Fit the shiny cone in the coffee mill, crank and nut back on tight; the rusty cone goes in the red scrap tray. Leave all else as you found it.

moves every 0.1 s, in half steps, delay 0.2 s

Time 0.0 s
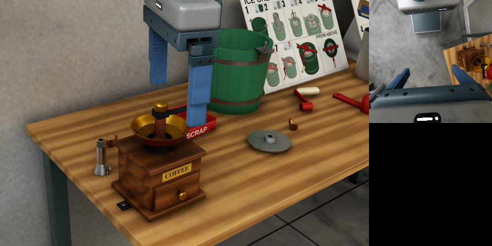C527 R498562388500600500460499592110e421497346

hold
B505500505
B517500516
B533501533
B547502547
R502502504 B556503556
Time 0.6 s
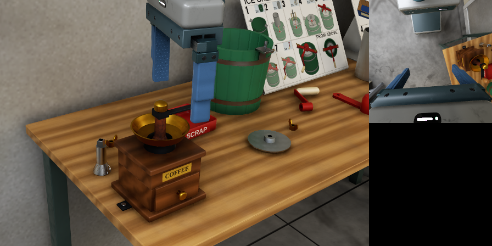C527 R500562392500600501458499591110e423497347

B559503558
B555503554
B546502545
B532501530
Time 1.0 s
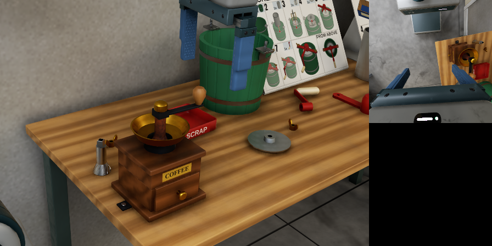C527 R511562416499600500444499583110e441497358

B516501514
R498498496
hold
hold
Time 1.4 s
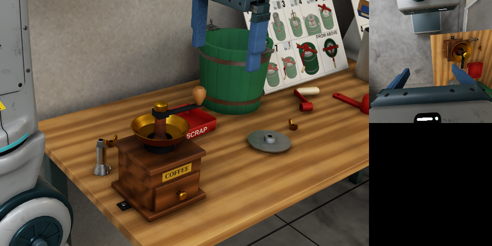C527 R515562429499600500438500579110e452497368

hold
hold
hold
R491508516500516500460 B500500500
R478516536500538500460
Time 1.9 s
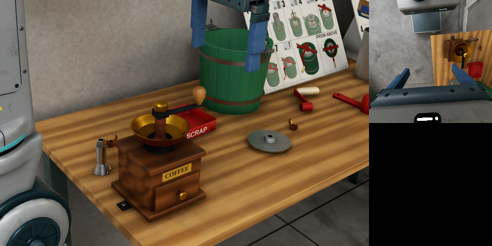C527 R515562428500600500438499579110e452497368

R461528561500568500460
R450536578500594500471
R447542585500610500500
R447542585500616500500
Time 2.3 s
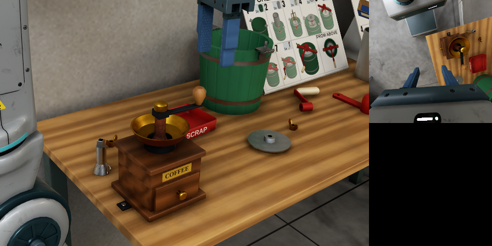C527 R511565434500600500460500592056e453497369

R448542584501616498500
R448546581503616500500
R452558576503616500500
R455574572502616501500
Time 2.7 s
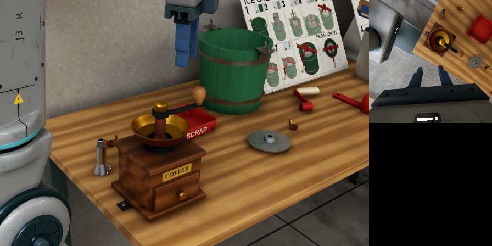C527 R500573452500600499536501593041e457497377

R468574551500588500500
R483560525500550500500
R496536505501520498500
R501516498
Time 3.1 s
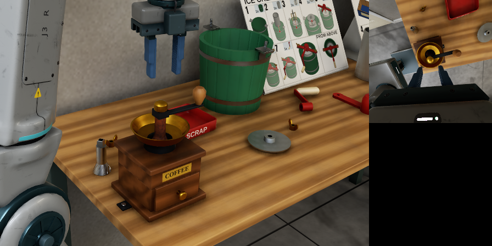C527 R491587466500600499590501544041e462500388

R500506500
R500502500502500501500
hold
hold
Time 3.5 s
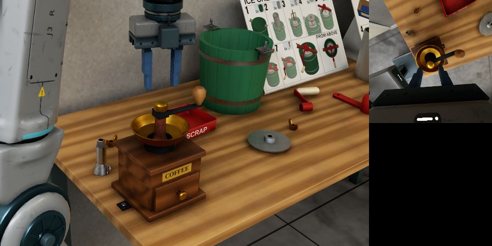C527 R490592466500600500594500535041e463500390

hold
R500508497500530500500
R501520496500556500500
R501534496500550500500
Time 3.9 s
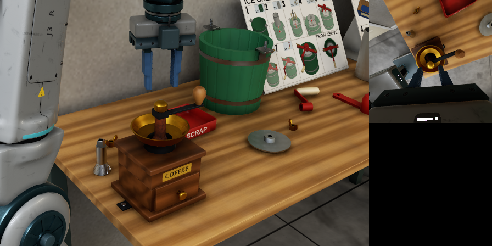C527 R490592466500600500594500535041e463500390

R500540497500526500500
R500540497500510500500
R501532498
R500520500
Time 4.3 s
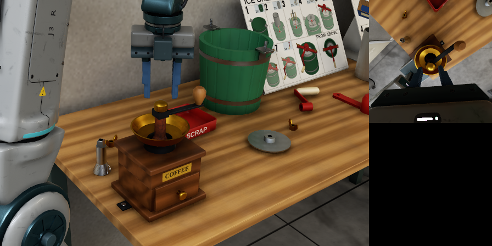C527 R490598466500600500600500506041e464501391

R500508500500500500460
R500502500
hold
hold
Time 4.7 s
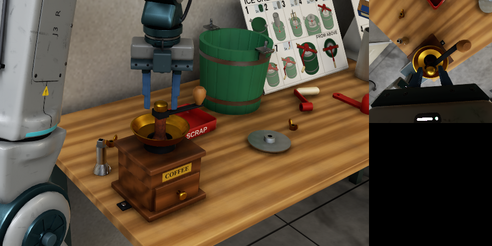C527 R491602465500600500600500505027e465501393

hold
hold
R498500499500486500500
R498500499500466500500
R500500500500428500500
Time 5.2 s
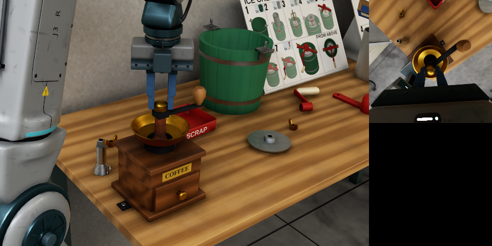C527 R491602465500600500600500505025e465501393

R499500502500394500500
R499500502499376502500
R499500502499372502500
R499500502500372500500
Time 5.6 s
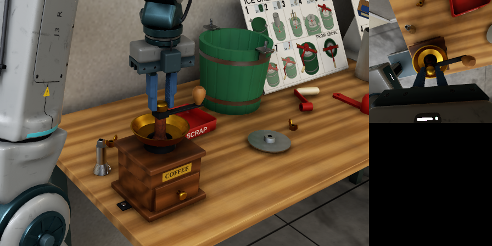C527 R491602465500600500582500557025e466501393

R497500500500372500500
R497500500499372502500
R498500499499372502500
R498500499499372502500
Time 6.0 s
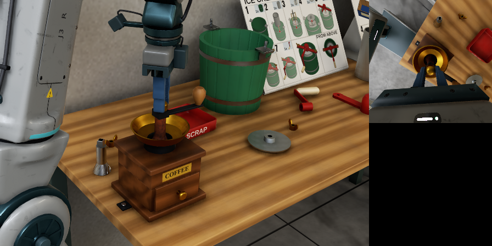C527 R491602465500600500507500600025e467501392

R498500499500372500500
R498500499500372500500
R498500499499372502500
R498500499499372502500
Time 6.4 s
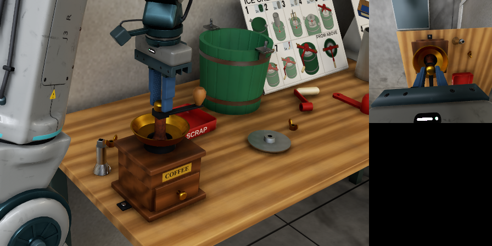C527 R491602466500600500427500568025e469501391

R498500499500370500500
R498500499500370500500e520502493
R498500499500372500500
R500500497500372500500
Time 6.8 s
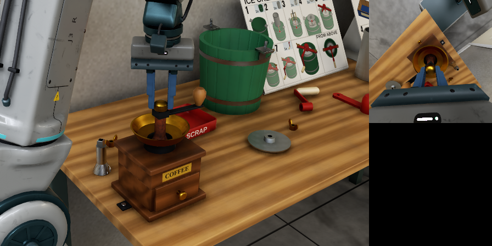C527 R491602466500600500401500484025e472502391

R501500498500372500500
R501500498500372500500
R501500498500372500500
R500500500500372500500
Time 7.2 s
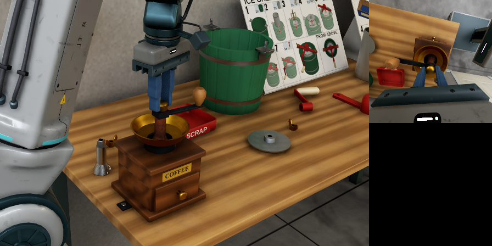C527 R490602466499600500451500413025e476502389

R500500500500372500500
R500500500500372500500e536510490
R500500500500382500510
R502500501500436500509
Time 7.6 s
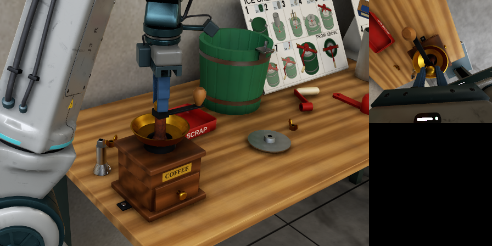C527 R490602465499600500537500407025e480503388

R502500501500500500500
R500500500500564500500
R498500499500604500500
R498500499500624500500
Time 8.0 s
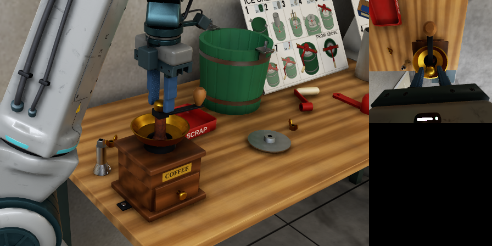C527 R491602465499600499564500423034e485505387

R500500500500628500500
R500498500500628500500
R500498500500628500500
R500500500500628500500
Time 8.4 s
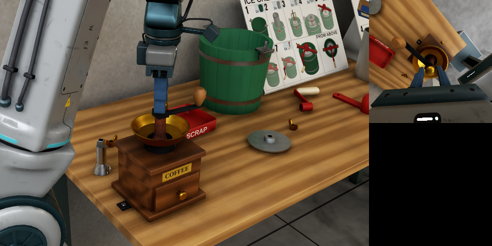C527 R491602465499600500495500400034e478503388

R500500500500628500500
R500500500500628500500
R500500500500628500500
R501500498500628500500
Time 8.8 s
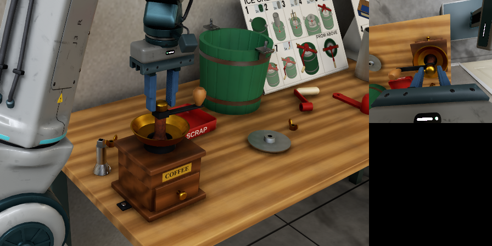C527 R491602465499600500413500451034e474502390

R500500500499628502500
R498500499499628502500
R500500500500628500500
R500500500498628499500
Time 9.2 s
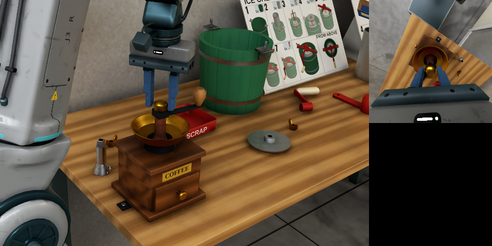C527 R491602465499600500407499538034e471502391

R500500500500628500500
R500500500500628500500
R500500500500628500500
R500498500500628500500
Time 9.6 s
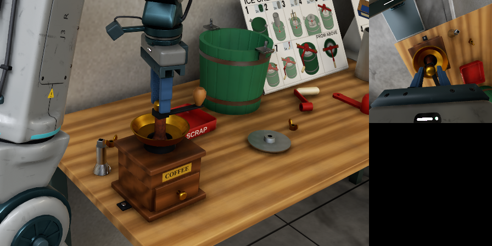C527 R490602466499600500461500592034e468501392

R500500500500628500500
R501500498500628500500
R500500500500628500500
R500500500500628500500
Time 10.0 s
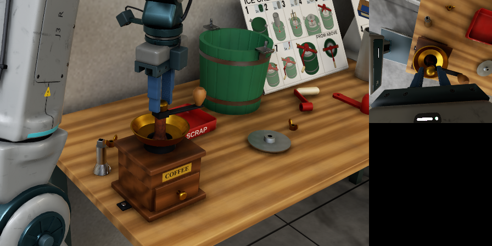C527 R490602465499600500557500582034e466501393

R500500500500618500466
R500500500500564500500
R500500500500500500500
R500500500500436500500
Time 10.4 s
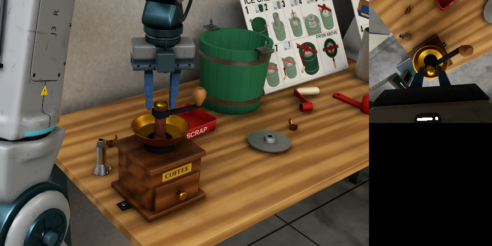C527 R491602465499600500599501512025e464501393

R500500500500396500500e512500494
R500500500500376500500
R500500500500372500500
R500500500500372500500
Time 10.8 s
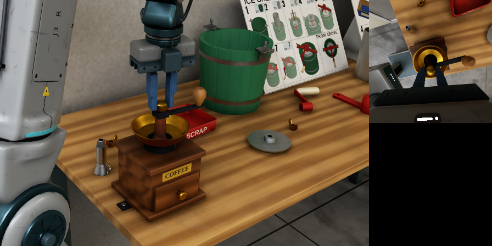C527 R491602465499600500582501557025e465501393

R500500500500372500500
R498500499500372500500
R498500499500372500500
R498500499500372500500
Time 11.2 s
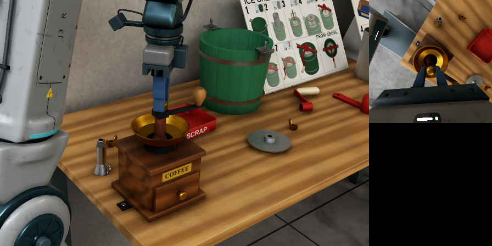C527 R491602465499600500518500598025e467501392

R498500499502372501500
R498500499500372500500
R498500499500372500500
R498500499500372500500
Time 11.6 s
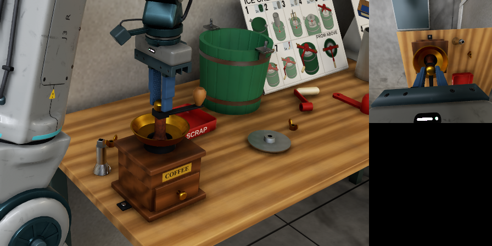C527 R491602465500600500435500576025e469501391

R500500500500370500500e520502493
R500500500500370500500
R500500500500372500500
R500500500500372500500
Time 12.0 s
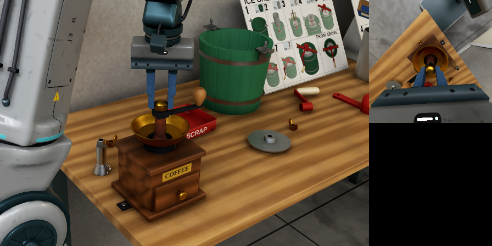C527 R491602465500600500401500484025e472502390

R500500500500372500500
R500498500500372500500
R500498500500372500500
R500498500500372500500
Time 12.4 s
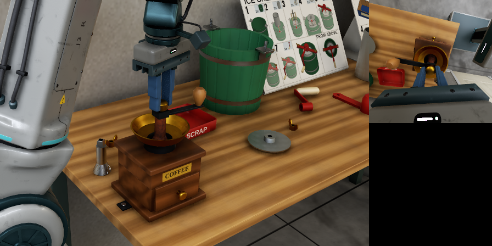C527 R491602465500600500451500413025e475502389

R500498500500372500500
R500498500500372500500e536510490
R500498500500380500500
R500498500500422500500
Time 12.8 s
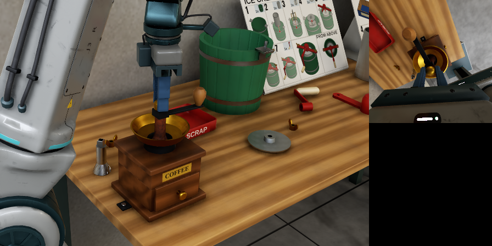C527 R491602465499600500537500407025e480503388

R500498500500468500500
hold
hold
R500500500500514500510
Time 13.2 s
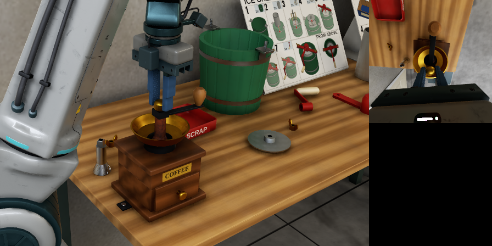C527 R491602465500600500574500433025e485505386

R500500500500534500509
R500500500500570500500
R500500500500604500500
R500498500500624500500
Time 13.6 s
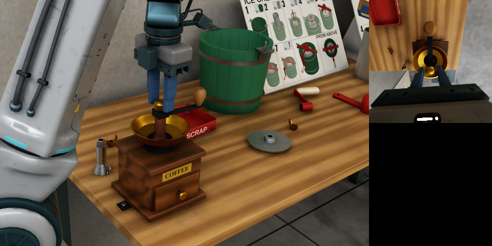C527 R491602465499600500563500423034e484505387

R498500499500628500500
R498500499500628500500
R500500500500628500500
R500498500500628500500
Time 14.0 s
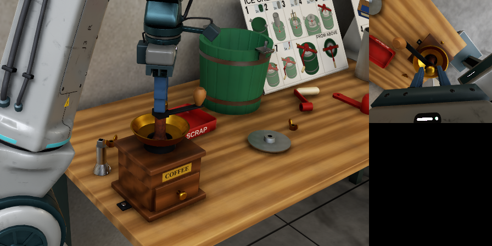C527 R490602465499600500484500401034e478503388

R500500500500628500500
R500500500500628500500
R500500500500628500500
R501500498499628502500
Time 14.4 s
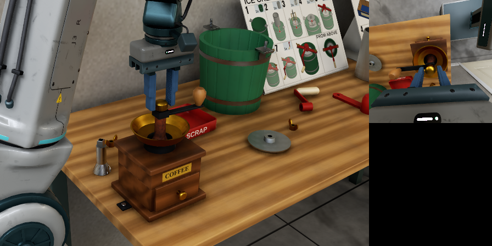C527 R490602465500600500419500442034e473502390

R500500500499628502500
R500500500500628500500
R500500500500628500500
R498500499500628500500
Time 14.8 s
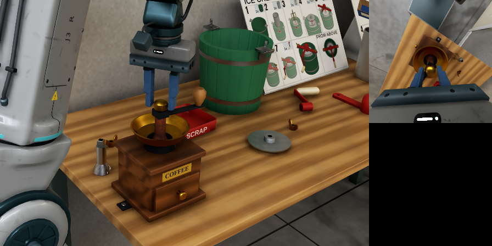C527 R491602466499600500408499538034e471502391

R500500500500628500500
R500500500500628500500
R500498500500628500500
R500498500500628500500
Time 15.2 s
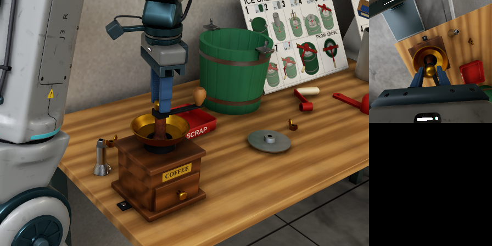C527 R490602466500600500472500596034e468501392

R500500500500628500500
R501500498500628500500
R501500498500628500500
R500500500500628500500
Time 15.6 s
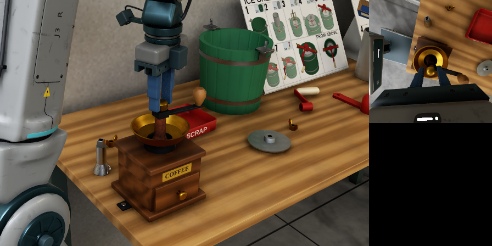C527 R490602466500600500548500588034e466501392

R500500500500616500466
R500500500
R500500500500500500500
R500500500500436500500
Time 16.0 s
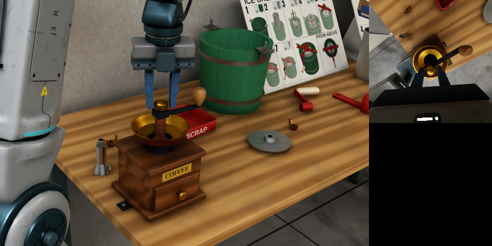C527 R491602465499600500598501520032e464501393

R500500500500396500500
R500500500500376500500
R500500500500372500500e515500494
R500500500500372500500
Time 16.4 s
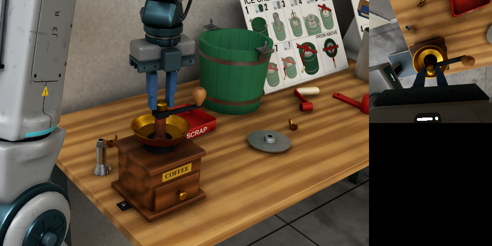C527 R491602465499600500588500547025e465501393

R500500500500372500500
R498500499500372500500
R498500499500372500500
R498500499500372500500
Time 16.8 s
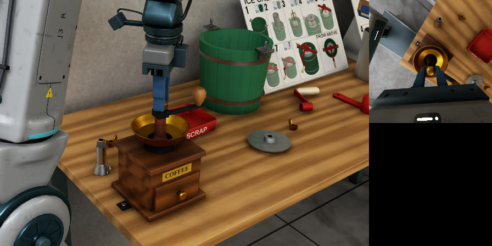C527 R491602465500600500507500600025e467501392

R498500499500372500500
R498500499500372500500
R498500499499372502500
R498500499499372502500
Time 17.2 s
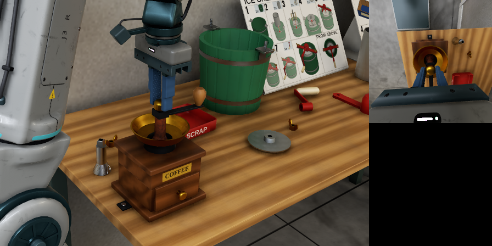C527 R491602465500600500427500568025e469501391

R498500499500370500500
R500500500500370500500
R500500500500372500500
R500500500500372500500e522504491
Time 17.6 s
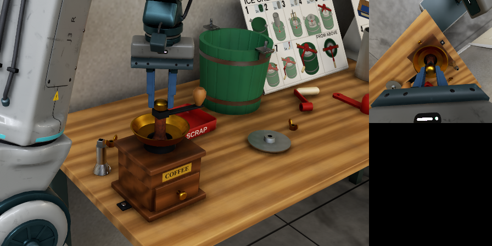C527 R491602466500600500400500496025e471502390

R500500500500372500500
R500500500500372500500
R500500500500372500500
R500500500500372500500
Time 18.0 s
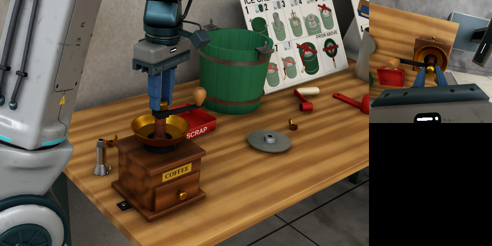C527 R491602465500600500450500413025e475502389

R500500500500372500500
R500500500500372500500
R500500500500382500510
R500498500500436500508
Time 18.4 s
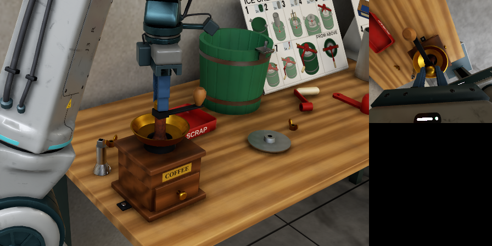C527 R491602465500600500537500407025e479503388

R500500500500500500500
R500500500500564500500
R500500500500604500500
R500498500500624500500
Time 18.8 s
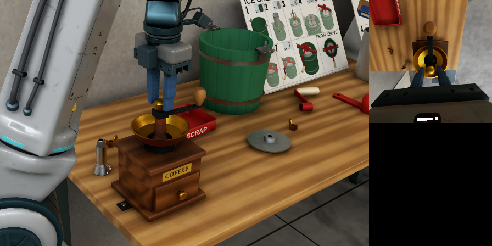C527 R491602465500600500564500423033e482504387

R500500500500628500500
R500500500500628500500
R500500500500628500500
R498500499500628500500
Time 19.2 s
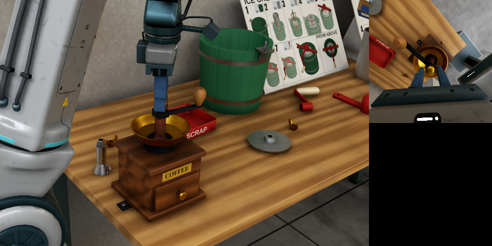C527 R491602466500600500484500401033e477503388

R500500500500628500500
R500500500500628500500
R500498500500628500500
R500500500500628500500
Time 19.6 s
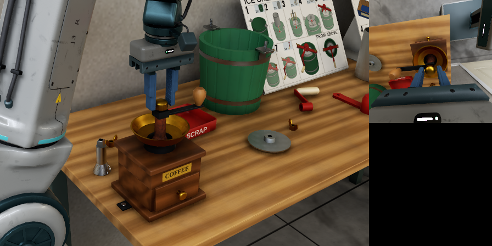C527 R490602465500600500419500442033e473502390

R500500500500628500500
R500500500500628500500
R501500498500628500500
R501500498500628500500
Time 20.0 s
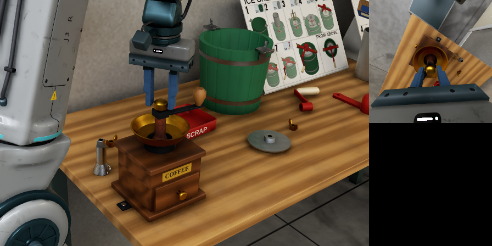C527 R491602466500600500407500538033e470502391

R500500500500628500500
R500500500500628500500
R500500500500628500500
R500500500500628500500
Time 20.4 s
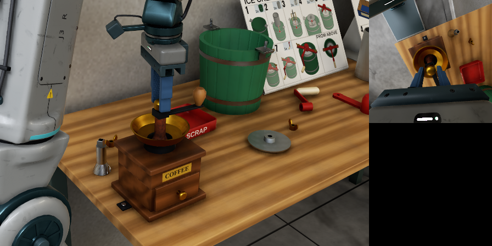C527 R491602465500600500461500592033e468501392

R500498500500628500500
R500498500500628500500
R500500500500628500500
R500502500500628500500
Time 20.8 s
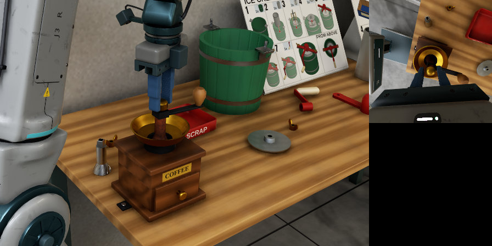C527 R491602465499600500557501582033e466501392

R500500500500620500500
R501500498500578500500
R501500498500532500500
R500500500
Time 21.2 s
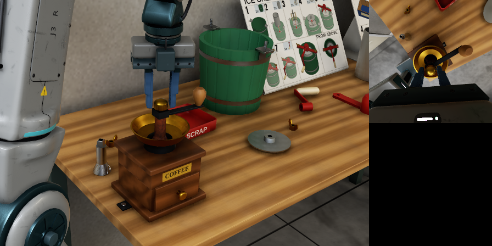C527 R490602466499600500599501511033e464501393

hold
hold
R500500500500486500467
R500500500500468500500e508500496
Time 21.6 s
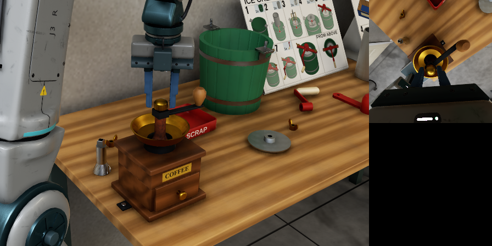C527 R491602466499600500600501505033e464501393

R498500499500430500500
R498500499500396500500
R498500499500376500500
R500500500500372500500
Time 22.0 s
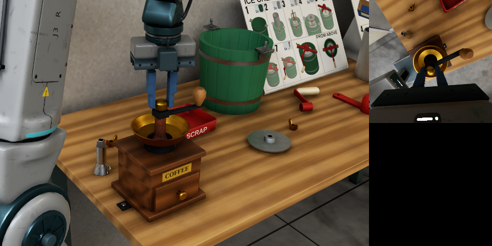C527 R491602466499600500593501537025e465501393

R500500500500372500500
R500500500500372500500
R500500500500372500500
R500500500502372501500
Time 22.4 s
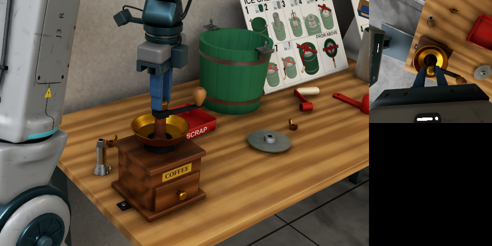C527 R491602465500600500529500596025e466501392

R500500500502372501500
R500500500500370500500
R500500500500370500500
R500500500500372500500
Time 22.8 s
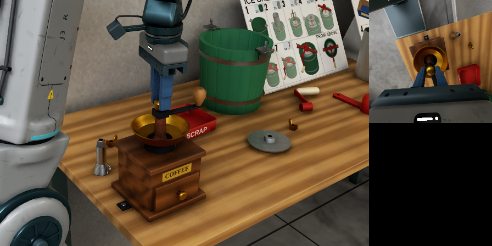C527 R491602465499600500453500588025e468501391

R500500500500372500500
R500500500500372500500e518502493
R500500500500372500500
R500500500500372500500
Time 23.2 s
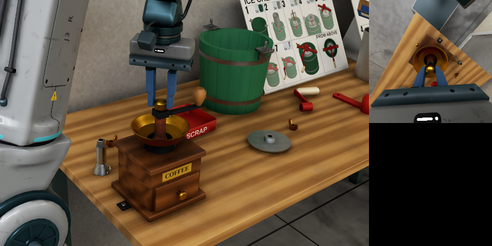C527 R491601465500600500400500507025e470502391

R500500500500372500500
R500500500500372500500
R500500500500372500500
R500500500500372500500
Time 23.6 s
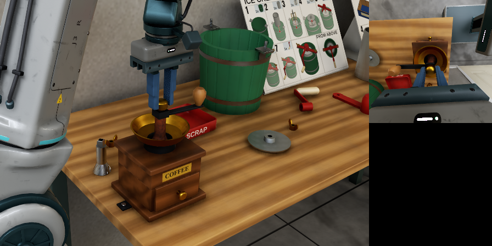C527 R491601465500600500432500426025e474502389

R500500500500372500500
R500500500500372500500
R500500500500372500500e534508491
R500500500500382500510
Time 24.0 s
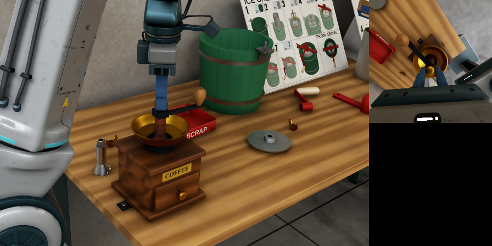C527 R491601465500600500515500401025e477503388

R500500500500434500508
R498500499500500500500
R497500500499564502500
R500500500500604500500
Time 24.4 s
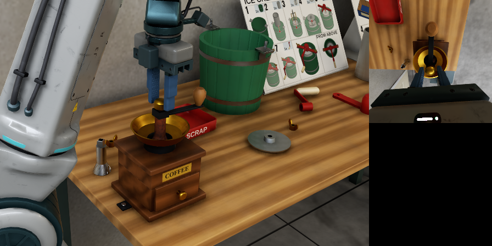C527 R491601465500600500570500429033e483504387

R500500500500624500500
R500498500500628500500
R500498500500628500500
R500500500500628500500
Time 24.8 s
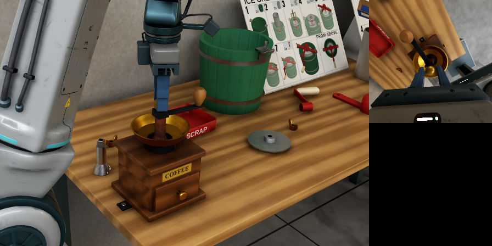C527 R490601465500600500506500400033e478503388

R498500499500628500500
R501500498500628500500
R500500500500628500500
R500500500500628500500
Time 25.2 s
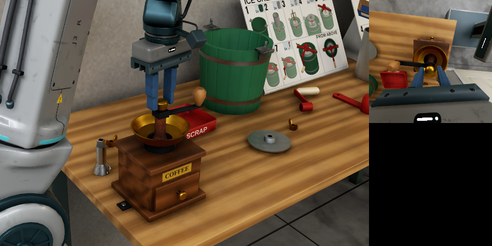C527 R490601465500600500426500433033e474502389

R500500500500628500500
R500500500500628500500
R500500500500628500500
R500500500500628500500
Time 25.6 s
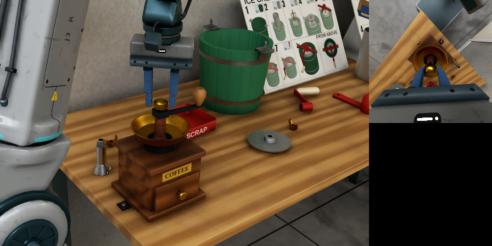C527 R491601465500600500401500516033e471501390

R500500500500628500500
R500498500500628500500
R500498500500628500500
R500500500500628500500
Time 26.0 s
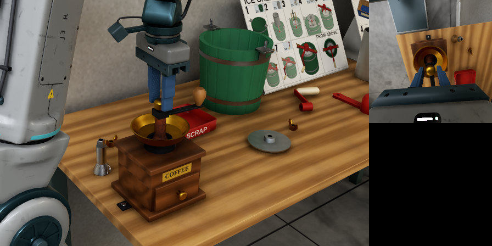C527 R490601465500600500451500587033e468501391

R500502500500628500500
R500500500500628500500
R500500500500628500500
R500500500500628500500
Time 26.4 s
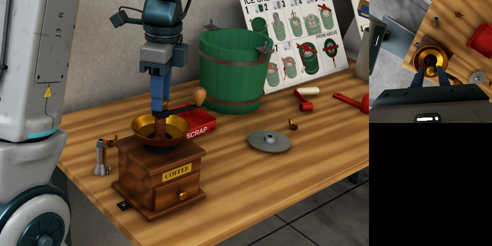C527 R491601466500600500538501593033e466501392

R501500498500628500500
R501500498501618498467
hold
R500500500500500500500
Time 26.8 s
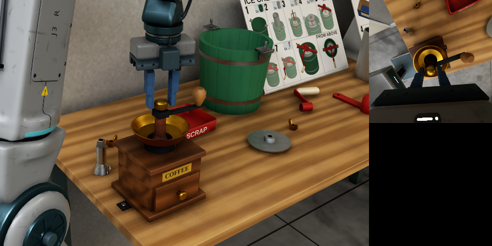C527 R491601465499600500596501529029e465501393

R500500500500436500500
R500500500500396500500
R500500500500376500500
R500498500500372500500e515500494
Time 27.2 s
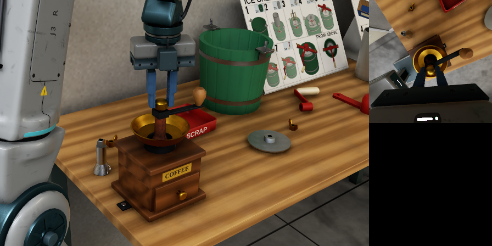C527 R491601465500600500593500537025e464501393

R500498500500372500500
R500498500500372500500
R498498499500372500500
R498498499500372500500
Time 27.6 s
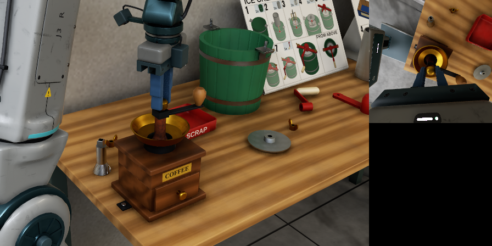C527 R491601465500600500540500592025e467501392

R498498499500372500500
R498498499500372500500
R498498499500370500500
R498498499500370500500
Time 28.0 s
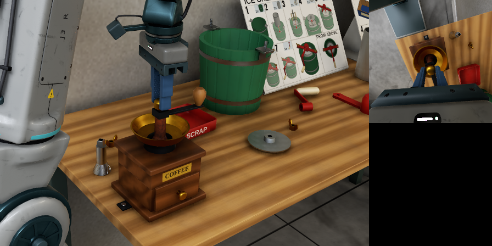C527 R491601465500600500444500583025e468501391

R498498499500372500500
R498498499500372500500
R500498500500372500500
R500498500500372500500
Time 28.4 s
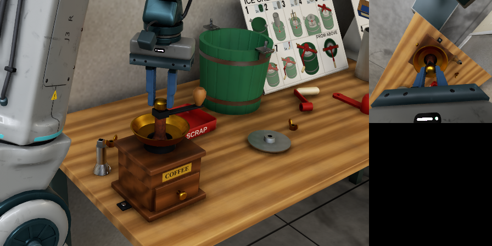C527 R491601466499600500400499507025e470501390

R500498500500372500500
R500498500500372500500e522504491
R500498500500372500500
R500496500500372500500
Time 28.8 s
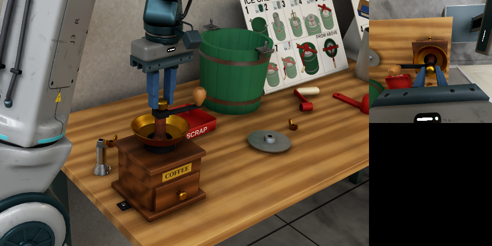C527 R491601465499600500432500426025e473502390

R498498499500372500500
R500500500500372500500
R500500500500372500500
R500498500502374501500
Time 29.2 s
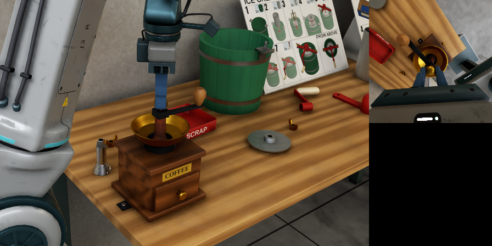C527 R490601465500600500515500401025e477503388

R500496500502388501500
R500494500500408500500
R500494500500444500500
hold
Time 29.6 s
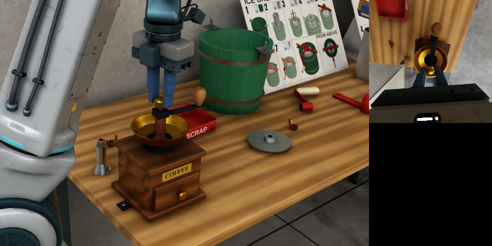C527 R490600465499600500578501438025e482504386

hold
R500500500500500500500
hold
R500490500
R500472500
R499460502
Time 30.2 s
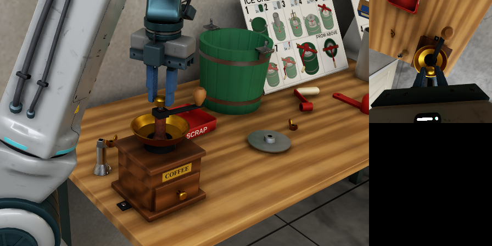C527 R491600466499600500591501459025e484505386

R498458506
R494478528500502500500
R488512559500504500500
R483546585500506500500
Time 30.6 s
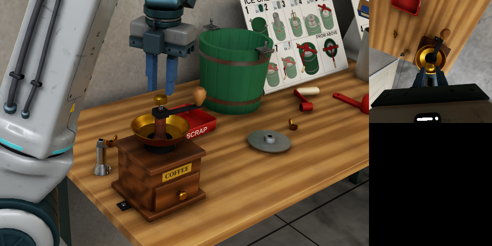C527 R490593466499600500591501459026e482503384

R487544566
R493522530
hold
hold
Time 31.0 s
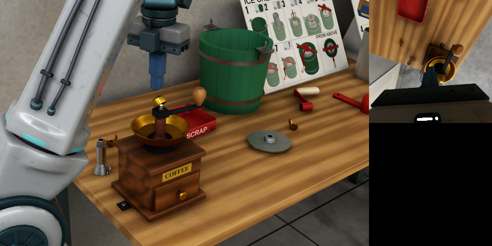C527 R488599479499600500590501456000e490510396

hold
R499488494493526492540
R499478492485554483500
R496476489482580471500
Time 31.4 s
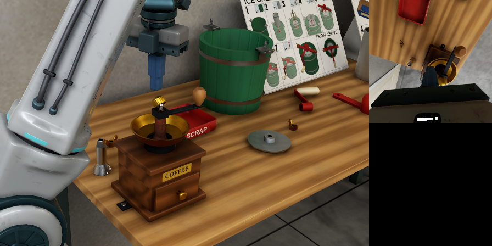C527 R487599480500600500590501456000e490510397

R498482486481594463500
R499486482484602455500
R498492483489602449500
R498498483495598444500
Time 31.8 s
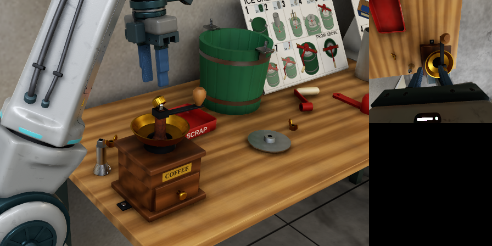C527 R487595477513598486557480420040e482509402

R497500485499594439500
R496504482504590432500
R497506485506586429500
R495504486510570434500
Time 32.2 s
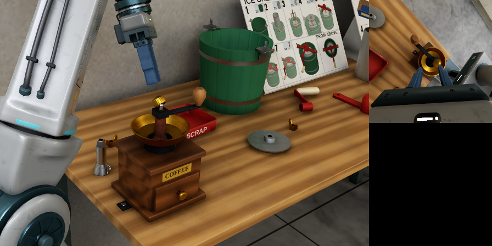C527 R487594474532588465483469407040e475511412

R497502490510554447500
R499502492507532465500
R501502496503516482500
hold
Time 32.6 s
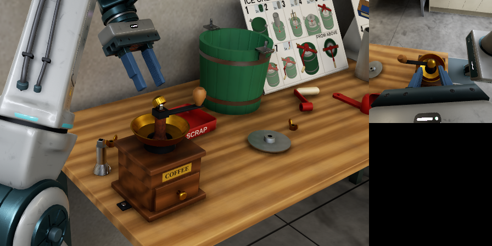C527 R486595471545574450434490425040e468515422

hold
hold
R509512489
R516524479
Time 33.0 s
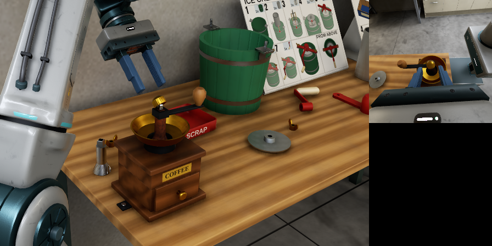C527 R486595471548570447426500433040e467516423

R521528476
R517524481
R511516489
hold
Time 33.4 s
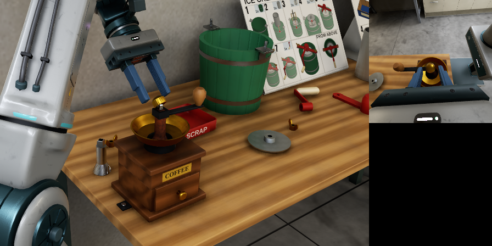C527 R489599468548570447426500433040e468516422

R501502498
R500500497500500500460
hold
hold
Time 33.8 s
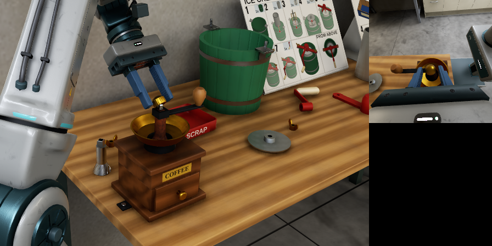C527 R490601466548570447426500433039e469516422

hold
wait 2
R500480500
R499464504501498506500
R495464526502492514500
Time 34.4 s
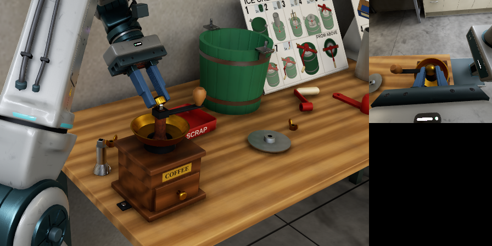C527 R490601466548570447426500433025e469515421

R493484552503484522500
R487526586504472534500
R481562607508462546500
R480586611511454551500
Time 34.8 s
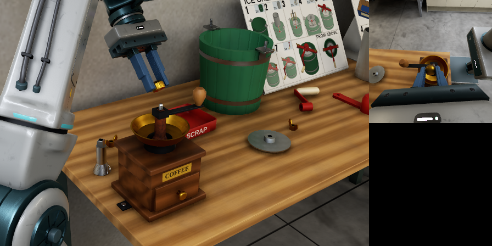C527 R489596473544576452432493427025e470515421

R480596605515450552500e554554541
R482608589521446549500e560552531
R484618576523444545500
R486630557526444542500
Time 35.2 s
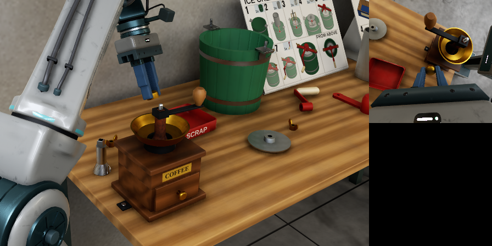C527 R484613495527591469463480409025e477525430

R487634543525444539500
R489624527524452531500
R492604517520464523500
R494570505513480513500
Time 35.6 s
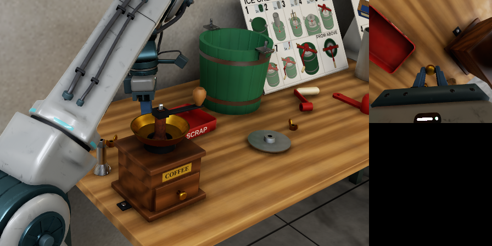C527 R482635505510599489500489401025e490536434

R499540502506492505500
R498516499
R498508499500500500515
hold
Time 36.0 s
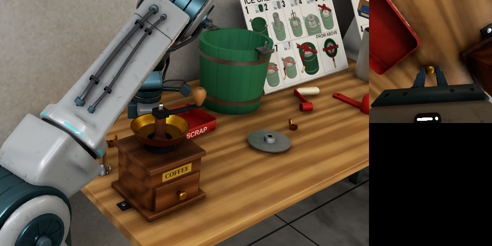C527 R481651507500600500517500402025e497543435

hold
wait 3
R500480500
R501456498502498501500
R501418496502492501500
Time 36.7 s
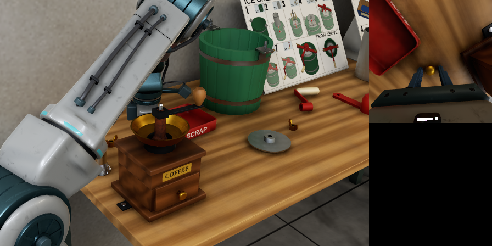C527 R481652507500600499517499402040e497544436

R503388490499486502500
R506368479499480502500
R510366464498476503500
R513372444498472503500e507436422
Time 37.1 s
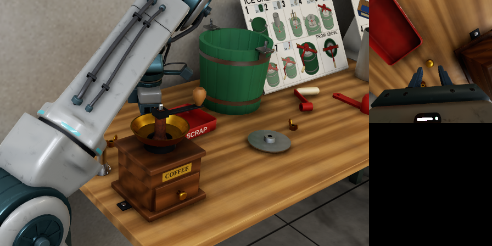C527 R481640507499600500521500402040e497536430

R515380428498472503500e505436411
R520392412498472503500
R524402400498472503500
R526416391499472504500
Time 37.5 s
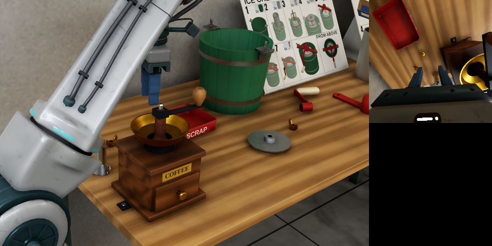C527 R483614498498600499538500407040e497523415

R525430388499476504500
R521462403498480503500
R516500427498486503500
R510546460498492503500
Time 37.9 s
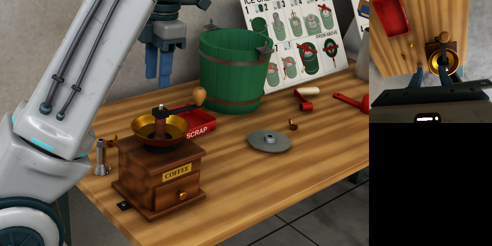C527 R488593475496600499556501417040e493510392

R505574484
R501570498
R499548502
R500524500
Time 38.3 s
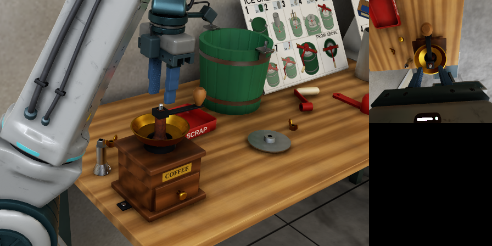C527 R491597465495600497562501421040e493508385

R500512500500500500460
hold
hold
hold
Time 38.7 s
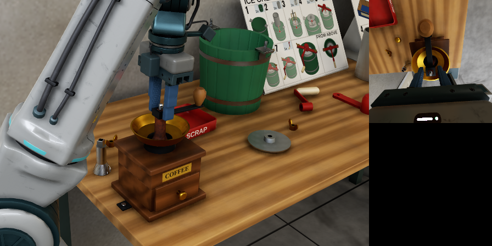C527 R491606466495600497562501421036e495510388

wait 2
R500482500
R500464500
R501442498
R503434500
R517452501
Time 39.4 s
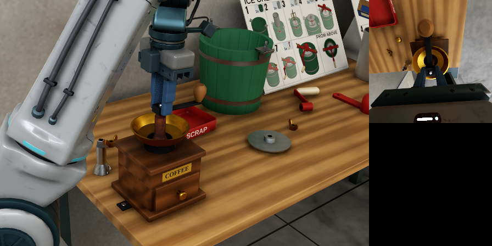C527 R491603466495600497562501421023e494509387

R535482504501500498500
R568520507
R596544510501500498500
R610564511501500498500
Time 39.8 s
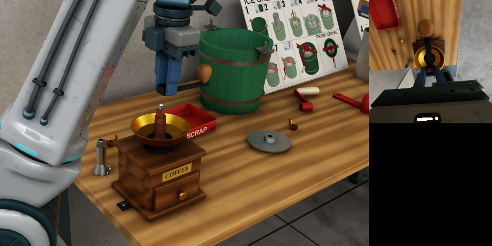C527 R494594466495600497562501421023e492508384

R613572511501500496500
R608580510502500494500
R600590511
R586602510502500497500
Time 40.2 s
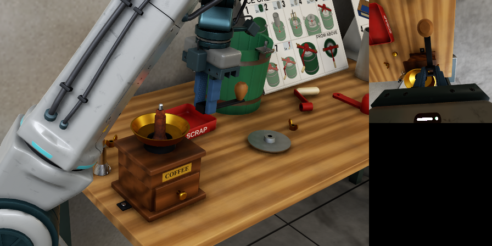C527 R512603468495600498562501421023e505516387

R572612508502502497500
R554620506504500495500e553566526
R538624504504500495500
R520612503
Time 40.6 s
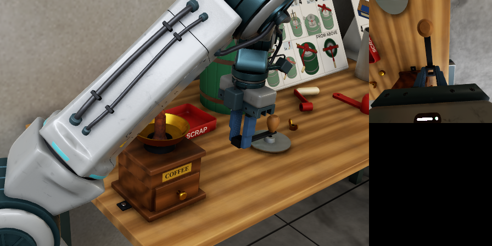C527 R532625470497600498561500421023e518528393

R509590502
R502558501
R500532500501500498500
R500512500
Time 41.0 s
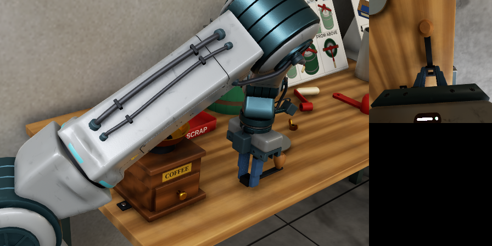C527 R538648471499600500561500421023e526540398

R500506500501500498517
R500506500500500500500
hold
hold
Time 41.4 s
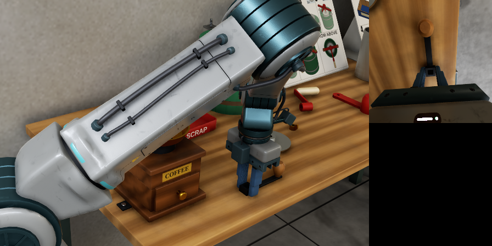C527 R538652471500600500561500421025e526542399

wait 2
R500486500
R497466500
R491428498
R481400498
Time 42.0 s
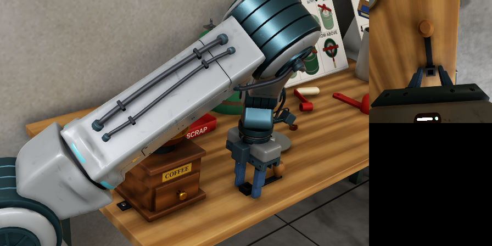C527 R538650471500600500561500421040e526542399

R465384496
R449384494
R435388493
R425392493
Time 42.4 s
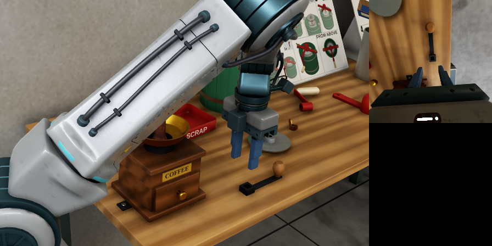C527 R534634470500600500561500421040e520532394

R418398492e440442469
R412402490
R407406489
R404412490
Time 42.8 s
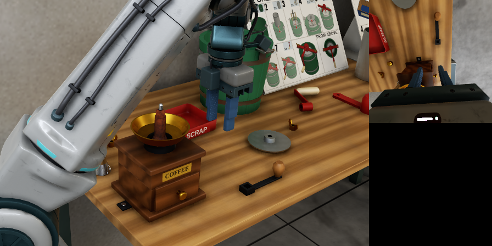C527 R520612469500600500562500421040e508518388

R403432491
R410458492500500503500
R432504493
R458548496
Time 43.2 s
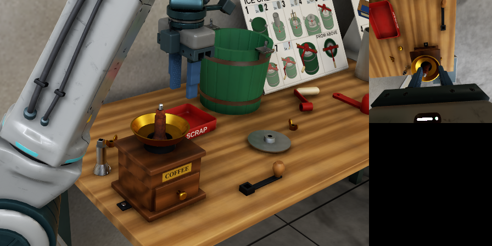C527 R498594466500600500562500421040e493508383

R478580499
R493588500
R498570499
R500544500
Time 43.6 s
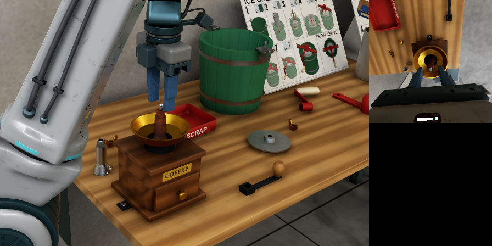C527 R490604466499600500561500421040e491507385

R500520500
R500508500500500500460
hold
R502500501
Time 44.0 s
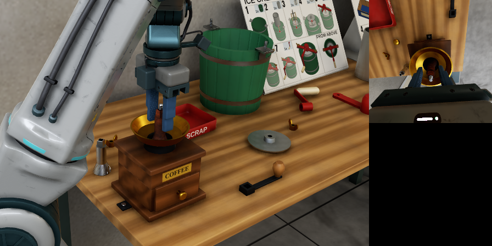C527 R490612465499600500561501421040e495510389

hold
hold
R500500500
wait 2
R500482500
R500458500
R500420500
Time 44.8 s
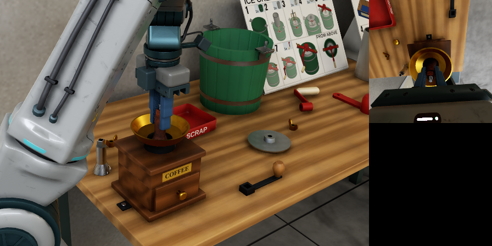C527 R491612465499600500561501421021e495510389

R500392500
R500376500
R500382500
R501412506
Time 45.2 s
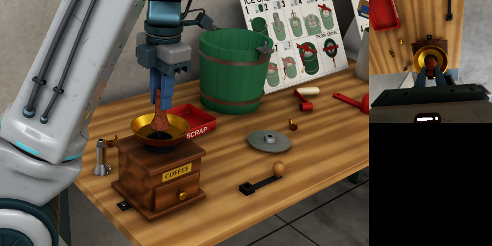C527 R491598466499600500561501421021e489506384

R503448515500502500500
R507492543500508500500
R512524573500512500500
R515552599500516500500
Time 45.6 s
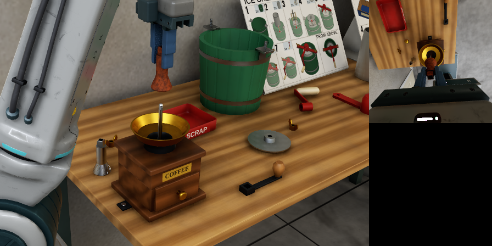C527 R491581466499600500561501421021e484503381

R518564612500520500500
R517570616501522498500
R517572616501522498500
R516574613501524498500
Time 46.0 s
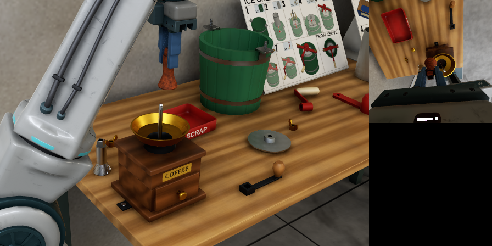C527 R493587482499600500554500416021e495513398

R518576612501524498500
R517578609501524498500
R517582606501522498500
R515588595503520500500
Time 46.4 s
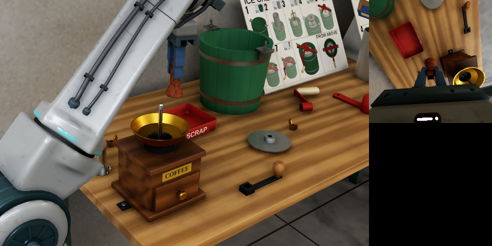C527 R497604508499600499538500407021e500530421

R513590578503518500500
R510574546
R505552519501506498500
R503524502
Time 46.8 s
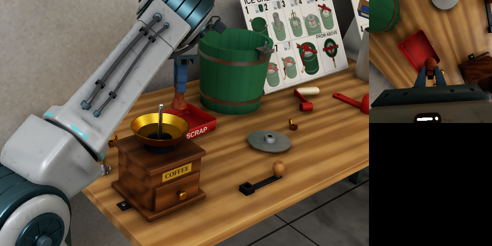C527 R499621527499600499525500403021e497550440

hold
hold
hold
hold
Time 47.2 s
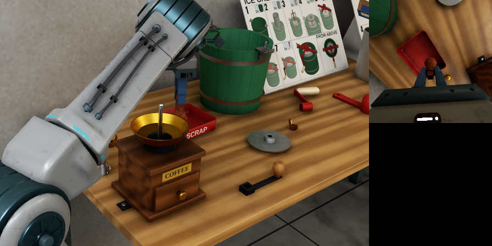C527 R500629530500600500522500402021e496554443

hold
R501496498
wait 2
R500498500
hold
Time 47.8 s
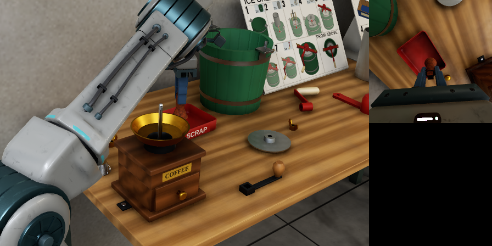C527 R500628529500600500522500402021e497554443

hold
R500512500
R500528500
R500544500
R500548500e512524504
R500540497
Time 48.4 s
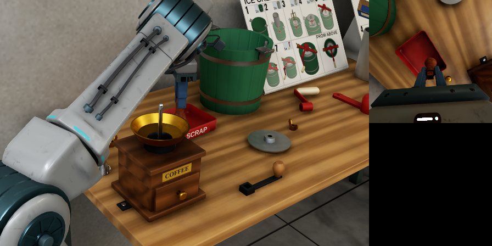C527 R500632530500600500522500402021e497555443

R501526498
R500510500
R500504500500500500519
hold
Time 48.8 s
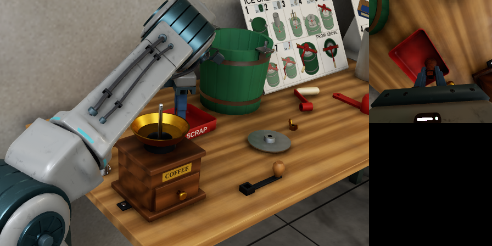C527 R500639529500600500522500402021e499559444

hold
hold
hold
hold
R500480500
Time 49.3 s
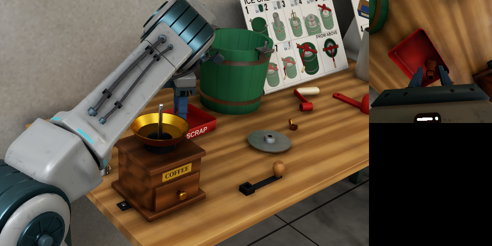C527 R500640529500600500522500402040e499560444

R500456500
R498424499
R495408494500502500500
R475414471500508500500
R451436445500516500500
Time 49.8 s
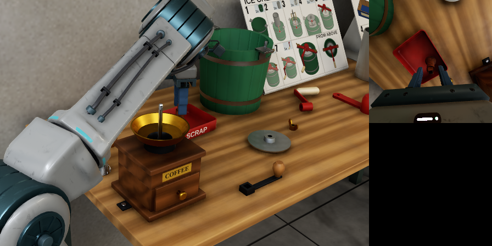C527 R500632529500600500522500402040e498556443

R426464418500522500500
R412484405500526500500
R403500396499528502500
R403506393500530503500
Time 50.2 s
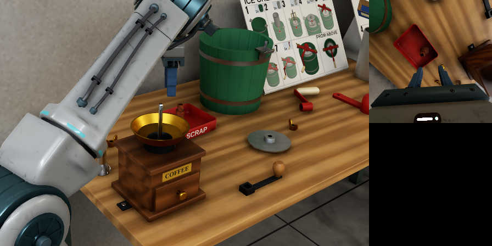C527 R492619520500600500513500401040e496540434

R403512393500530503500e465430440
R405516397499528502500e459440448
R417522411499522502500e461456462
R435528430499518502500e467470477
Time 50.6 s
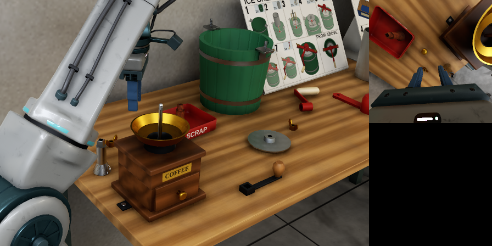C527 R472620498500600501492501400040e490522420

R462532458e482490497
R485534483e497506510
R498524499500500500500e503510512
hold
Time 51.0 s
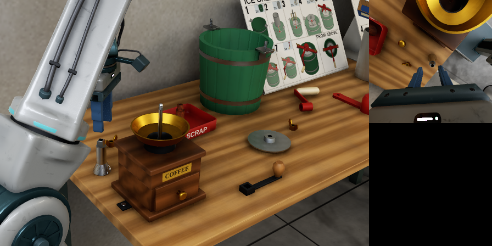C527 R460624484500600501480500402040e483516415

hold
hold
hold
R500514497
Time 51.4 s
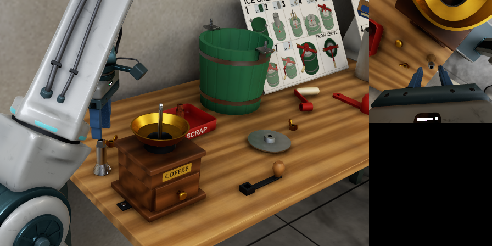C527 R459628483500600500479500402040e483517417

R498530496
R498546496
R498550499
R500544500
R500532500
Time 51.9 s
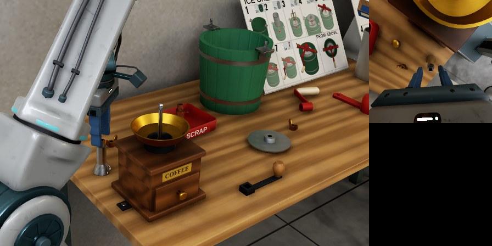C527 R459633483500600500479500402040e484519419

R500518500
R500508500
hold
hold
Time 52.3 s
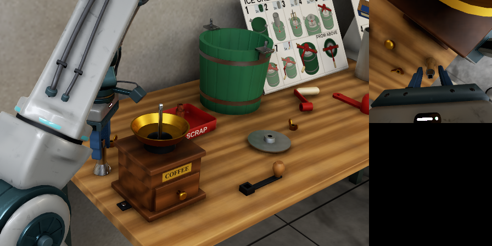C527 R458640483500600500479500402040e484522423

R500500500500500500460
hold
hold
hold
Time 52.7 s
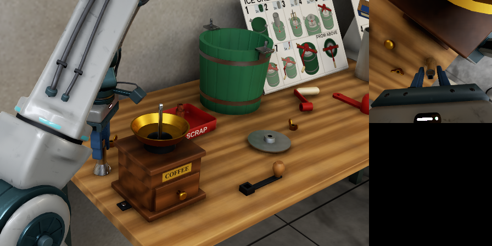C527 R458641483500600500479500402021e484522423

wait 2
R501482498
R501458498
R500420500500502500500
R500388500500506500500
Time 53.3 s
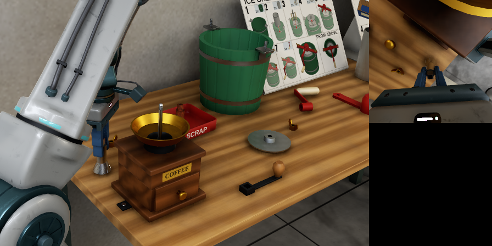C527 R459639483500600500479500402021e484522423

R507366498500516500500
R513362493500528500500
R525364487500536500500
R539370479499540502500
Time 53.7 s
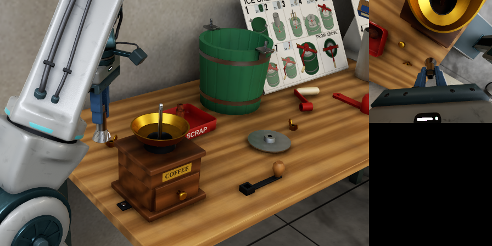C527 R459616483500600500472500404021e481513412

R558382467499542502500
R578396457500544500500
R596416447500542500500
R604436443500540500500
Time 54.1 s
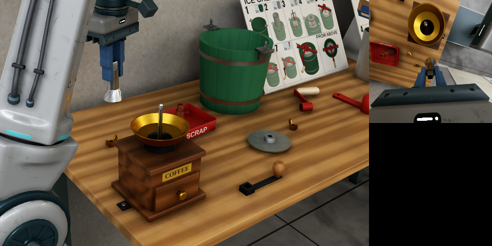C527 R468591478499600500447500415021e474504396

R595470449497534500500
R573500460497526500500
R543524477498514499500
R517532491500506500500
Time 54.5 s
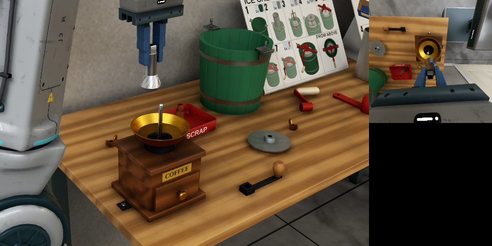C527 R485581468499600500428500430021e468500385

R502526497500502500500
R502512501
R500502500
hold
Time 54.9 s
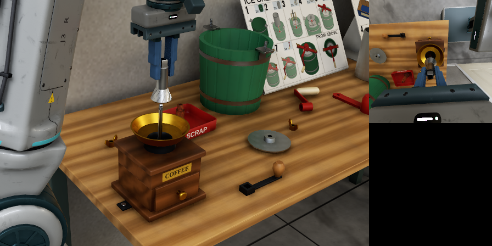C527 R491586465499600500424499435021e470500385

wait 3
R500502500
R500508500
R499512502
R499510502
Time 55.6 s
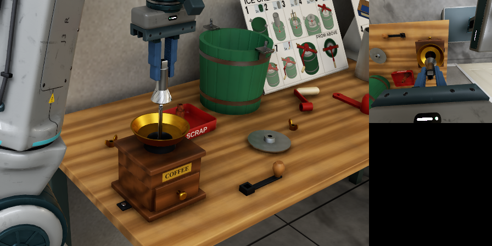C527 R491587466499600500424499435021e470500385

R500510500
R500510497
R501508498
R500502500
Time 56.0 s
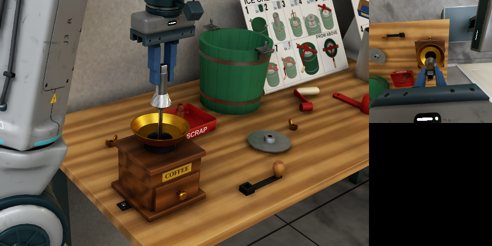C527 R491590466499600500424499435021e471501386

hold
hold
R498514499
R500532500
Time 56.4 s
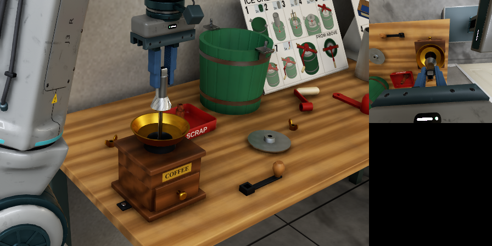C527 R491591466499600500424499436021e471501386

R500558500
R500572500
R500576500
R500564500
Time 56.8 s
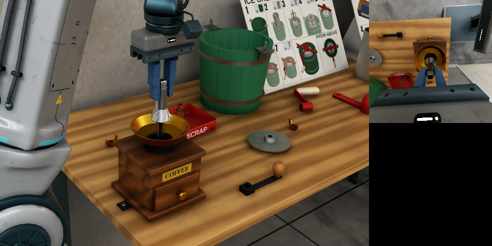C527 R491599466499600500424499436021e473502388

R500544500
R499526502
R500510500e510504503
R500506500500500500519e510504500
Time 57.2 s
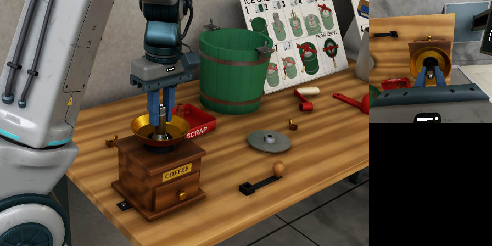C527 R491611466499600500424499436021e479504393

hold
hold
hold
hold
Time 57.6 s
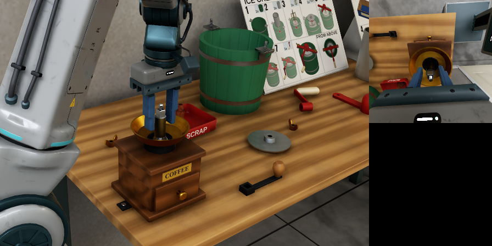C527 R490612466499600500424499436040e481505393

hold
R500482500
R500460500
R498428499
R501408498
R510414500500490500500
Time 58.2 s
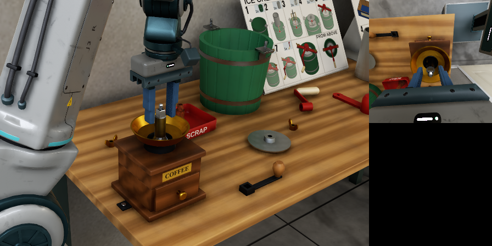C527 R490607466499600500423499436040e479504392

R526444502500478500500
R555494507500460500500
R580536508500444500500
R597568509500428500500
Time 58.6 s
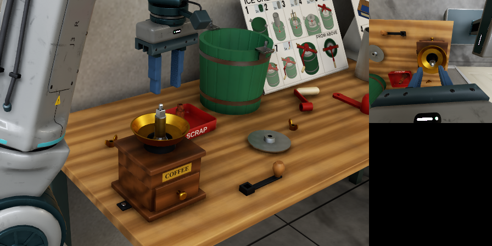C527 R494592466500600500430500428040e474501386

R601582509500416500500
R601588509501410498500
R600592511501408498500
R597594509500408497500
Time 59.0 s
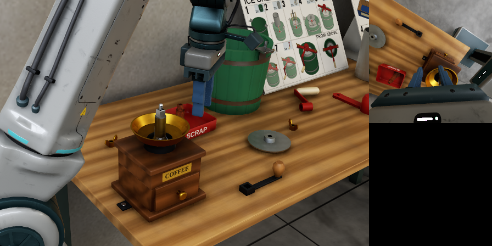C527 R513606468499600500476500403040e490508391

R592598508500412497500
R578602507501420498500
R559602505501432498500
R532582504501454498500
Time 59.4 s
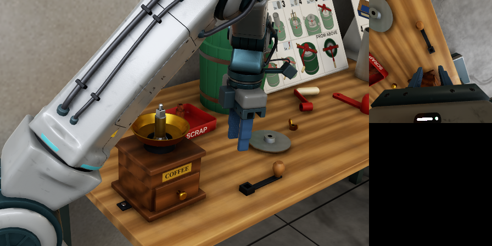C527 R532625470500600500537500407040e510522395

R512556501501478498500e530538507
R502528501
hold
hold
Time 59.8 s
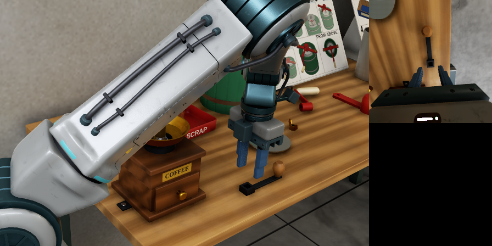C527 R538640470500600500561500421040e521534397

hold
hold
R500512500
R497524500
R497540500
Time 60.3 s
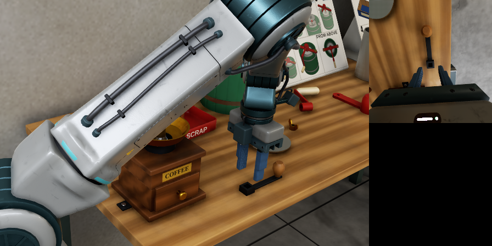C527 R538641470500600500561500421040e522535397

R498546499
R500540500
R500528500
R500514500
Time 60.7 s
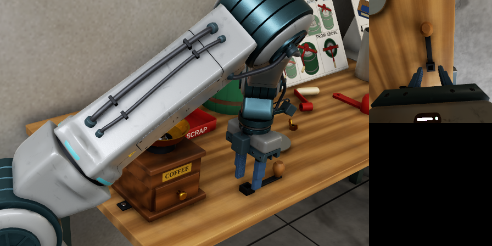C527 R537647471500600500561500421040e524538399

R500506500
hold
R500500500500500500460
hold
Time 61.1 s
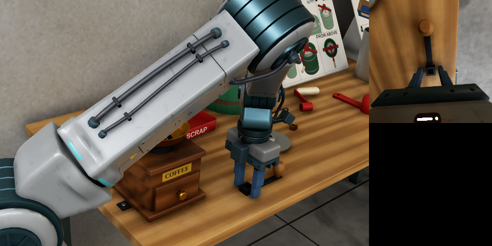C527 R537651470500600500561500421040e524540400

hold
hold
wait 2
R500480500
R500456500
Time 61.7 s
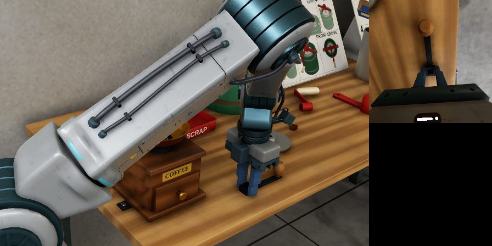C527 R537651470500600500561500421023e524540400

R494418501
R487390497
R468372496
R446374494
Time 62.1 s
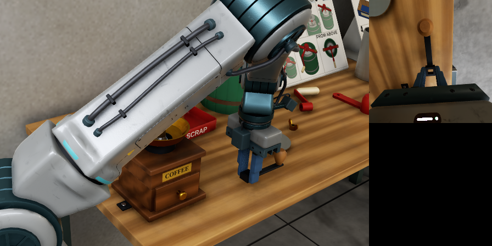C527 R537640471500600500561500421023e522536398

R425384493
R408394492
R397402489499500502500
R393408489
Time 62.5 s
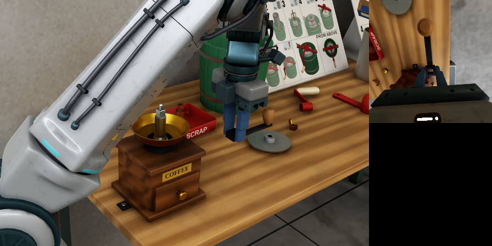C527 R525616469500600501561500421023e511522391

R390414489
R392422490
R404450490
R425482493500498503500
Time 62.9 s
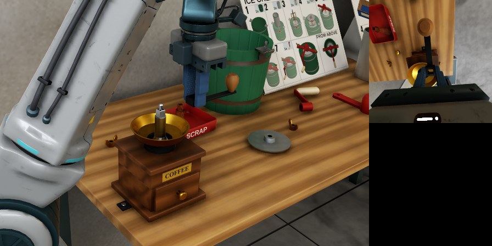C527 R504598467500600500561500421023e495509386

R458512496
R484528498
R497526500500500500500
R499514502
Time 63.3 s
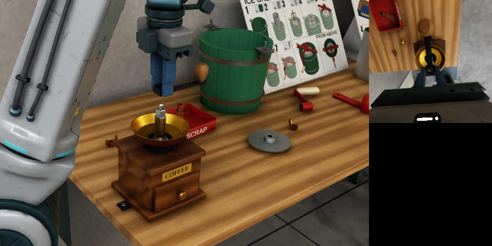C527 R491595465499600500562501421023e485504383

hold
hold
hold
R501502498
R501506498
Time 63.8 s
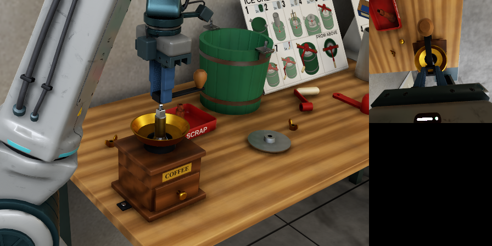C527 R490598466499600500562500421023e486505385

R500510497
R498512499
R500512500
R500512500
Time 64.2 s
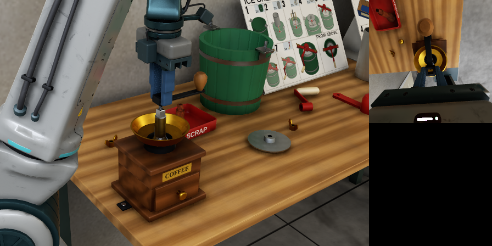C527 R491599465499600500562500421023e486505385

R500510500
R500510500
R500510500
R500512500
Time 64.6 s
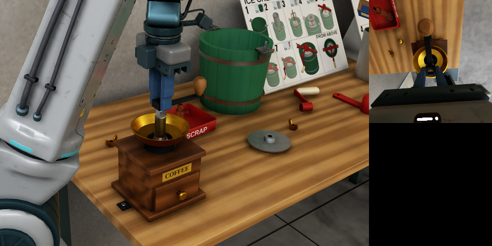C527 R490602465499600500562500421023e487506385

R500512500
R500512500
R500512500
R500510500
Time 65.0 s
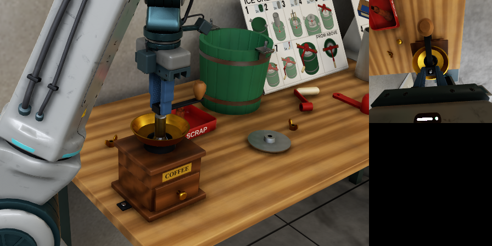C527 R490604465499600500562500421023e488506386

R501510498500500500517
hold
R500502500
hold
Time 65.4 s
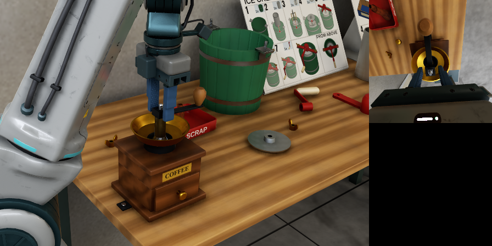C527 R491607465499600500562500421040e489507387

hold
hold
R498482499
R500458500e489490484
R498430509500496500500
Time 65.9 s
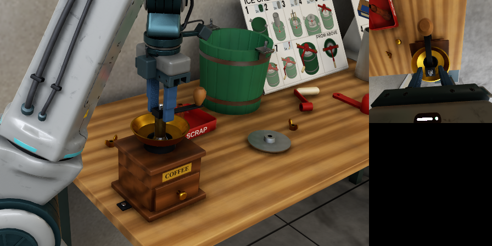C527 R491607465499600500562500421040e490507387

R497420520500490500500
R488448551500486500500
R482494579500484500500
R481546601500480500500
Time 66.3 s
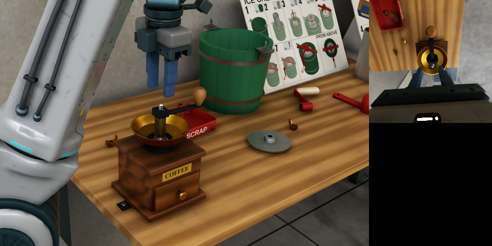C527 R490593468499600500565501424040e487505385

R479576607498476499500
R477594603501474498500
R477604599501474498500
R482612587501474498500
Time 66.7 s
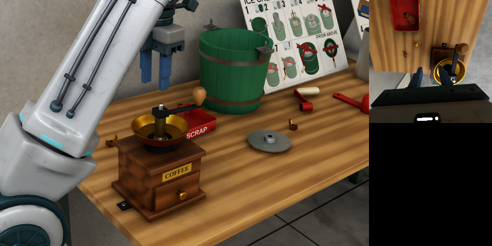C527 R486602488500600499575500434040e496515402

R482620572501474498500
R489628550503478500500
R494624531503482500500
R499598512
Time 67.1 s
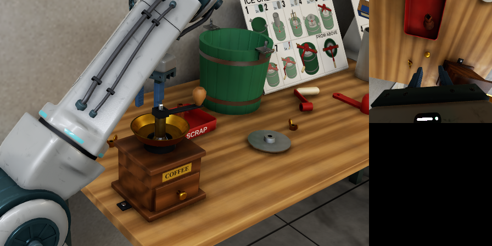C527 R482625504500600499586499449040e501532423

R498566503
R500532500
R501512498500500500500
hold
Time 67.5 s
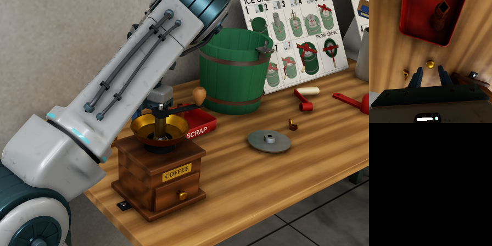C527 R481642507500600500589500454040e503543431

R500498500
hold
R500508500
R498526499
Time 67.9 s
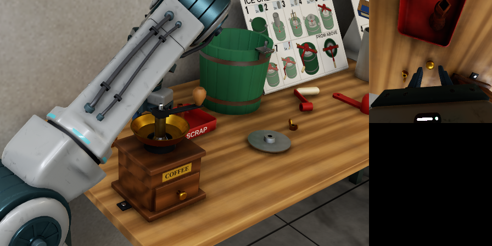C527 R481643507500600500589500454040e503544432

R498538499
R500538500
R500526500
R502514501
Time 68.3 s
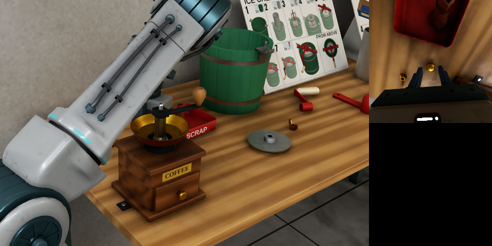C527 R481649507500600500589500454040e503546433

hold
hold
R500500500500500500460
hold
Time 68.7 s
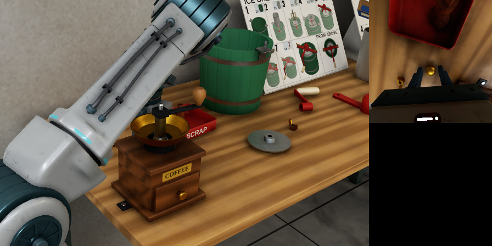C527 R481651507500600500589500454040e503548434

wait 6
R498502499
hold
hold
R498484499
R500460497
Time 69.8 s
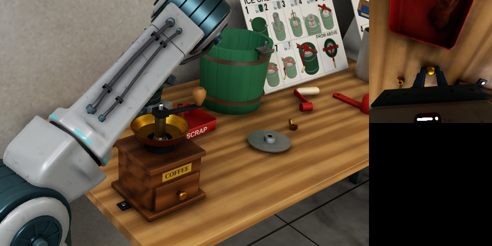C527 R481651507500600500589500454025e503548434

R501420496e502462471
R503390490
R507374478
R508370463500502500500
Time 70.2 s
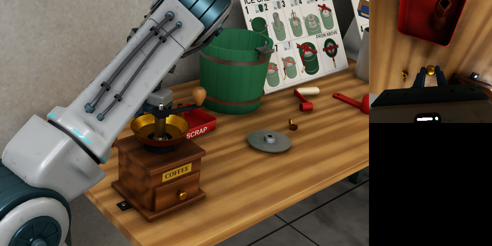C527 R481641507500600500589500454025e503544432

R511374446
R515382431499502502500
R520394415499502502500
R523406404
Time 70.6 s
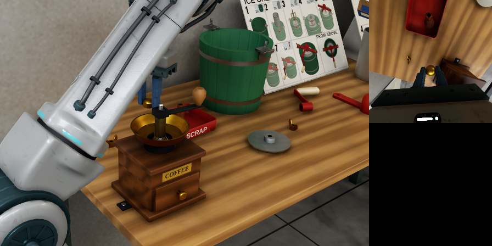C527 R483615498501600501588500453025e501529419

R524416393499502502500
R526430391e469442386
R521458403499502502500
R517488425
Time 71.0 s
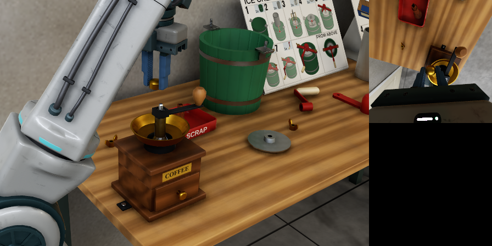C527 R487599481500600501588500452025e497514397

R510514457
R503528482
R502526497
hold
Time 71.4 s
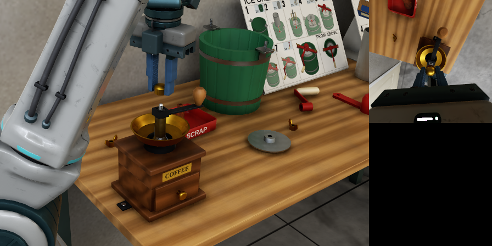C527 R490595466499600500587501451025e492507382

R500502500
hold
hold
R500502500
R500508500
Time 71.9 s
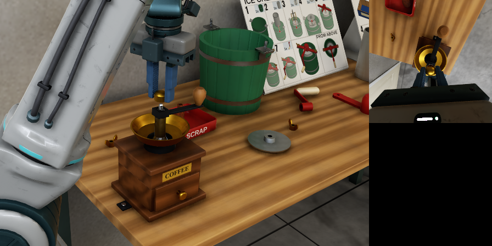C527 R491598465499600500587501451025e493508383

R502512501
R502512501
R501512498
R500512497
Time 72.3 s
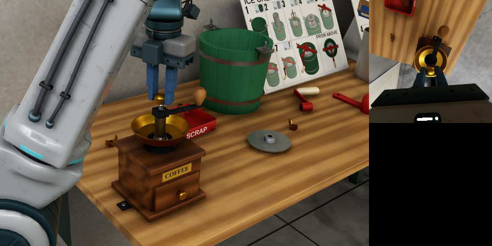C527 R491599466499600500587501451025e494508383

R500510500
hold
hold
R502500501500514500500
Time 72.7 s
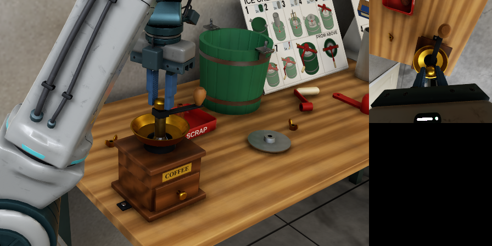C527 R491602465499600500587500451025e494509384

R502502501500534500500
R500502500500570500500
R500502500500604500500
R500502500500624500500
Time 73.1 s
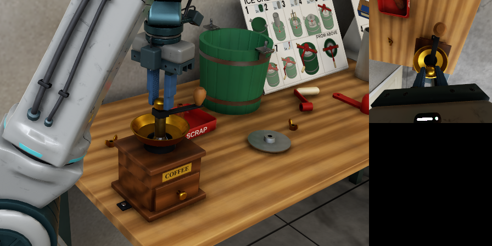C527 R491602465499600500579500439025e493508385

R500502500500628500500
R500502500500628500500
R500502500500628500500
R500502500500628500500
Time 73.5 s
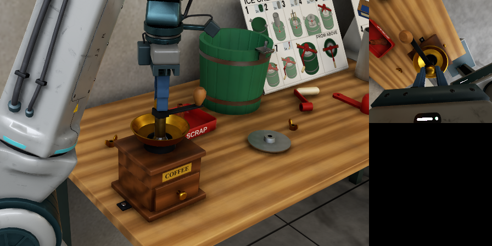C527 R491602465499600500517500401025e484504386

R500502500500628500500
R498502499500628500500
R498502499500628500500
R498502499499628502500
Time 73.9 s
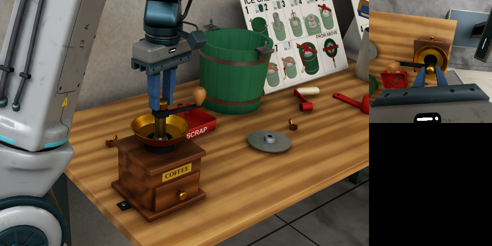C527 R491602465500600500434500425025e477503388

R498502499499628502500
R498502499500628500500
R497502500500628500500
R497502500500628500500
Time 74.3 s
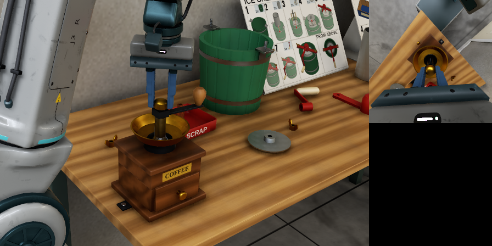C527 R491602465500600500400500505025e473502390

R499502502500628500500
R499502502502628501500
R499502502502628501500
R499502502500628500500
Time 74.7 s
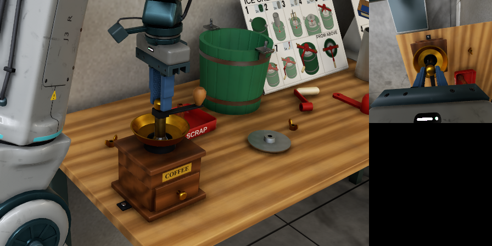C527 R491602465500600500451500587025e470502391

R499502502500628500500
R499502502502628501500
R499502502502628501500
R500502500500628500500e499500502
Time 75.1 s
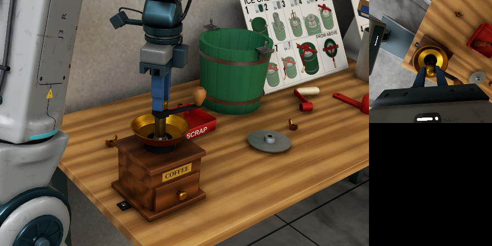C527 R491602465500600500538500593025e467501392

R500502500500618500510
R500502500500566500508
R500502500500502500500
R500500500500436500500
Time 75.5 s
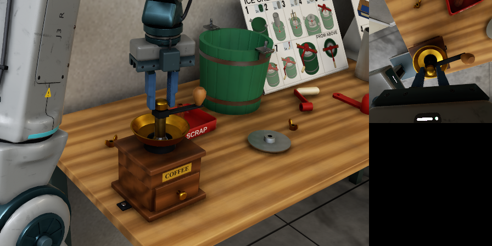C527 R491602465500600500594500534034e466501392

R500500500500394500500
R500500500500376500500
R500500500500372500500
R500498500500372500500
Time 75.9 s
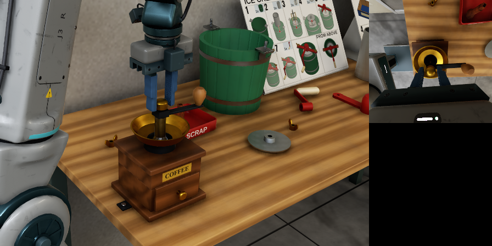C527 R490602466500600500567500574033e467501392

R500498500500372500500
R500500500500372500500
R501500498500372500500
R500500500500372500500
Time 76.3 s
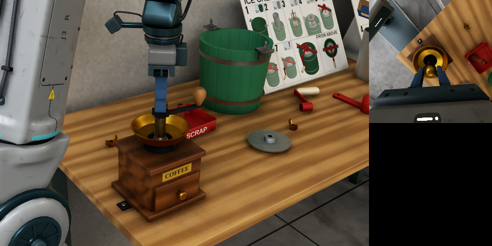C527 R490602466500600500485500599033e469501391

R500500500500372500500
R500500500500372500500
R501500498500372500500e520504493
R500500500500372500500
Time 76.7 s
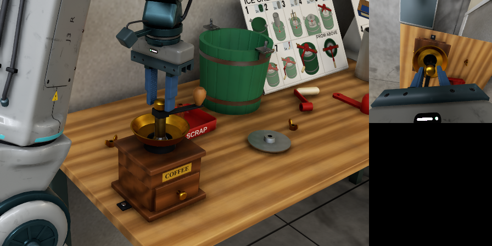C527 R491602466499600500413499550033e471502391

R500500500500372500500
R500498500500372500500
R500498500500372500500
R500500500501372498500
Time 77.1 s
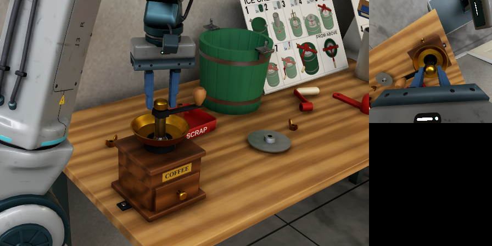C527 R490602466499600500407499463033e475502389

R500500500501372498500
R500500500500372500500e533508490
R500500500500372500500
R501500498500372500500
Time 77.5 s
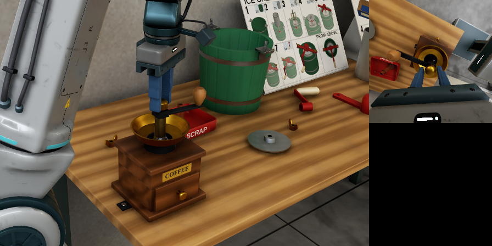C527 R490602466500600500460500408033e478503388

R500500500500372500500
R500500500500372500500
R502500501500384500467e554520489
hold
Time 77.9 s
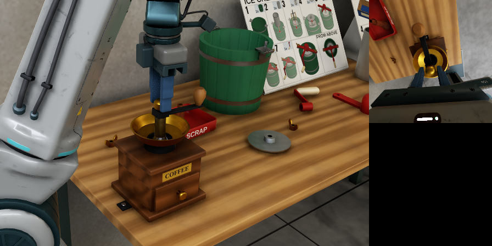C527 R490602466499600500557500418033e486505386

R500500500500500500500
R500500500500564500500
R500500500500604500500
R500500500500624500500
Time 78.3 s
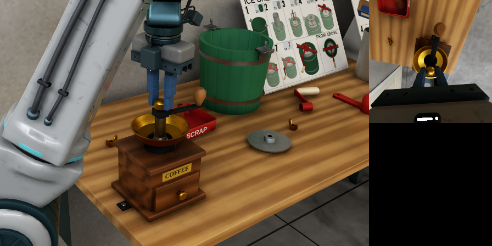C527 R491602465500600500582500443025e493508385

R500500500500628500500
R500500500500628500500
R500500500500628500500
R500500500500628500500
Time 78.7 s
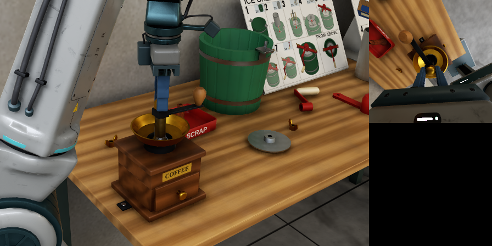C527 R491602465499600500517500401025e483504387

R499500502500628500500
R499500502500628500500
R499500502500628500500
R499500502500628500500
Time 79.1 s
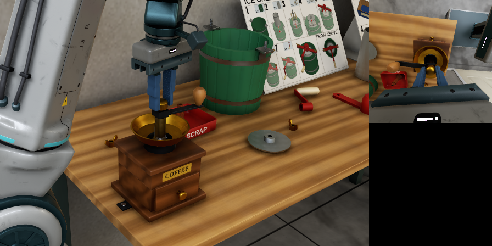C527 R491602465499600500434500425025e477503389

R499500502500628500500
R499500502500628500500
R500500500500628500500
R500500500500628500500
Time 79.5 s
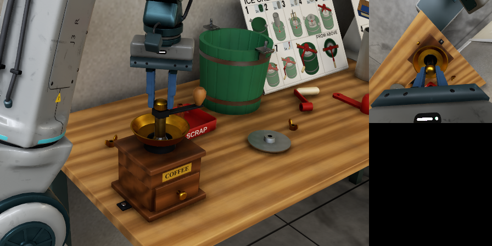C527 R491602465500600500401500517025e473502390

R500500500500628500500
R500500500500628500500
R500502500500628500500
R500502500500628500500
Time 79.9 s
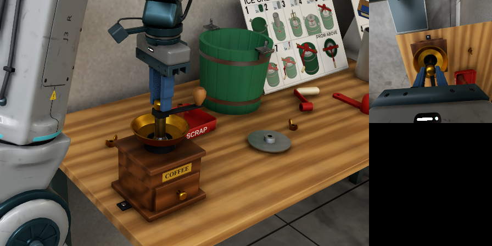C527 R491602465500600500451500587025e470502391

R500502500500628500500
R500502500500628500500
R500502500500628500500
R500502500500628500500
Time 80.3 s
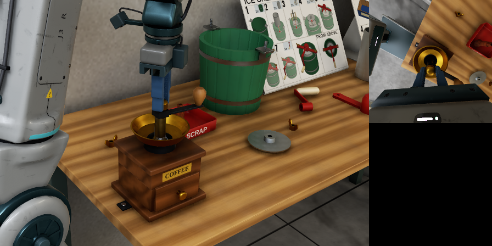C527 R491602465500600500527500596025e467501392

R500502500500620500500e499500502
R500502500500578500500
R500500500500532500500
R500500500500506500500
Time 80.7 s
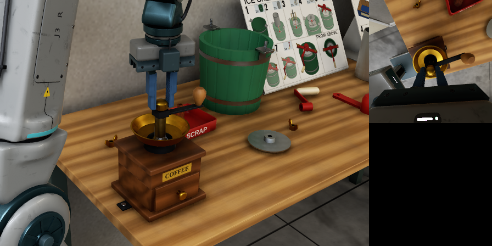C527 R491602466500600500591500540025e466501393

hold
hold
R500500500500486500510
R500500500500468500508
R500500500500430500500
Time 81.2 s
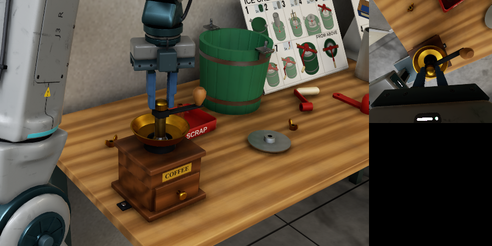C527 R491602466500600500596500527025e466501393

R500500500500396500500
R500500500500376500500
R500500500500372500500
R500500500500372500500
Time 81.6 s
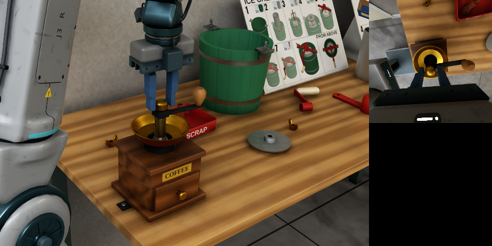C527 R491602466500600500582500557033e467501392

R500500500500372500500
R501500498500372500500
R501500498500372500500
R500500500500372500500
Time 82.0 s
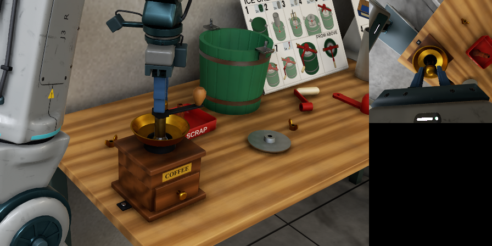C527 R490602466500600500496500600033e469501392

R500500500500372500500
R500500500500372500500e519504495
R500500500500372500500
R500500500500372500500
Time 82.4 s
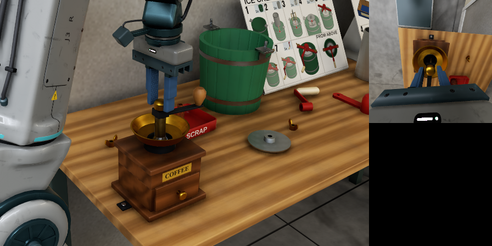C527 R491602466500600500419499559033e471502391

R500500500500372500500
R500500500500372500500
R500500500500372500500
R500500500501372498500
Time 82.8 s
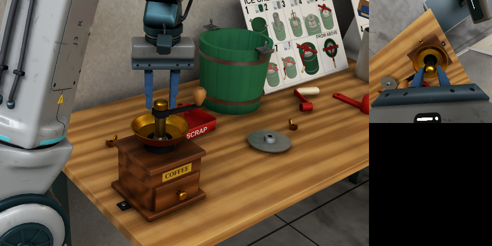C527 R490602466499600500403499474033e474502389

R500500500501372498500e527506491
R501500498500372500500
R501500498500372500500
R500500500500372500500
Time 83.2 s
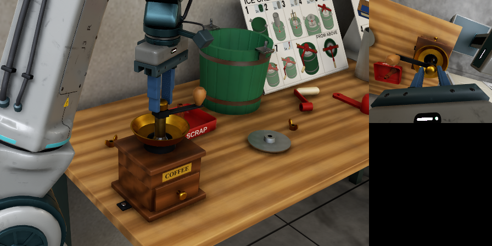C527 R490602466500600500450500413033e479503388

R500500500500372500500
R502500501500372500500
R500500500500384500467
hold
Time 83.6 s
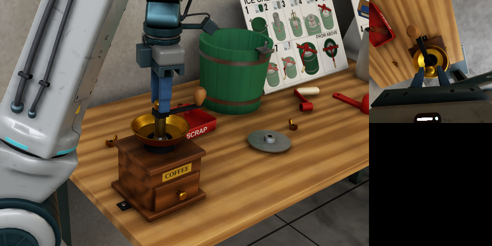C527 R490602466499600500547500412033e486505386

R500500500502500501500
R500500500502564501500
R500500500500604500500
R500500500500624500500
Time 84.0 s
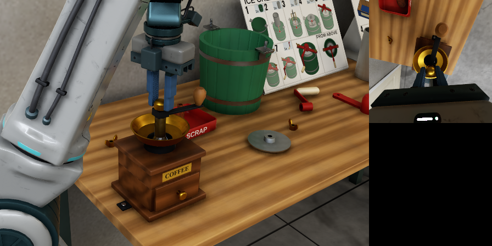C527 R491602465499600500582500443025e491507385

R500500500500628500500
R500500500500628500500
R500500500500628500500
R499500502500628500500
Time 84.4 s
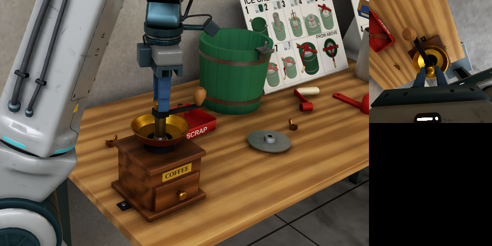C527 R491602465500600500517500401025e482504387

R499500502499628502500
R499500502499628502500
R499500502500628500500
R499500502500628500500
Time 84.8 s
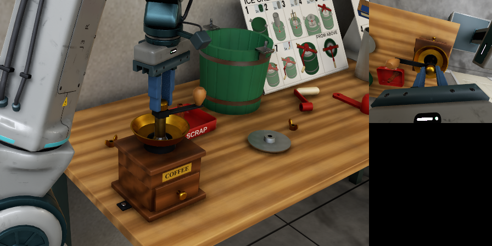C527 R491602465500600500433500425025e476503389

R499500502500628500500
R499500502500628500500
R500500500500628500500
R500500500500628500500
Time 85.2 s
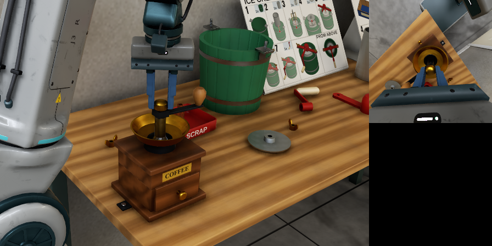C527 R491602465500600500400500506025e472502390

R500500500500628500500
R500500500500628500500
R500500500500628500500
R500500500500628500500e496500502
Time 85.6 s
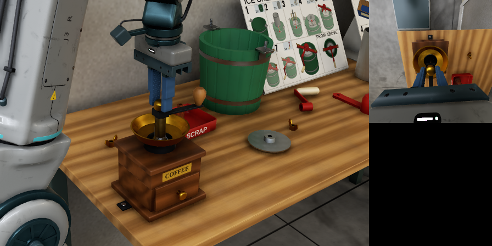C527 R491602465500600500433500574025e469502391

R500500500500628500500
R500500500500628500500
R500500500500628500500
R500500500500628500500
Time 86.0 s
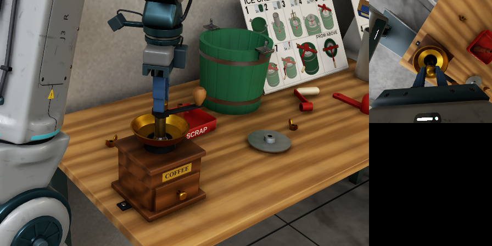C527 R491602465500600500516500599025e468502392

R500500500500618500510
R500500500500566500508
R500500500500500500500
R500500500500436500500
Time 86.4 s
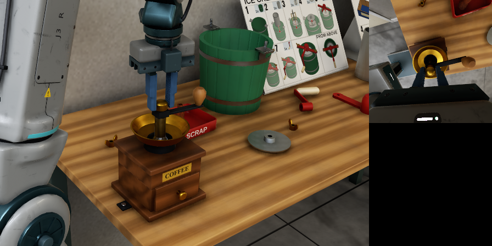C527 R491602466499600500591501541035e466501393

R500500500500396500500
R500500500500376500500
R500500500500372500500
R501500498500372500500
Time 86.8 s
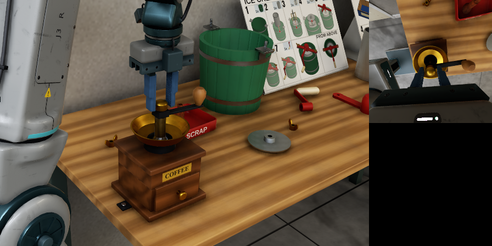C527 R491602466500600500575500566033e467501392

R501500498500372500500
R500500500500372500500
R500500500500372500500
R500500500500372500500e519502495
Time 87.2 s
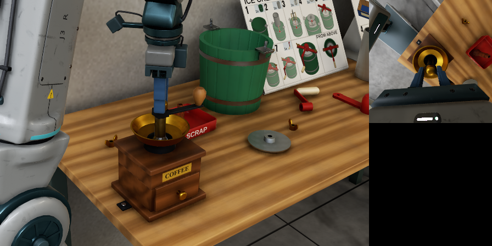C527 R491602465500600500496500600033e468502392

R500500500500372500500
R500500500500372500500
R500500500500372500500
R500500500500372500500
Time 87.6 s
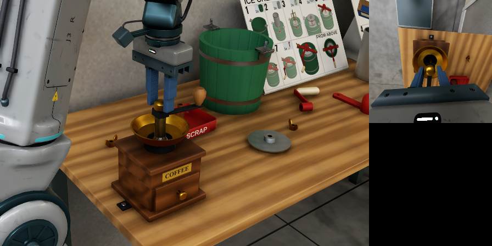C527 R491602466500600500419500559033e471502391

R501500498500372500500
R500500500500372500500
R500500500500372500500
R500500500500372500500
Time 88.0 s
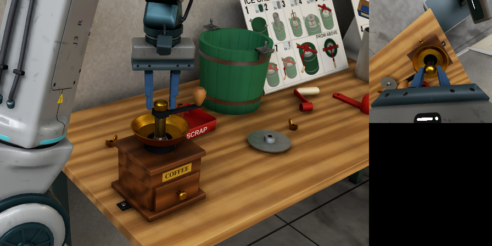C527 R491602466499600500401499485033e474502390

R500500500500372500500e527506491
R500500500501372498500
R500500500501372498500
R500500500500372500500
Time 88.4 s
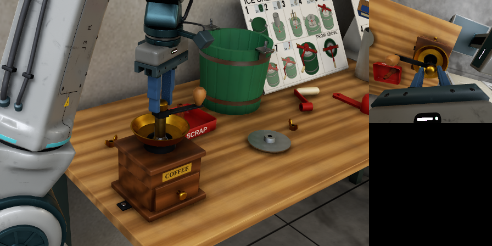C527 R490602466499600500460499408033e479503388

R500500500500372500500e546514490
R503500500500372500500
R501500498500380500500
R500500500500422500500
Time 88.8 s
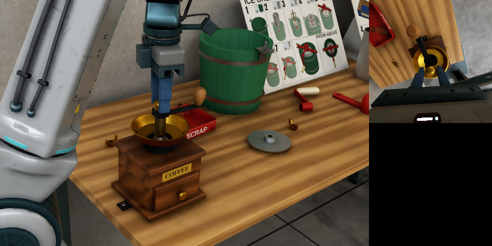C527 R490602466500600500537500407033e486505387

hold
hold
R498500499500500500500
hold
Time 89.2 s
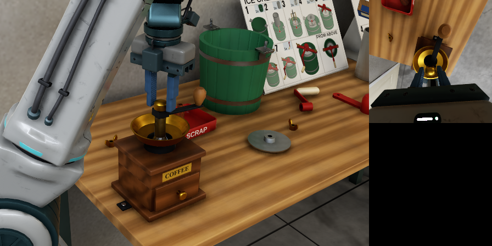C527 R491602466500600500587500451033e493508385

hold
R500500500500514500467
R500500500500534500500
R500500500500570500500
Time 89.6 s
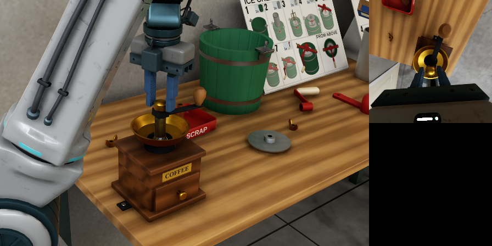C527 R490602466500600500587500452033e493508385

R500500500500604500500
R500500500500624500500
R500500500500628500500
R500500500500628500500
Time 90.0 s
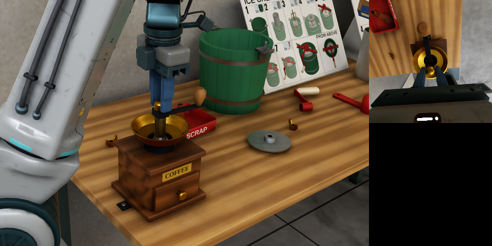C527 R491603465500600500558500418025e487506386

R500500500500628500500
R500500500500628500500
R500500500500628500500
R500500500500628500500
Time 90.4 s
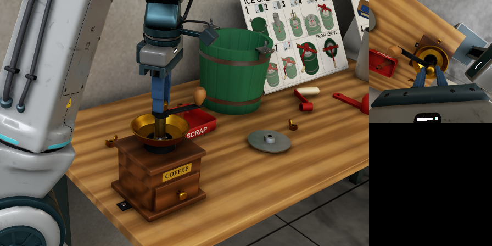C527 R491603465500600500472500404025e479503388

R500500500500628500500
R499500502500628500500
R499500502500628500500
R500500500502628501500
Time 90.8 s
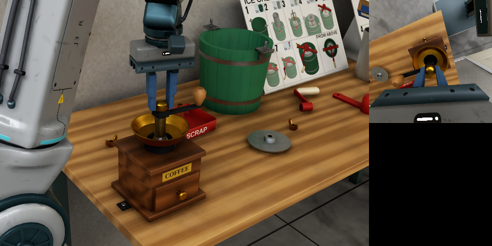C527 R491603465500600500404500472025e474502390

R500500500502628501500
R500500500500628500500
R500500500500628500500
R500500500500628500500
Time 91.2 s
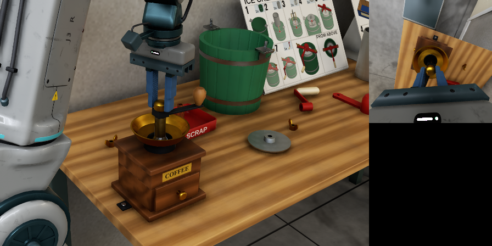C527 R491603465500600500412500548025e471502391

R500500500500628500500
R500500500500628500500
R500500500500628500500
R500500500502628501500
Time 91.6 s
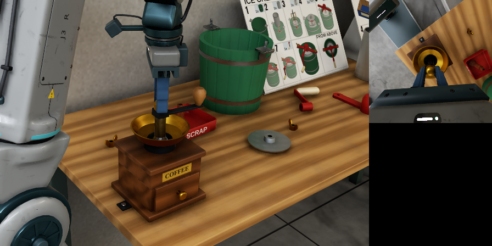C527 R491603465500600500494500600025e468501392

R500500500500628500500
R500500500500628500500e497500500
R500500500500618500510
R500500500500566500508
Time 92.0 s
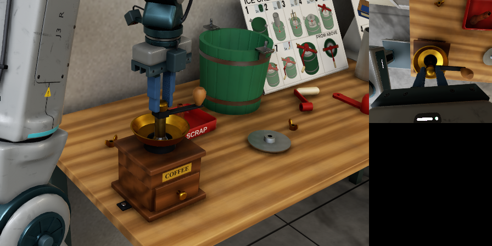C527 R491603465499600500574501567025e466501393

R499500502500502500500
R500500500500438500500
R500500500500400500500
R501500498500382500500
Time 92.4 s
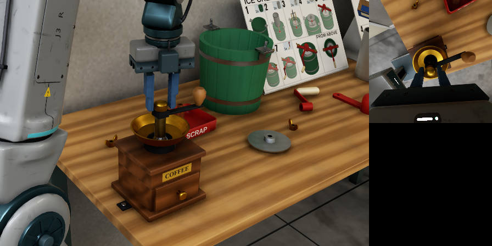C527 R490603466499600500591501540033e466501393

R500500500500378500500
R500500500500378500500
R500500500500378500500
R500500500500380500500
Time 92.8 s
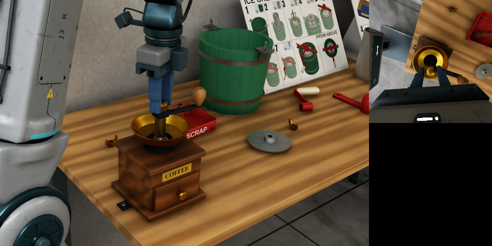C527 R491603466500600500543500590033e468502392

R501500498500380500500
R500500500500378500500
R500500500500378500500
R500500500500378500500
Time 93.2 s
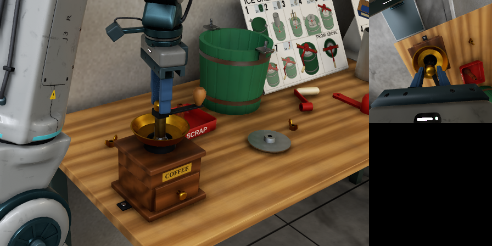C527 R491603466500600500451500587033e469502392

R501500498500380500500
R500500500500378500500e520502493
R500500500500378500500
R500500500500378500500
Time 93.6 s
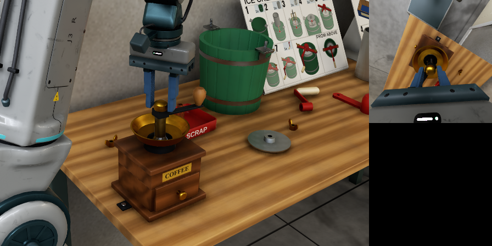C527 R491603466500600500402500521033e471502391

R498500499500380500500
R500500500500380500500
R501500498500380500500
R500500500500378500500
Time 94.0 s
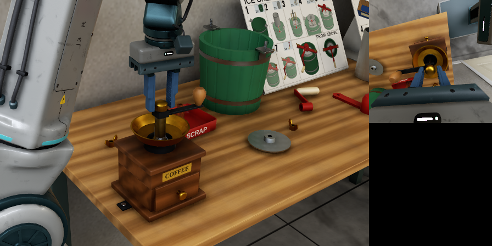C527 R490603466499600500420500440033e475502389

R500500500501378498500
R502500501501378498500e533508490
R500500500500380500500
R500500500500380500500
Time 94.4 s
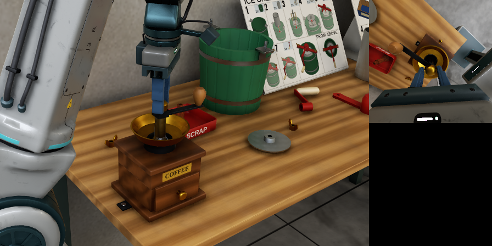C527 R491603466500600500492500400033e480503388

R500500500500390500467
hold
R500498500500500500500
R500500500500562500500
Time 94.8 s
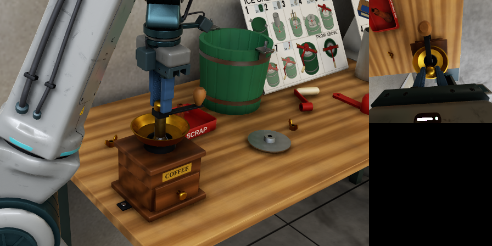C527 R491603465500600500560500420025e487506386

R500500500500600500500
R500500500500618500500
R500500500500620500500
R500500500500620500500
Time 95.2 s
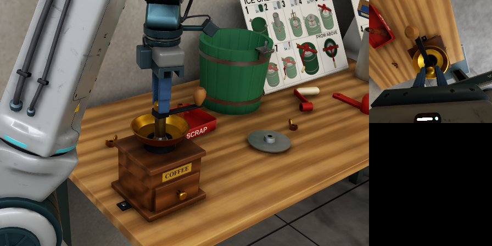C527 R491603465500600500525500403025e484505387

R500500500500620500500
R500500500500620500500
R500500500500620500500
R500500500500620500500
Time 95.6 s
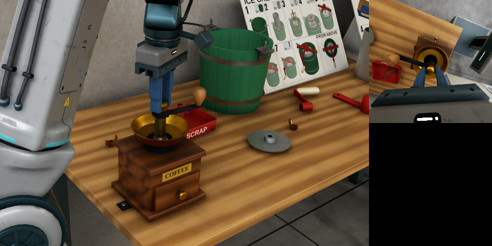C527 R491603465500600500444500417025e478503389

R500500500500622500500
R500500500500622500500
R500500500500620500500
R500500500500620500500
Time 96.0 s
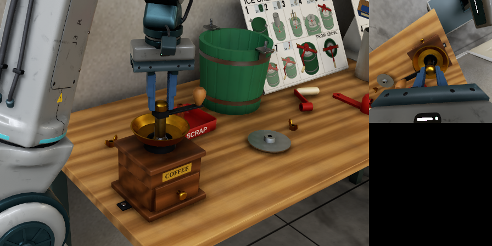C527 R491603465500600500401500487025e474502390

R500500500500620500500
R500500500500622500500
R500500500500622500500
R500500500500620500500
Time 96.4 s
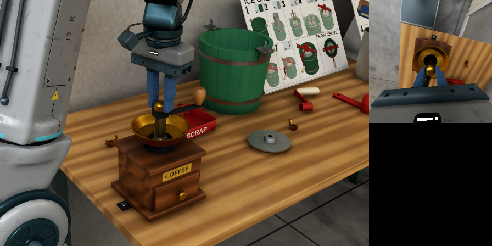C527 R491603465500600500424500565025e471502391

R500500500500620500500
R500500500500620500500
R500500500500622500500
R500500500500622500500
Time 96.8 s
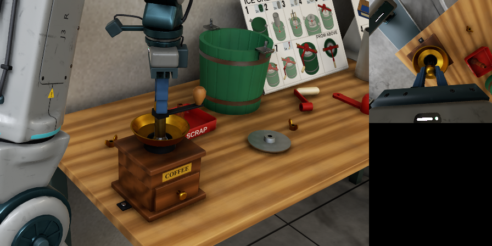C527 R491603465500600500499500600025e468501392

R500500500500614500500e497500500
R499500502500576500500
R500500500
hold
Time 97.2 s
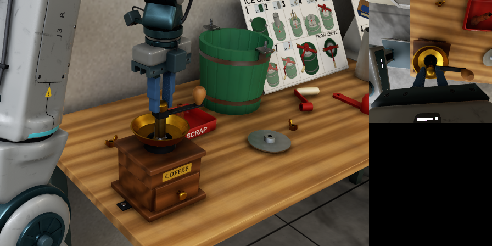C527 R491603466499600500571501571025e467501393

hold
R500500500500502500535
hold
hold
hold
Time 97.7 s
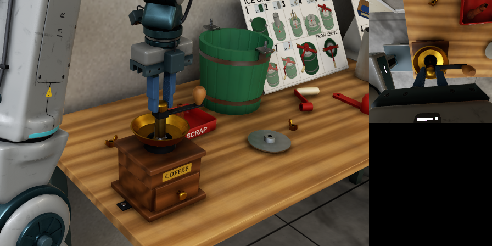C527 R490603466499600500574500567032e467501393

R501492498
R501476498
R500450500
R498420499
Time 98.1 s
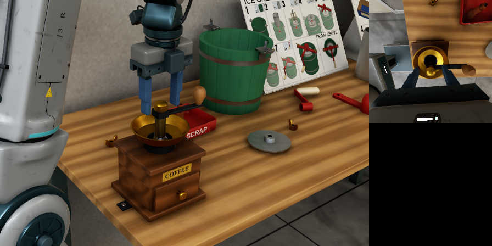C527 R491603466499600500575500566060e467501393

R498398499
R501390498
R500406500
R500434500
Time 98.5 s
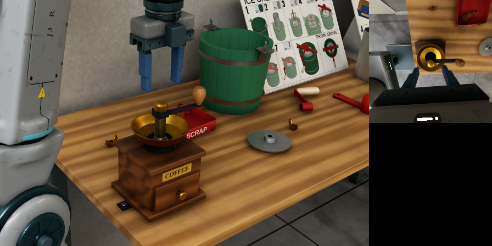C527 R490588465500600500575500566060e463500388

R500462500
hold
hold
R500500500
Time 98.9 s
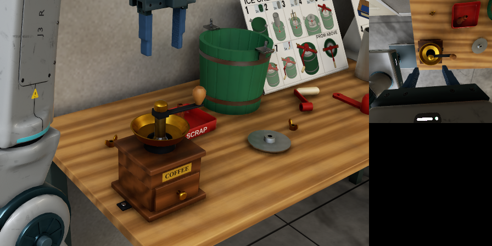C527 R490573465500600500575500566060e461499384

hold
hold
hold
hold
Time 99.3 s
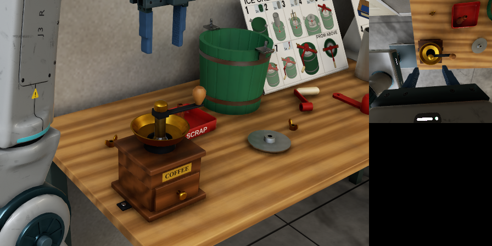C527 R490573465499600500575500566060e461499384

hold
hold
hold
hold
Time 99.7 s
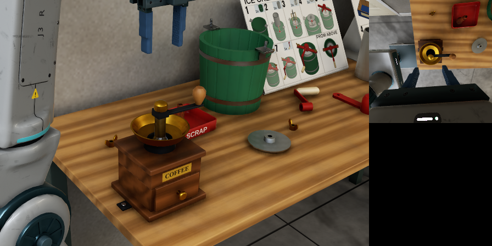C527 R490573466499600500575500566060e461499384

done
